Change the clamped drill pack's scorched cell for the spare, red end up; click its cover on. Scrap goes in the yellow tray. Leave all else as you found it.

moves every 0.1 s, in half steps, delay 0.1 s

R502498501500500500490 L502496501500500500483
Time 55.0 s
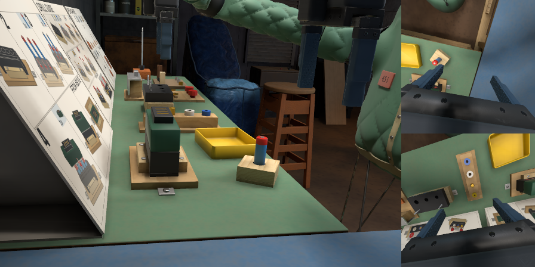C517 R480519470500600500518500402110e509479592 L540520372500600500518500402110e643484302

R503498492500506500500 L501496503500506500500
R504498476500518500480 L498498506500518500465
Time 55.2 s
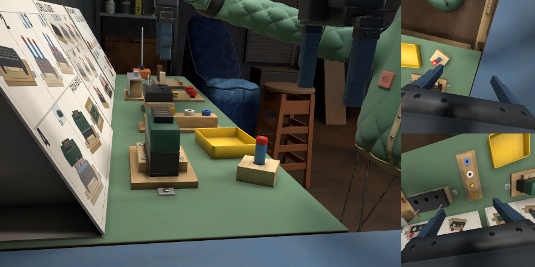C517 R480519470500600500517500402110e509479592 L540520372500600500517500402106e643484302

R507500451500534500500 L492498509500534500500
R509502431500548500490 L489498509500548500482
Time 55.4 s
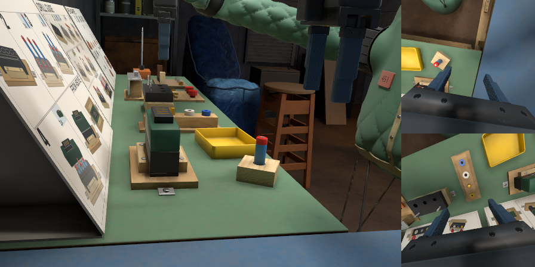C517 R480520466500600500508500400090e508479590 L540520373500600500508500400075e643484302

R510504415499558502500 L486500510500558500500
R509504409499562502490e487484406 L485500511499562502483e474488506
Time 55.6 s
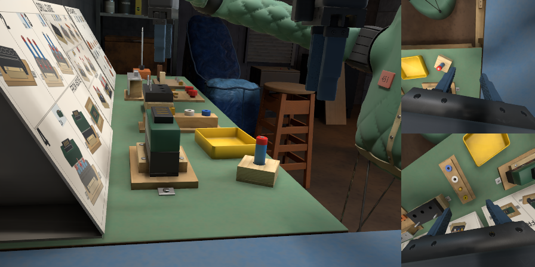C517 R481520458501600501488501401080e507477583 L538520373500600500488500401057e641484302

R511504406500564500500 L484498513499564502500e474486506
R513504407499566502500 L485496514500564500500e471490507
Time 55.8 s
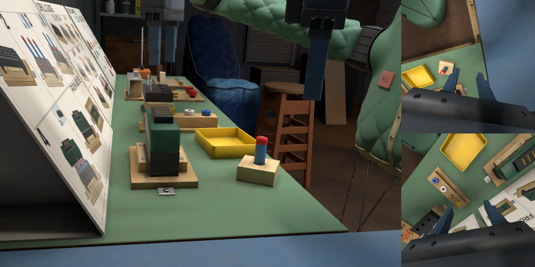C517 R481521447500600501465501407070e506475574 L536520374500600500465500406040e639483302

R512504409499564502500 L485500514500562500500e472496505
R510504407499566502500 L484498513500564500500e472496505
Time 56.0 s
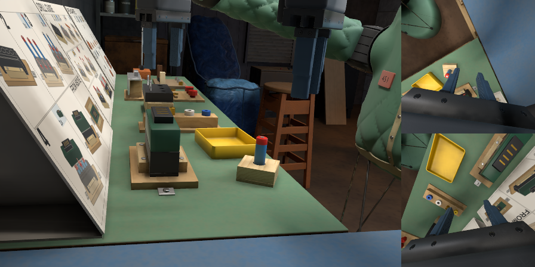C517 R483522437500600501443501418070e505473564 L534521375500600500444500417040e636482303

R511504406499566502500 L484498513500566500500e472496505
R510506407497564501500 L484498513500564500500e472498505
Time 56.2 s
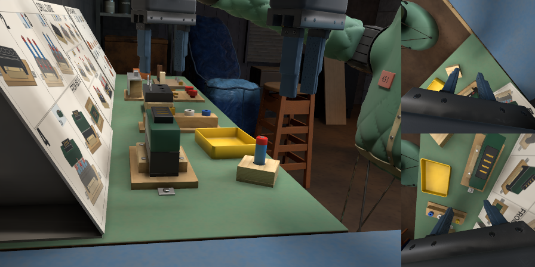C517 R484523426500600501424501435070e505471553 L532521377500600500425500434040e634481304

R510512415497558501500 L487498513499558502500e475498505
R509520426499550502500 L488498511499550502500e478500504
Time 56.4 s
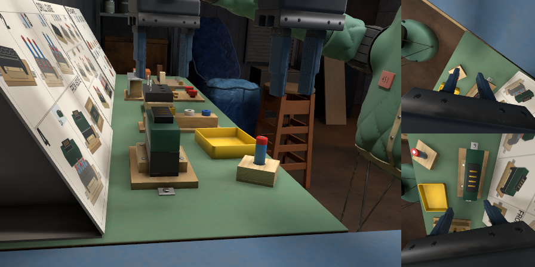C517 R485524416500600500411500455070e506470543 L530521378500600500411500454040e632480304

R508520445499538502500 L492498509500540500500e481500504
R505516465499524502500 L494498508500528500500
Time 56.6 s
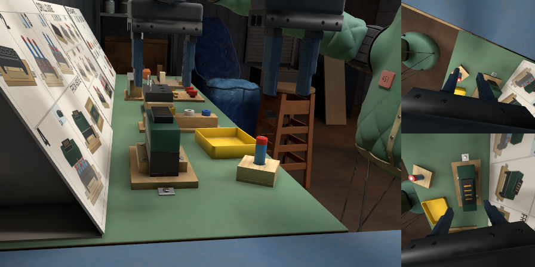C517 R486527408500600501404500472070e507469534 L529521378500600500404500471040e630480305

R504508481500512500500 L497496508500516500500
R503504492500506500500
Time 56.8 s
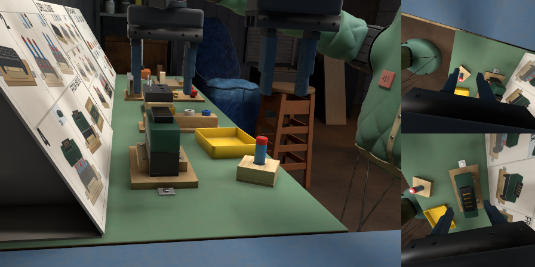C517 R486529404500600501402500479070e508470530 L528521379500600500402500480040e629480305

R504502498 L502496501
hold
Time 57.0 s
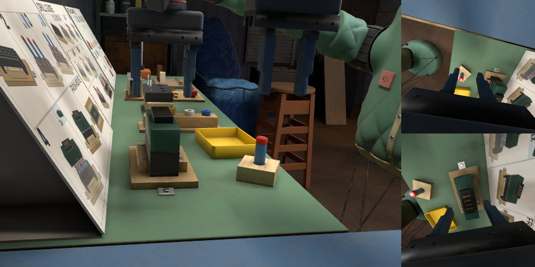C517 R486529403500600501402500481070e508470528 L528521379500600500402500481040e628480305

hold
R501496503
hold
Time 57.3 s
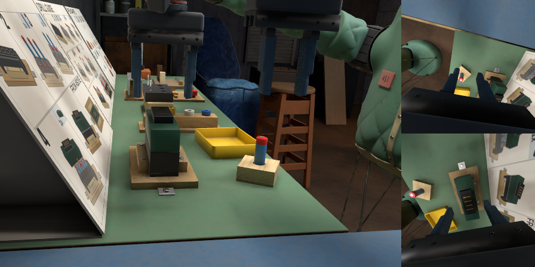C517 R486529403500600501402500480070e508470528 L528521379500600500402500481040e629480305

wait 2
R504494505 L504494505
hold
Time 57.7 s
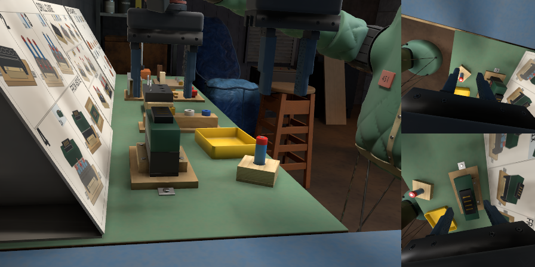C517 R486529403500600501402500480070e508470528 L528521379500600500402500480040e629480305

hold
hold
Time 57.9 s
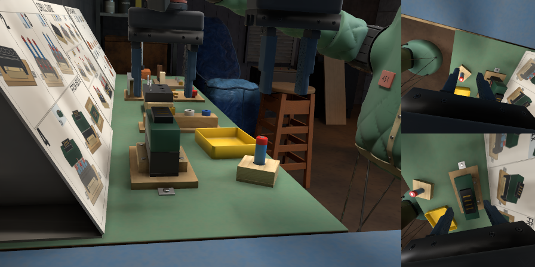C517 R486529404500600501402500480070e508470529 L528521379500600500402500480040e629480305

R501514503498502499496
R502534504498502499494
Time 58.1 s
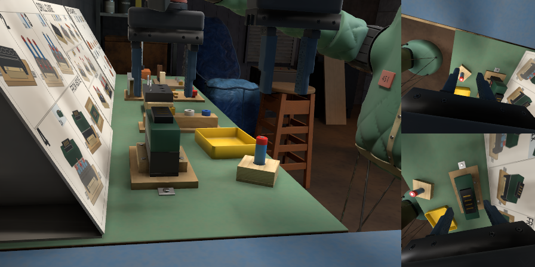C517 R486529404500600500402500481070e508470529 L528521379500600500402500480040e628480305

R502550504
R501554503499500502500
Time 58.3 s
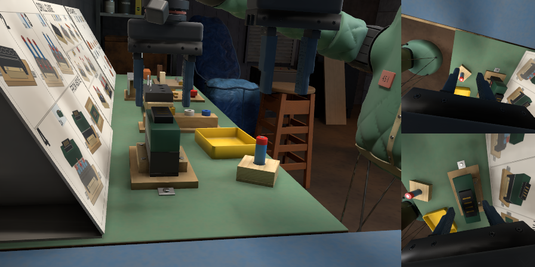C517 R486534404501600500402501481064e507473529 L528521379500600500402500480040e628480305

R501548503
R502534501
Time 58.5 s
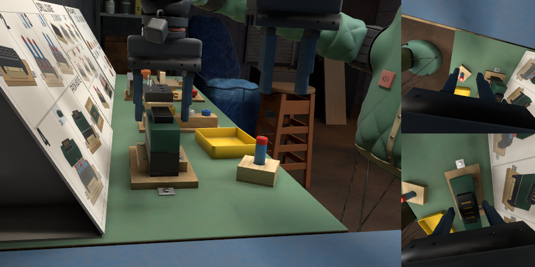C517 R486541404500600500402500481064e506476529 L528521379500600500402500480040e628480305

R503514502
R503502502
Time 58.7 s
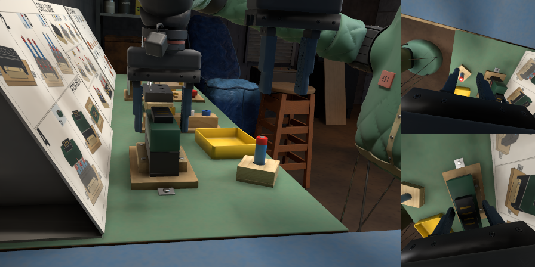C517 R486544404500600500402500481064e505478529 L528521379500600500402500480040e629480305

hold
R501496503500500500460
R501496503500500500460
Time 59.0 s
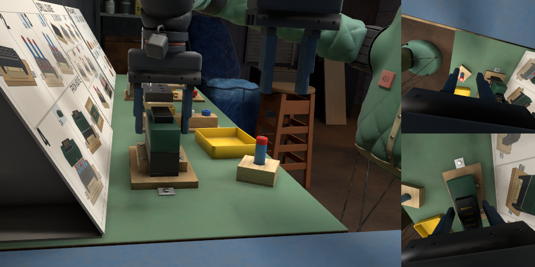C517 R486544404500600500402500481064e505478529 L528521379500600500402500480040e629480305

R502496501500500500460
R502496501500500500460
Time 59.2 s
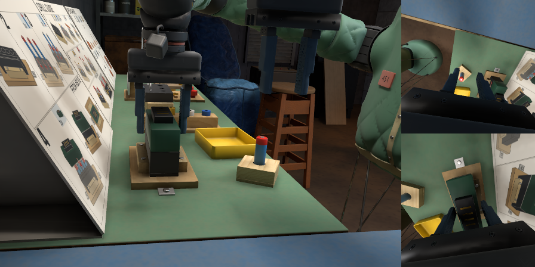C517 R486544404500600500402500481047e505478529 L528521379500600500402500480040e629480305

R503496502500500500490
R503496502500500500490
R503496502500500500490
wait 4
R503482502
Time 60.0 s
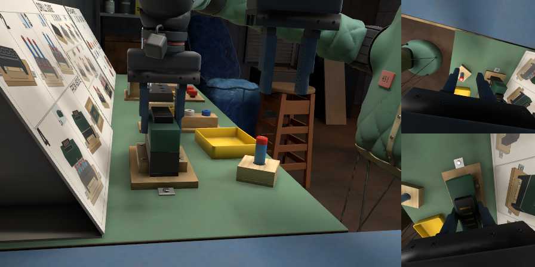C517 R486544404500600500402500481043e505478529 L528521379500600500402500480040e629480305

R503464502
R502446504
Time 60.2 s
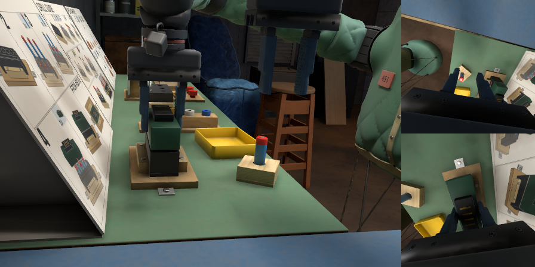C517 R486542404500600500402500481043e506478529 L528521379500600500402500480040e629480305

R502442508 L499496504
R496442527 L485498511
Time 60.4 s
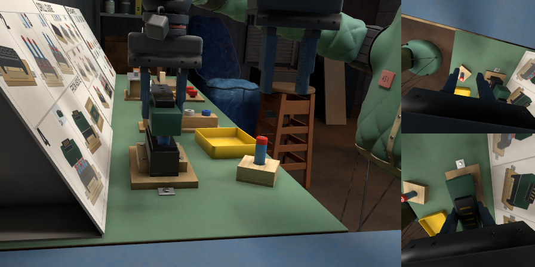C517 R486536404500600500402500481043e506475530 L528521379500600500402500480040e629480305

R491452549 L468502522
R485466575e496490555 L445508538
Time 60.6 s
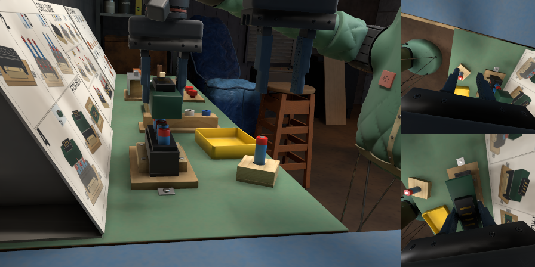C517 R485531408500600500402500481043e507472532 L526521381500600500402500481040e627479305

R484484591e494496569 L427510547
R484490598e495502579 L416510552
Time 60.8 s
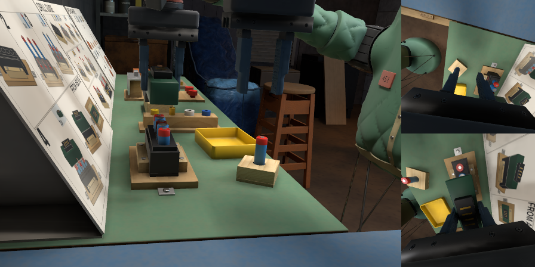C517 R483528416500600500402499481043e506470539 L519523385501600500402501481040e620477308

R483492600 L411512555e402478544
R483492600 L411514555e400480550
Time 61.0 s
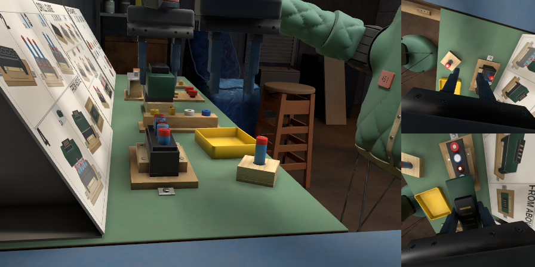C517 R481528427500600499402500481043e506469549 L509524390501600500402501480040e611474312

R484492598 L415514553e406488549
R484492598 L425520546e415498546
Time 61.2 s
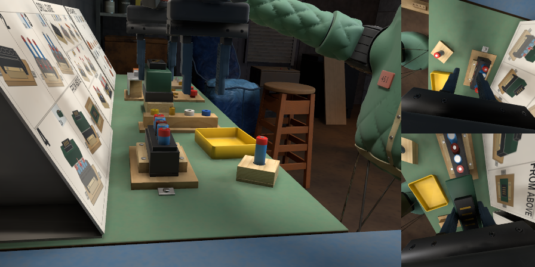C517 R479527437500600499402500481043e506469559 L499526396501600500402501480040e601471317

R484492594 L440524539501500503500e430506539
R486492585 L459520528e450510527
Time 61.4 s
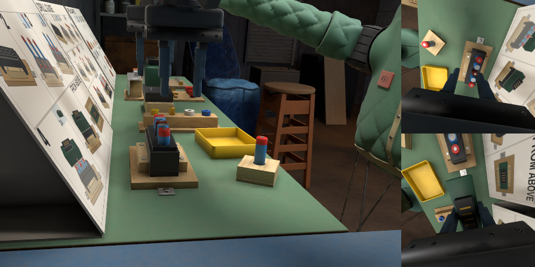C517 R477527448500600499402500481043e507469569 L491529401501600500402501480040e592470322

R490492568 L477512516e469506517
R495494550 L488508507e478508511
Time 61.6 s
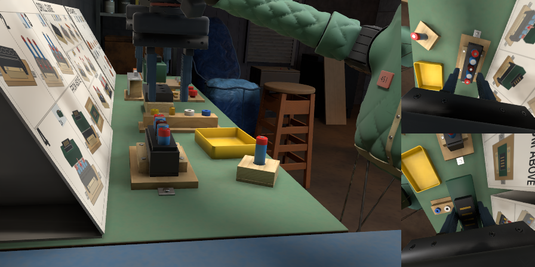C517 R475526457500600499402500481043e508470578 L487531403500600500402500480040e587470325

R495496535 L495502504
R496496519
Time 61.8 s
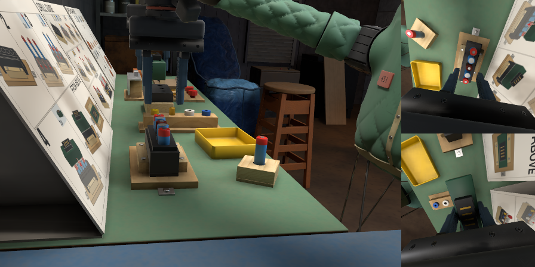C517 R475526461500600500402500481043e509470583 L486532404500600500402500480040e586470325

hold
hold
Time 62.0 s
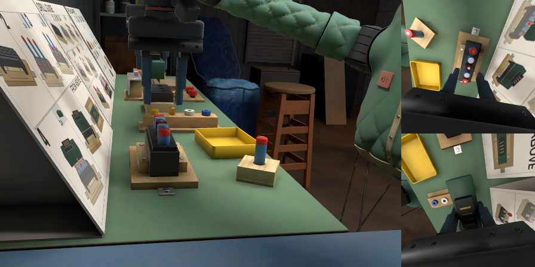C517 R474526463500600500402500481043e510470585 L486532404500600500402500480040e586471326

hold
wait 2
R503498499
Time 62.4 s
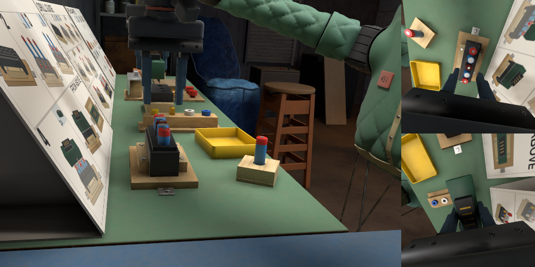C517 R474526463500600500402500481043e510470585 L486532404500600500402500480040e586471326

hold
hold
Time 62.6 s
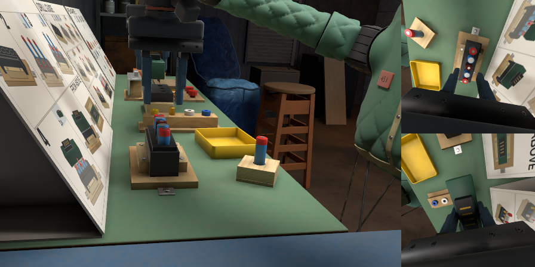C517 R474526463500600500402500481043e510470585 L486532404500600500402500480040e586471326

hold
L502510501500502500497
L500524500
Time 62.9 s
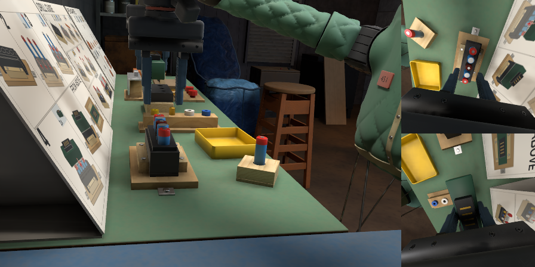C517 R474526463500600500402500481043e510470584 L486532404500600500402500481040e585471325

L501536498
L501542498
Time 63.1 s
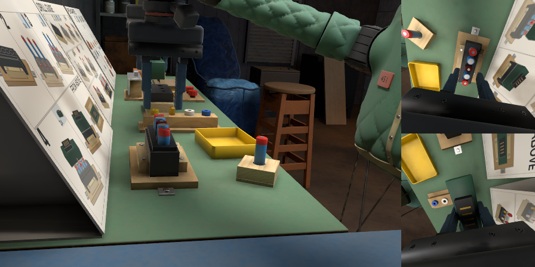C517 R474526463500600500402500481043e510470584 L486535404500600500402500481037e585472325

L503538499e486518503
L502524501
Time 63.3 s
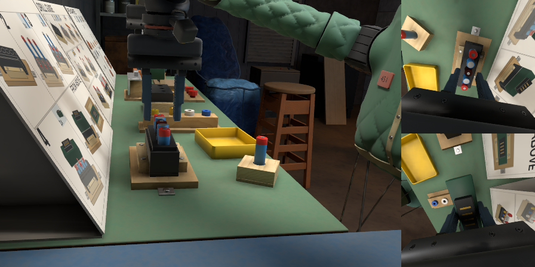C517 R474526462500600500402500481043e510470584 L486540403500600500402500481037e585475325

L503510502
R502496504
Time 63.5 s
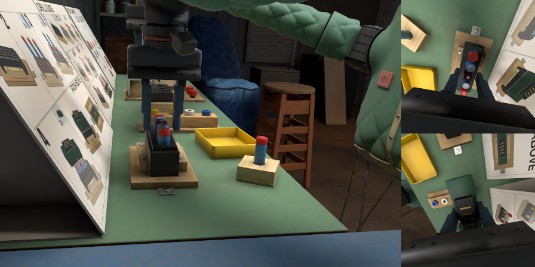C517 R474526462500600500402500481043e510470584 L486543403500600500402500481037e585475325

hold
L502498501499500502463
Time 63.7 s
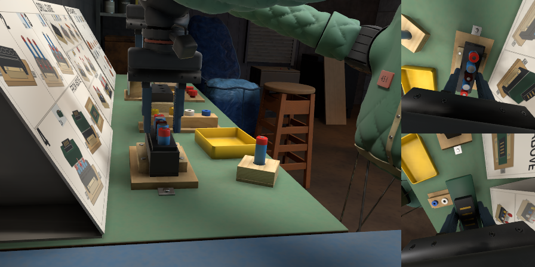C517 R474526463500600500402500481043e510470585 L486544403500600500402500481037e585475324

hold
L501496503
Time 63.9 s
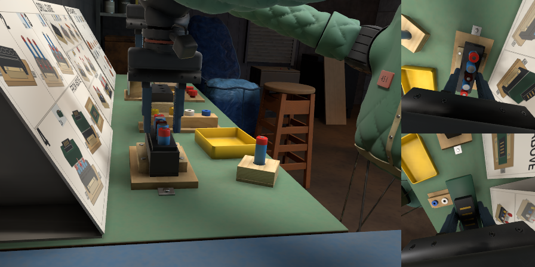C517 R474526463500600500402500481043e510470585 L486544403500600500402500481037e585475324

hold
hold
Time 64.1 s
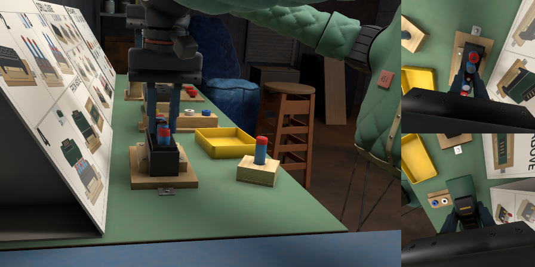C517 R474526463500600500402500481043e510470585 L486544403499600500402499481017e585475324

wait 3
L502478501
L502458501
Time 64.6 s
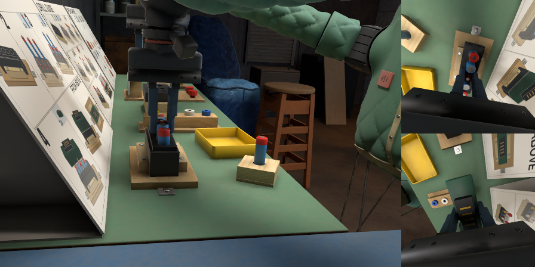C517 R474526463500600500402500481043e510470585 L486544403499600500402499481017e585475324

L502436501
L502424504e495472514
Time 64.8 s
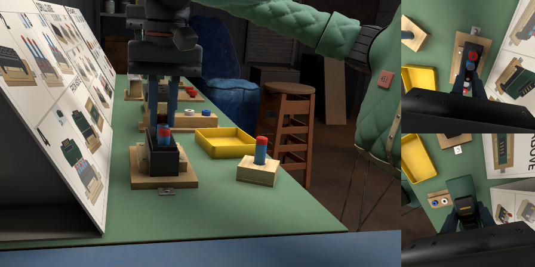C517 R474526463500600500402500481043e510470585 L486540403499600500402499481017e585474324

L505420506
L511424512
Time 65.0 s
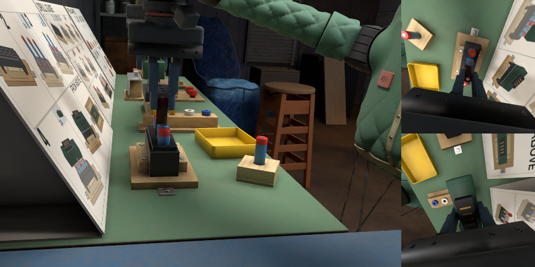C517 R474526463500600500402500481043e510470585 L486532403499600500402499481017e586471325

L527452528
L543478547e494488508
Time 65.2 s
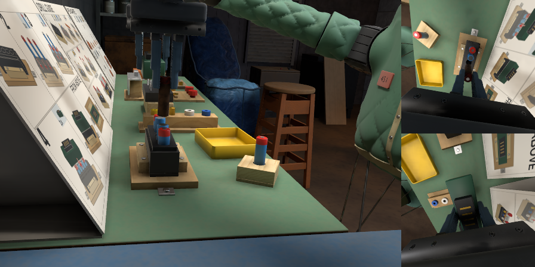C517 R474526463500600500402500481043e510470585 L487524404499600500402499481017e587468326

L561494563e494488508
L570500572e492492509
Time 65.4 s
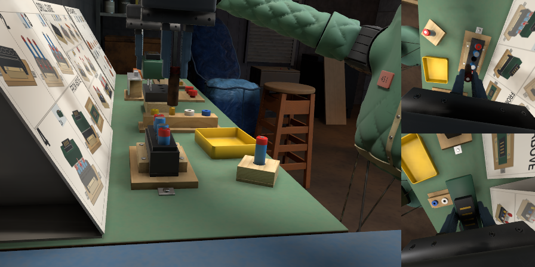C517 R474526463500600500402500481043e510470585 L491522409499600500402499481017e588466326

L575504578e489494509
L573508577e485494511
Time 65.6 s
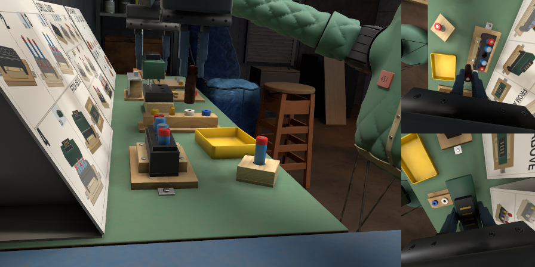C517 R474526463500600500402500481043e510470585 L499522416499600500402499481017e588464327

L570518572501500498500e481498514
L562532565e478504514
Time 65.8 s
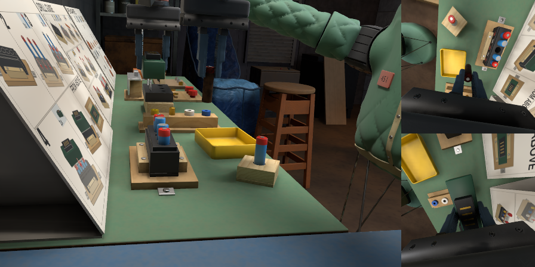C517 R474526463500600500402500481043e510470585 L508524427499600500402499481017e587462328

L541548543e476516510
L523558523e475526505
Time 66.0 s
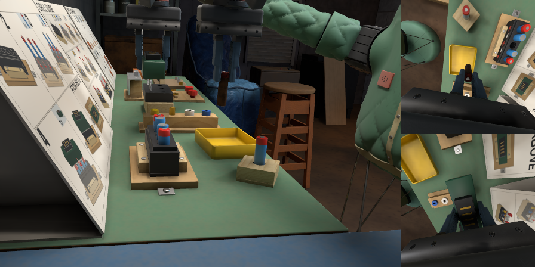C517 R474526463500600500402500481043e510470584 L513527431499600500402499481017e586462329

L509550508e480526501
L503534502
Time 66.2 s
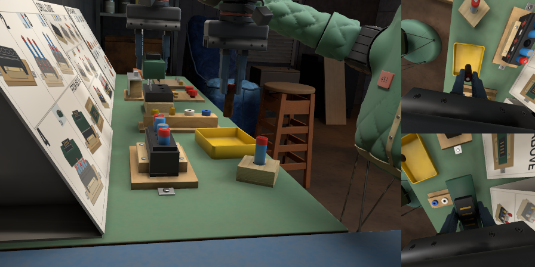C517 R474526463500600500402500481043e510470584 L516533434500600500402500481017e584464329

L503518502
hold
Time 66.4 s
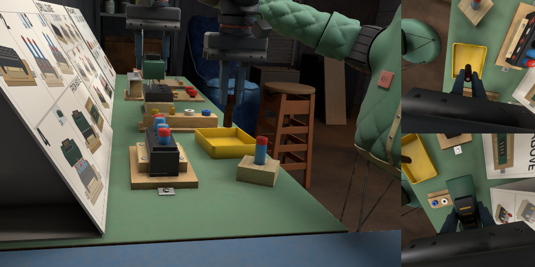C517 R474526462500600500402500481043e509470584 L516538434500600500402500481017e584466329

hold
hold
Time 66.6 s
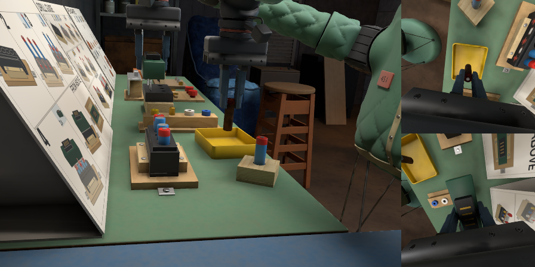C517 R474526463500600500402500481043e510470584 L516539434500600500402500481017e583467329

L502508501
L502520501
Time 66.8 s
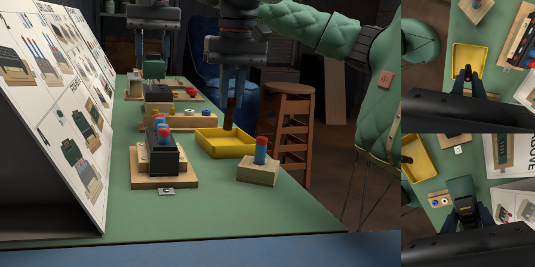C517 R474526463500600500402500481043e510470584 L516539434499600500402500481017e583467329

L501528503
L501530503
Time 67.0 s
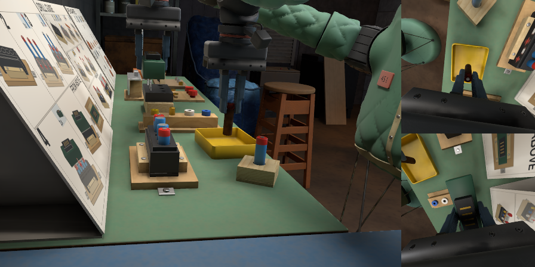C517 R474526463500600500402500481043e510470584 L516542434500600500402500481017e583468329

L503526502
L503518502e489508505
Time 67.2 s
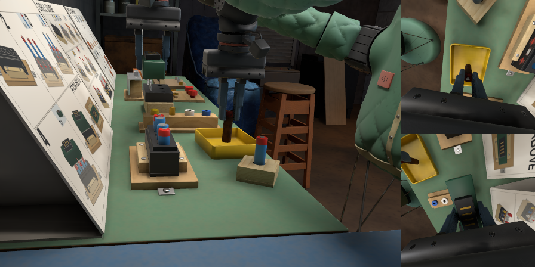C517 R474526463500600500402500481043e510470584 L516546434500600500402500481017e582470328

hold
L501500503
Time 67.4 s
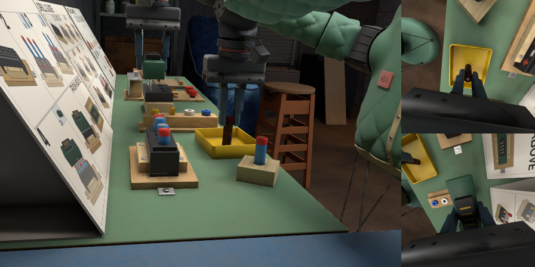C517 R474526463500600500402500481043e510470584 L516548434500600500402500481017e582470328

hold
hold
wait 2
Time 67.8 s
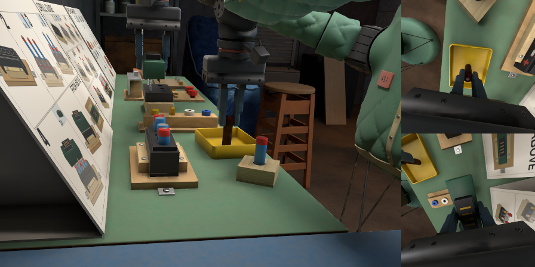C517 R474526463500600500402500481043e510470584 L516548434500600500402500481017e581470329

L502498501500500500523
hold
hold
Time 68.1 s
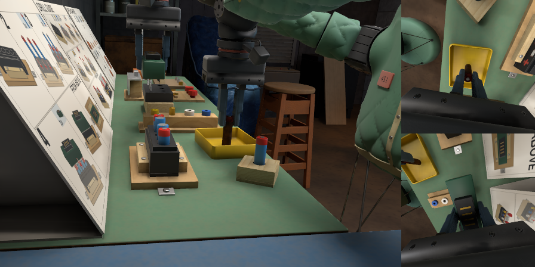C517 R474526463500600500402500481043e510470584 L516548434500600500402500481025e582470329

hold
L501486503
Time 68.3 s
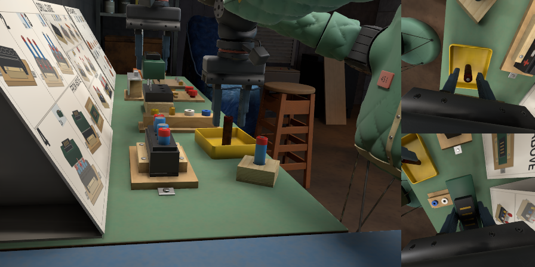C517 R474526463500600500402500481043e510470584 L516548434500600500402500481040e582470329

L501470503
L505452496
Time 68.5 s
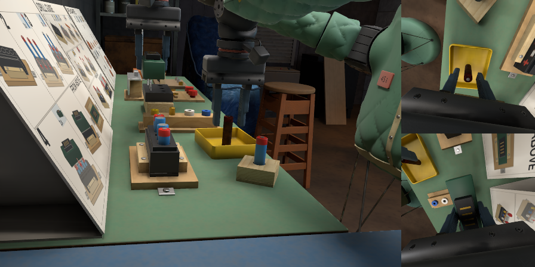C517 R474526463500600500402500481043e510470584 L516547434500600500402500481040e582470329

L509438484
L514444461e536492479
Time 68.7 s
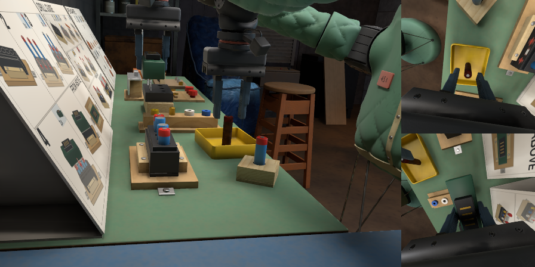C517 R474526463500600500402500481043e510470584 L516542434500600500402500481040e583468328

L523464431e558506462
L528486413e571524449
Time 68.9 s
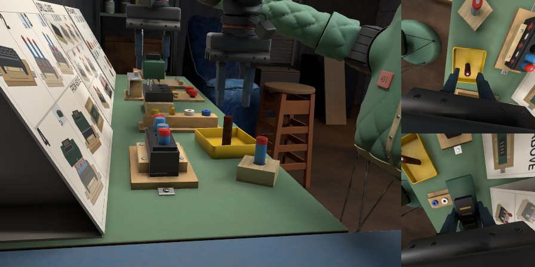C517 R474526463500600500402500481043e509470584 L517536430500600500402500481040e588467326

L530498407e573534450
L528500413
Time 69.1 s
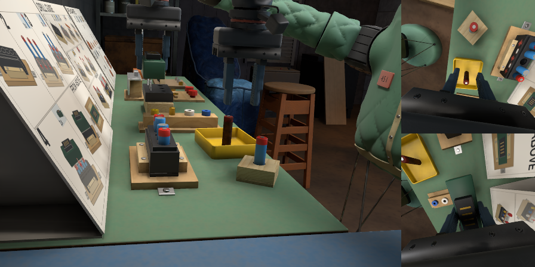C517 R475526463500600500402500481043e510470584 L520534420500600501402500481040e597469319

L526502423
L520500443
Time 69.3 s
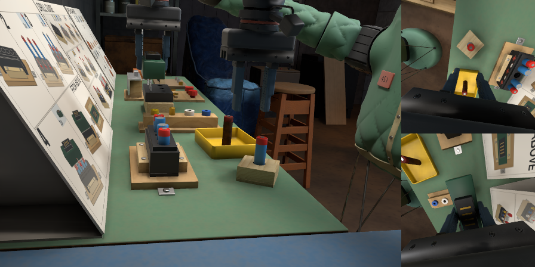C517 R474526463500600500402500481043e510470585 L524535408500600501402500481040e609475312

L514498461
L507498478
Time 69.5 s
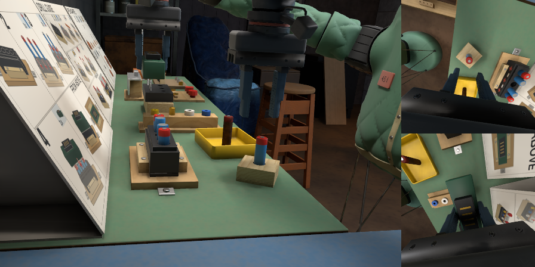C517 R474526463500600500402500481043e510470585 L526535403500600501402500481040e612476311

L505498489
hold
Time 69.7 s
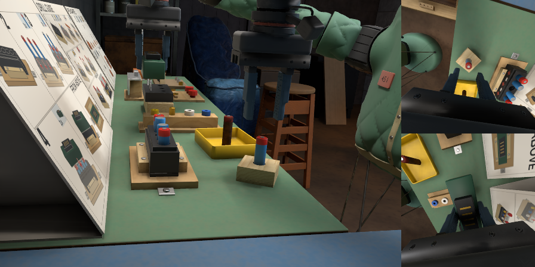C517 R474526463500600500402500481043e510470585 L526535400500600501402500481040e615478309

hold
hold
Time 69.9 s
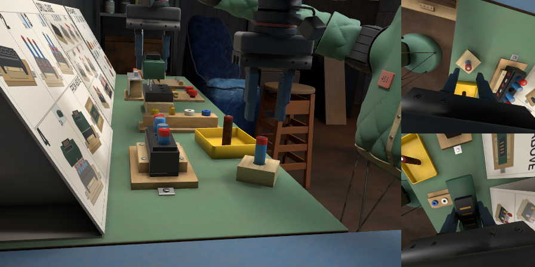C517 R474526463500600500402500481043e510470585 L527535399500600500402500481040e615478309

L501510498500500500497
L502524497500500500496e492508502
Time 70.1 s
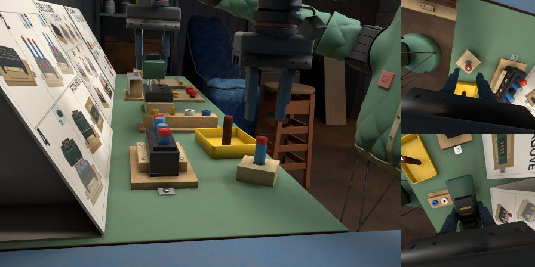C517 R474526463500600500402500481043e510470585 L527536399500600500402500481040e615478309

L502536497e493508500
L504540498
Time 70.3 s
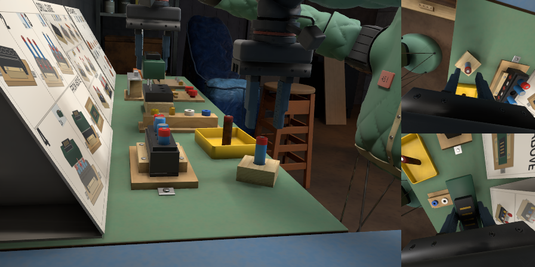C517 R474526463500600500402500481043e510470585 L527539398500600500402500481036e616479309

L503536499
L502524501
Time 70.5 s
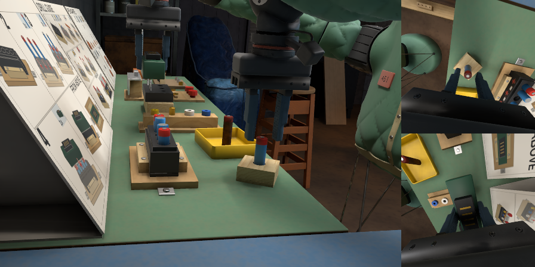C517 R474526463500600500402500481043e509470585 L527544398500600500402500481036e616480308

L502512504
hold
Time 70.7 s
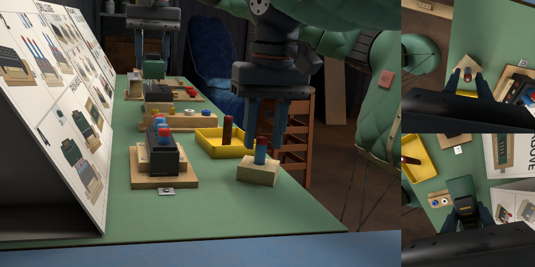C517 R474526463500600500402500481043e510470585 L527547398500600500402500481036e615482308

hold
L502496501499500502464
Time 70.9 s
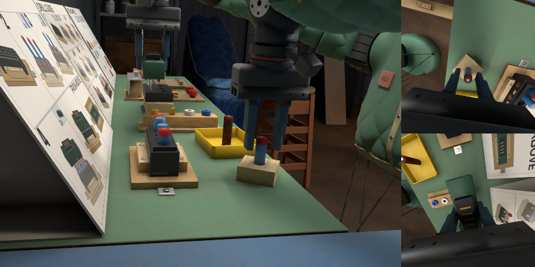C517 R474526463500600500402500481043e510470585 L527547398500600500402500481036e615482308

L502496501
hold
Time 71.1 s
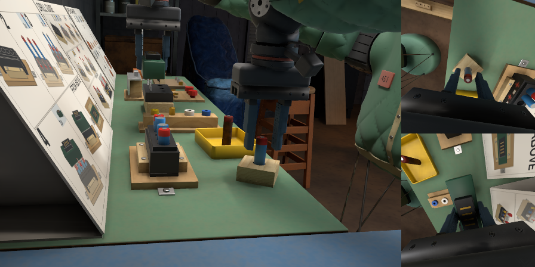C517 R474526463500600500402500481043e510470585 L527547398499600500402499481030e615482308

hold
hold
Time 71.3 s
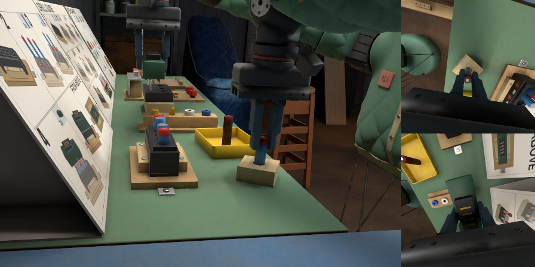C517 R474526463500600500402500481043e510470585 L527547398499600500402499481017e615482308

hold
L501480503
L501462503
L496438502
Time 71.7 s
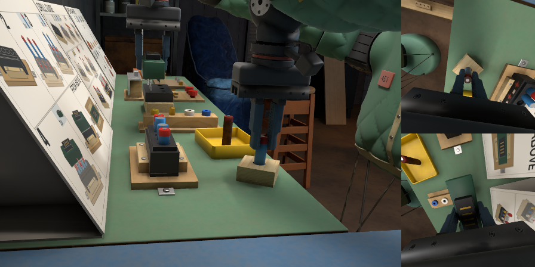C517 R474526463500600500402500481043e510470585 L527546398499600500402499481017e615481308

L488422504e485470514
L464422507e467462523
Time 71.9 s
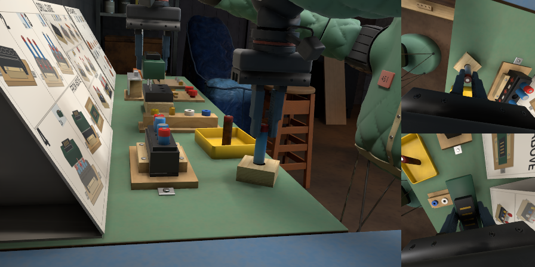C517 R474526463500600500402500481043e510470585 L526540398499600500402499481017e616480308

L440432510498498499500e449462528
L422454512e432470536
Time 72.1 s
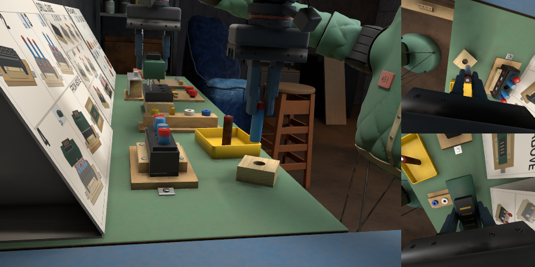C517 R475526463500600500402500481043e510470585 L523531398499600500402499481017e613475310

L409470513500500500500e424476540
L406482513e421488541
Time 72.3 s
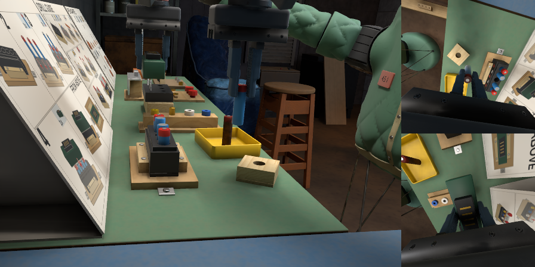C517 R474526463500600500402500481043e510470585 L514526399500600500402500481017e607471314

L407484512e422488543
L414490512e427492542
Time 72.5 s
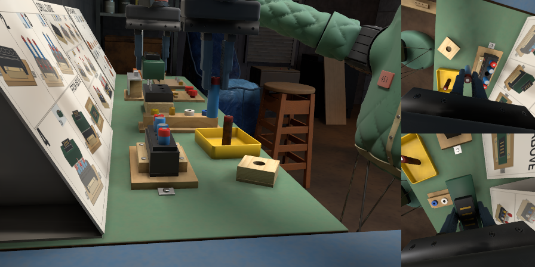C517 R474526463500600500402500481043e509470585 L504524401501600500402501481017e599469318

L427496511e437496539
L450514509
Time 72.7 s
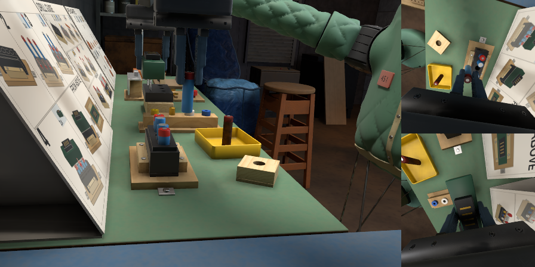C517 R474526463500600500402500481043e509470585 L494523402501600500402501481017e593468322

L472530505
L489534502
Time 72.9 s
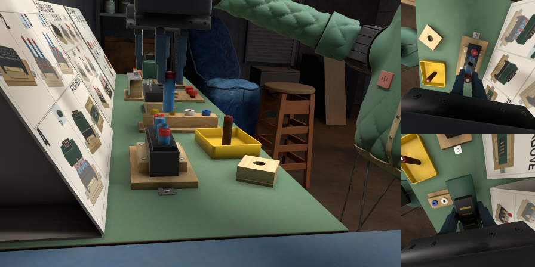C517 R474526463500600500402500481043e510470585 L488525402500600500402500481017e588467325

L499524502
L503512502
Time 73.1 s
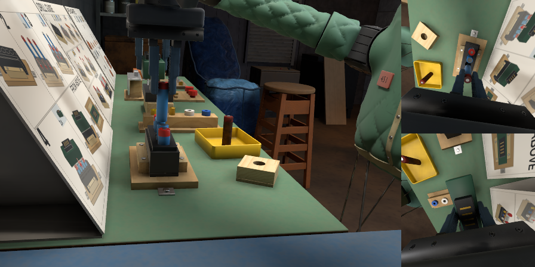C517 R474526463500600500402500481043e510470585 L486529403500600500402500481017e587469325

L503506502
hold
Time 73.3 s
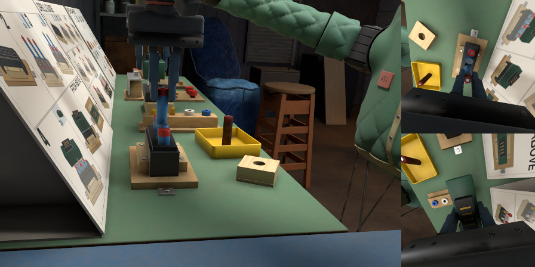C517 R474526463500600500402500481043e510470585 L486531403500600500402500481017e586470325

hold
hold
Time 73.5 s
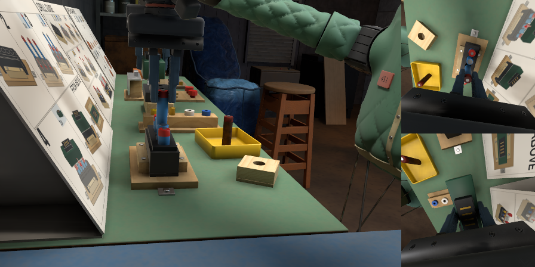C517 R474526463500600500402500481043e510470585 L486531403500600500402500481017e586471325

L501500503
L501506503
L501510503
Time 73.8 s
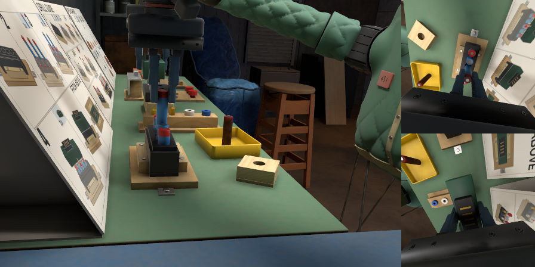C517 R474526463500600500402500481043e510470585 L486532403500600500402500481017e586471325

L501514503
L503518502e487508505
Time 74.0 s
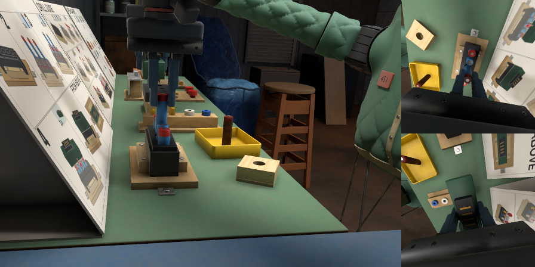C517 R474526463500600500402500481043e510470585 L486533403500600500402500481017e586471325

L503524502
L502530501
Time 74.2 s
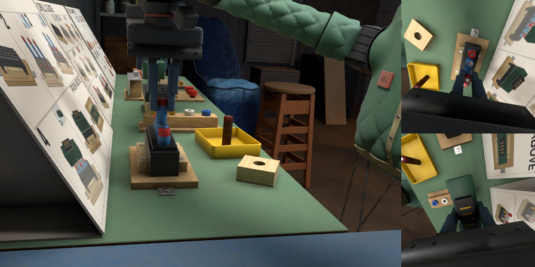C517 R474526463500600500402500481043e510470585 L486535403500600500402500481017e586472325

L501534503
L501528503
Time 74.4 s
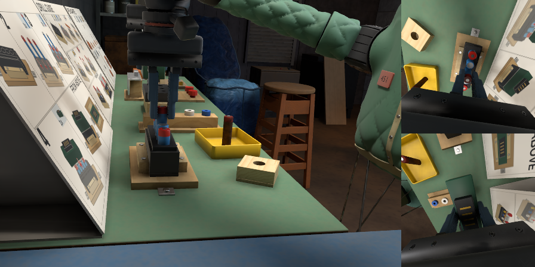C517 R474526463500600500402500481043e510470585 L486539403500600500402500481017e585473325

L503518502
L503508502
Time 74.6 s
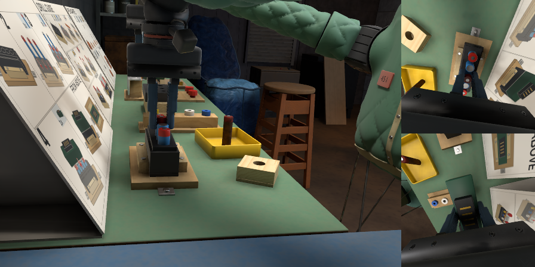C517 R474526463500600500402500481043e510470585 L486543403500600500402500481017e585475325

hold
hold
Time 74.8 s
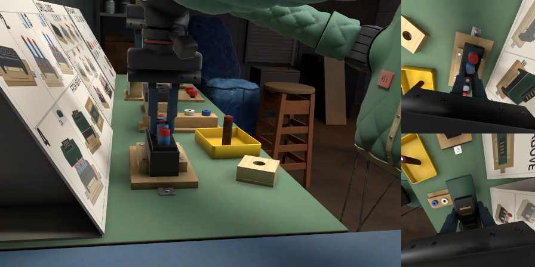C517 R474526463500600500402500481043e510470585 L486544403500600500402500481017e585476324

hold
L501498503500500500519
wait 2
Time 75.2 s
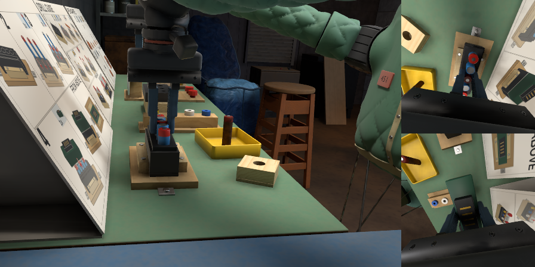C517 R474526463500600500402500481043e510470585 L486544403500600500402500481017e585476324

hold
hold
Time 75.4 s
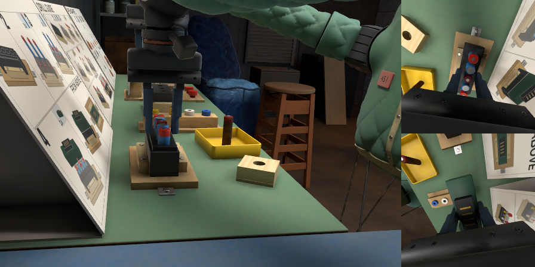C517 R474526463500600500402500481043e510470585 L486544403500600500402500481036e585476324

hold
R503496492 L502486501
R507498476 L502470501e490490510
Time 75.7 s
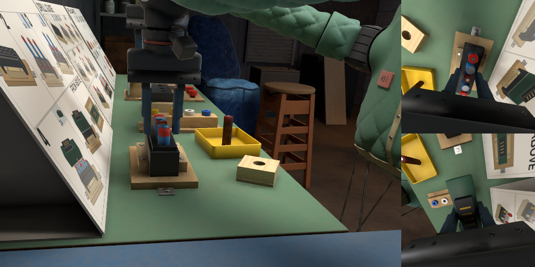C517 R474526463500600500402500481043e510470585 L486544403500600500402500481036e585476324

R512500450 L506448495e500482507
R516502426 L514430483e509482501
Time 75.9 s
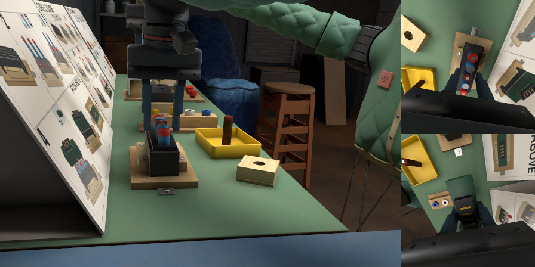C517 R475526460500600500402500481043e509470582 L486542403500600500402500481036e585474324

R521502410 L527436460e526492486
R522502401 L543456437e550504469
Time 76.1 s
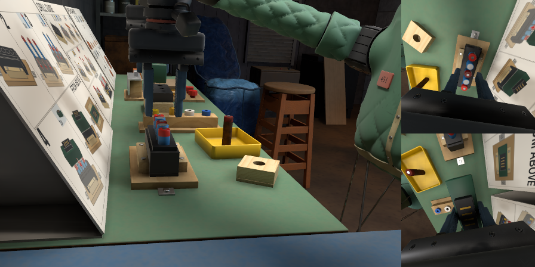C517 R476527452500600500402500481043e508470575 L487535401500600500402500481036e588472324

R523502399 L554476421e564518459
R521502398 L557482413e570524458
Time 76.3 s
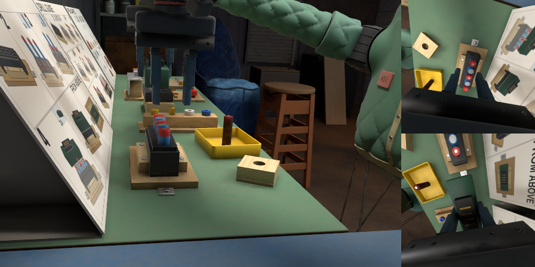C517 R479527441500600500402500481043e506469565 L491530394500600500402500481036e595471320

R521502403 L556488415e568526461
R522502401 L556488415e568528464
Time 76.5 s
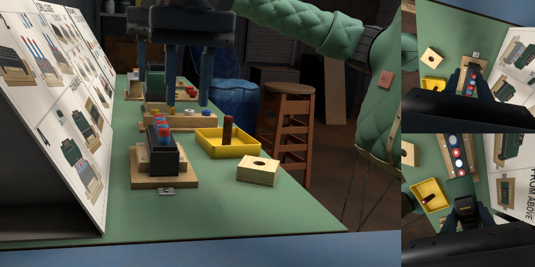C517 R481528430500600500402500481043e506469554 L497528384499600500402500481036e604474315

R521506405 L553488420e565528469
R519518416 L549490429e556528475
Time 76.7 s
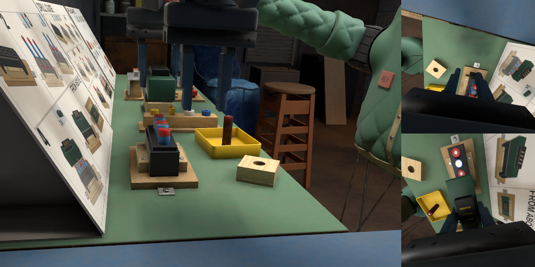C517 R483528418500600500402500481043e506470543 L503527374500600500402500481036e613477310

R512532440 L536492447e538524483
R507544468 L526492462e524516490
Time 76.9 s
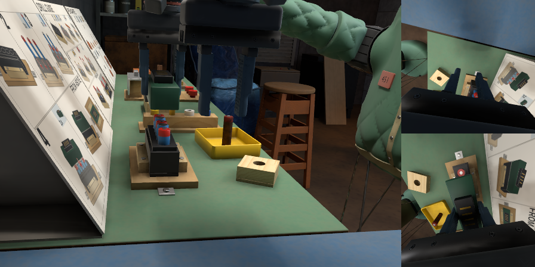C517 R485531409500600500402500481043e507471534 L509527366500600500402500481036e620480307

R503544492 L515494481
R502534501 L508494496
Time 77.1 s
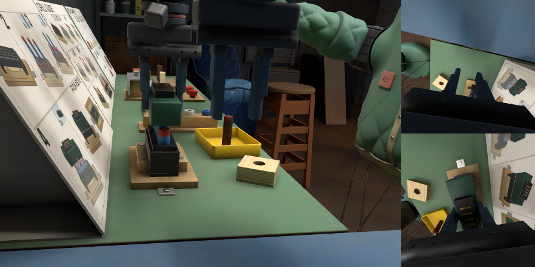C517 R486536404500600500402500481043e507474530 L511526361500600500402500481036e624481306

R502522501
hold
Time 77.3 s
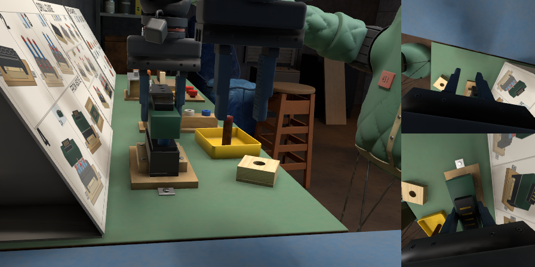C517 R486540404500600500402500481043e506476530 L512526360500600500402500481036e626482305

R503498502
hold
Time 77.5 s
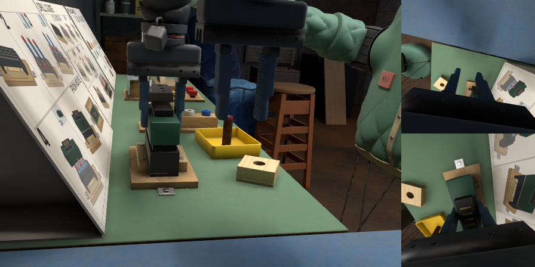C517 R486542404500600500402500481043e506477529 L512526360500600500402500481036e626482305

hold
hold
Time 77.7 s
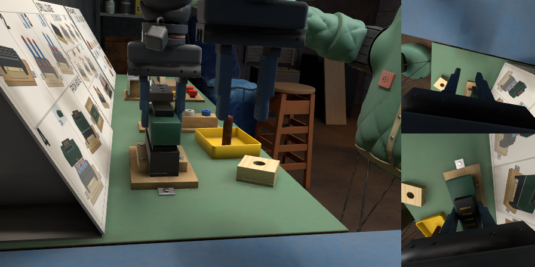C517 R486542404500600500402500481043e506477529 L513526360500600500402500481036e626482305

hold
R501496503 L501496503
hold
L501496503
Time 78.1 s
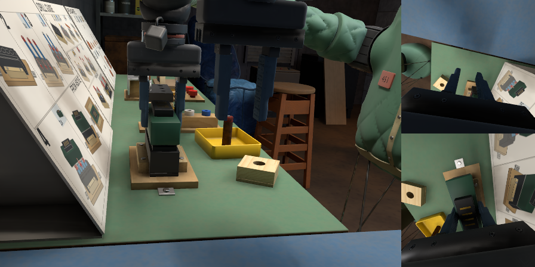C517 R486542404500600500402500481043e506477529 L512526360500600500402500481036e626482305

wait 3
R502498504
R502502504
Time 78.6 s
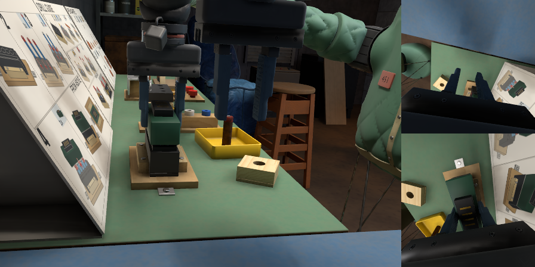C517 R486542404500600500402500481043e506477529 L512526360500600500402500481036e626482305

R502506501
R502508501
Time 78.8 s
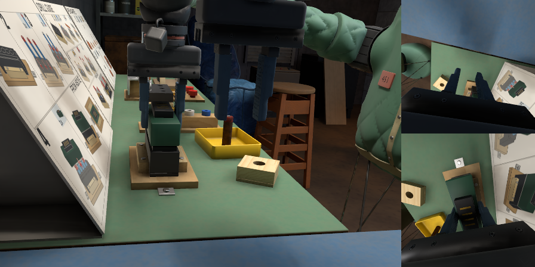C517 R486542404500600500402500481043e506477530 L512526360500600500402500481036e625482305

R501508503
R501508503
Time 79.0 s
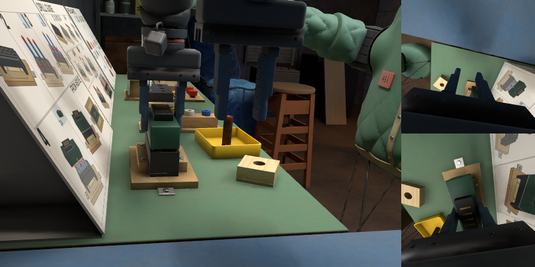C517 R486544404500600500402500481043e506478529 L512526360500600500402500481036e625482305

R502508504
R502512504
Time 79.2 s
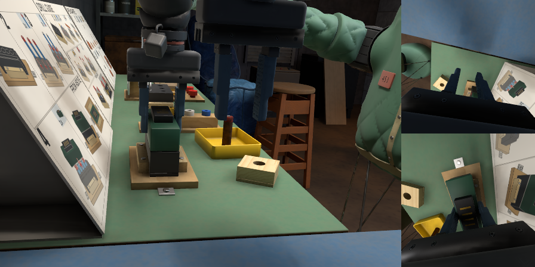C517 R486544404500600500402500481043e506478529 L512526360500600500402500481036e626482305

R501516503
R501522503
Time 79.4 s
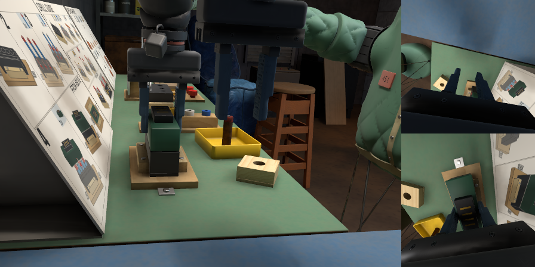C517 R486544404500600500402500481043e505478529 L512526360500600500402500481036e625482305

R501526503
R502530504
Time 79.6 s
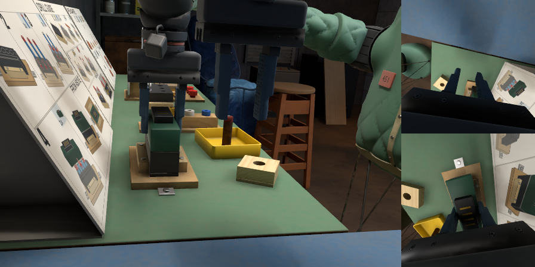C517 R486544404500600500402500481043e505478529 L512526360500600500402500481036e625482305

R502534504
R501498503
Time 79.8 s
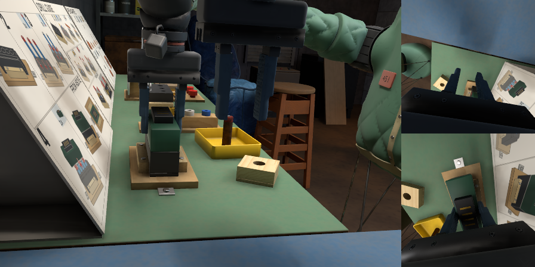C517 R486544404500600500402500481043e505479529 L512526360500600500402500481036e625482305

hold
hold
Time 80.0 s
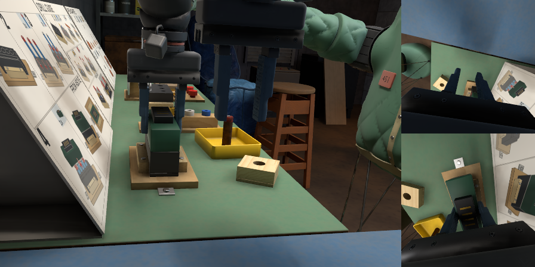C517 R486544404500600500402500481043e505479529 L512527360500600500402500481036e625482305

hold
hold
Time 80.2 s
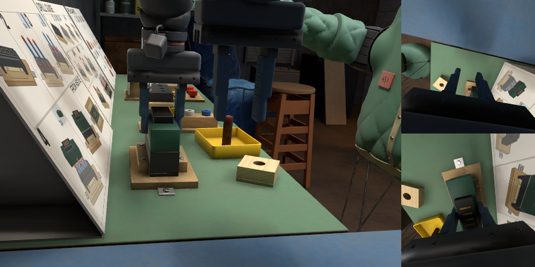C517 R486544404500600500402500481043e505478529 L512526360500600500402500481036e625482305

hold
R502496504
R502492504
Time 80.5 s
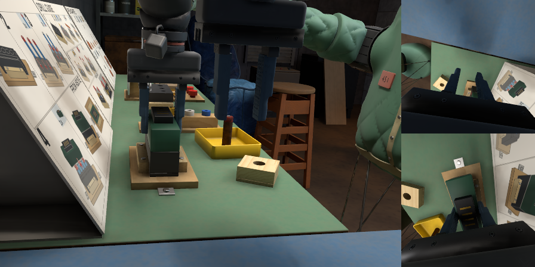C517 R486544404500600500402500481043e505478529 L512526360500600500402500481036e625482305

hold
hold
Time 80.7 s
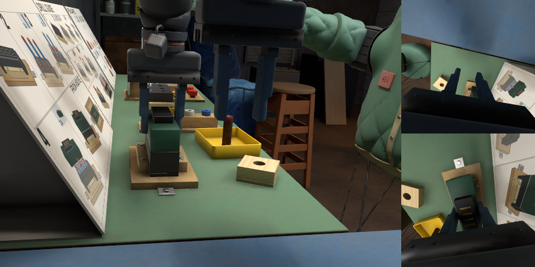C517 R486544404500600500402500481043e505478529 L512526360500600500402500481036e625482305

R501494503
R501496503500500500519
hold
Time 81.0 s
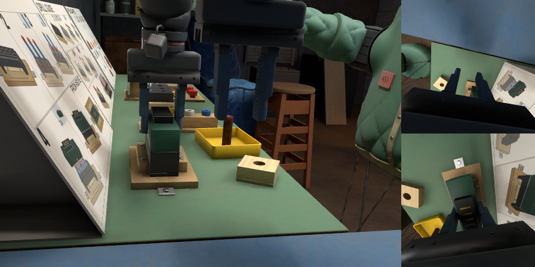C517 R486544404500600500402500481043e505478530 L512526360500600500402500481036e626482305

hold
hold
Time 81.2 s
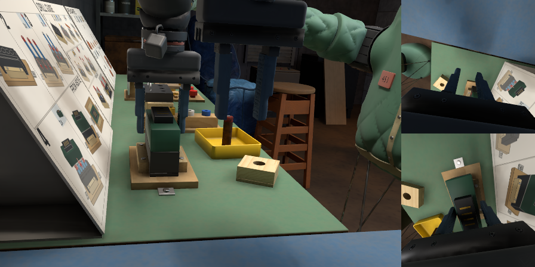C517 R486544404500600500402500481062e505478530 L512526360500600500402500481036e625482305

R503496502 L502498501
R503480502
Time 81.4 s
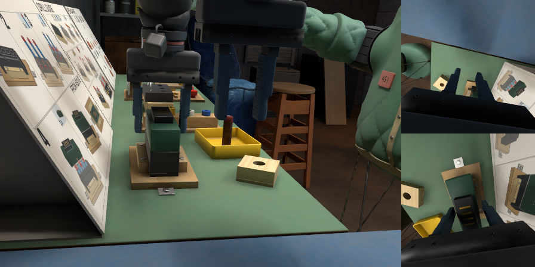C517 R486544404500600500402500481062e505478529 L512526360500600500402500481036e625482305

R503460502
R502432504
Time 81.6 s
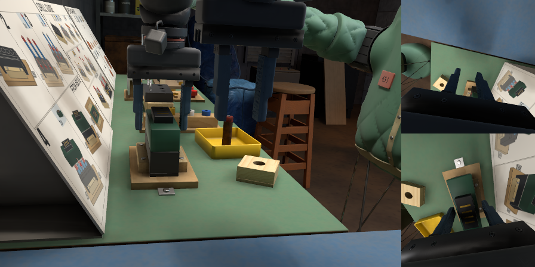C517 R486542404500600500402500481062e506478530 L512526360500600500402500481036e626482305

R507414507
R520412521
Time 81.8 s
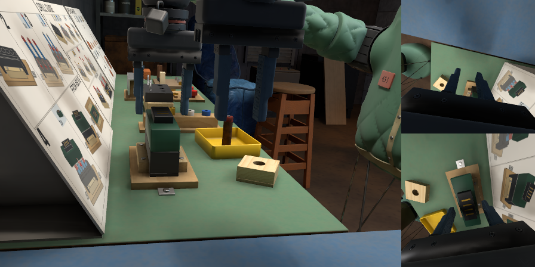C517 R486534404500600500402500481062e506475530 L512526360500600500402500481036e626482305

R532424531
R532444534
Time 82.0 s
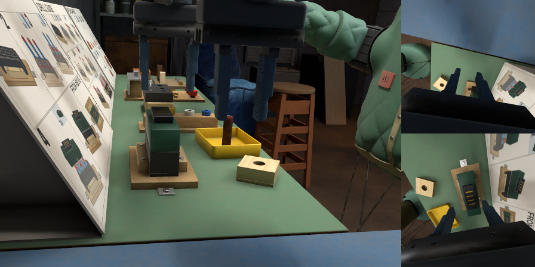C517 R489525407500600500402500481062e508470532 L512526360500600500402500481036e626482305

R525466527
R514484515
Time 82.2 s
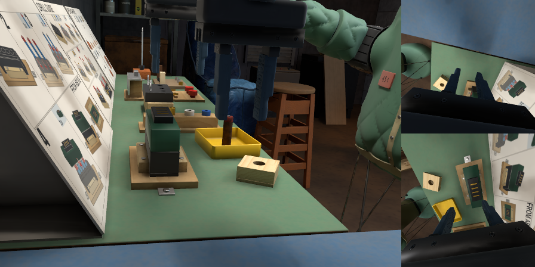C517 R492520410500600500402499481062e508466536 L512526360500600500402500481036e626482305

hold
hold
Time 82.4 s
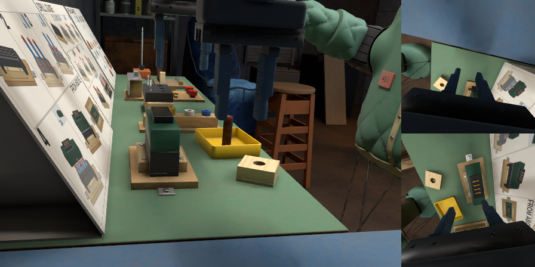C517 R493519411500600500402500481062e508465537 L512526360500600500402500481036e626482305

hold
hold
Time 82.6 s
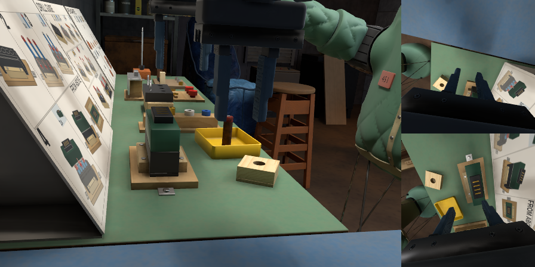C517 R493519411500600500402500481062e508465537 L512526360500600500402500481036e626482305

hold
hold
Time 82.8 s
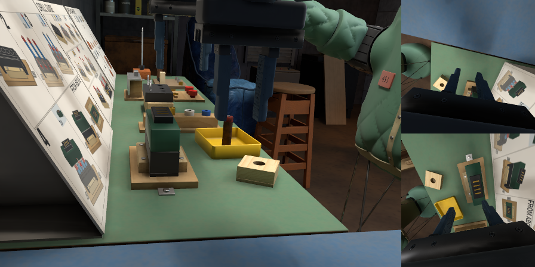C517 R493519411500600500402500481062e508465537 L512526360500600500402500481036e626482305

hold
hold
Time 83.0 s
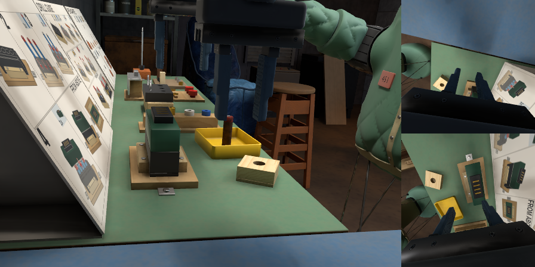C517 R493519411500600500402500481062e508465537 L512526360500600500402500481036e626482305

hold
hold
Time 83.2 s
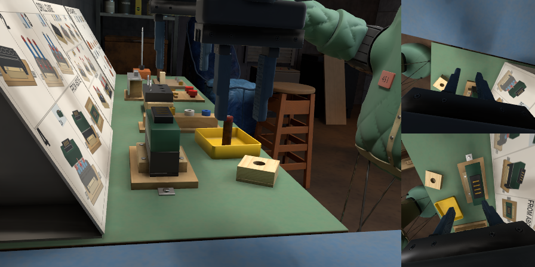C517 R493519411500600500402500481062e508465537 L512526360500600500402500481036e626482305

done
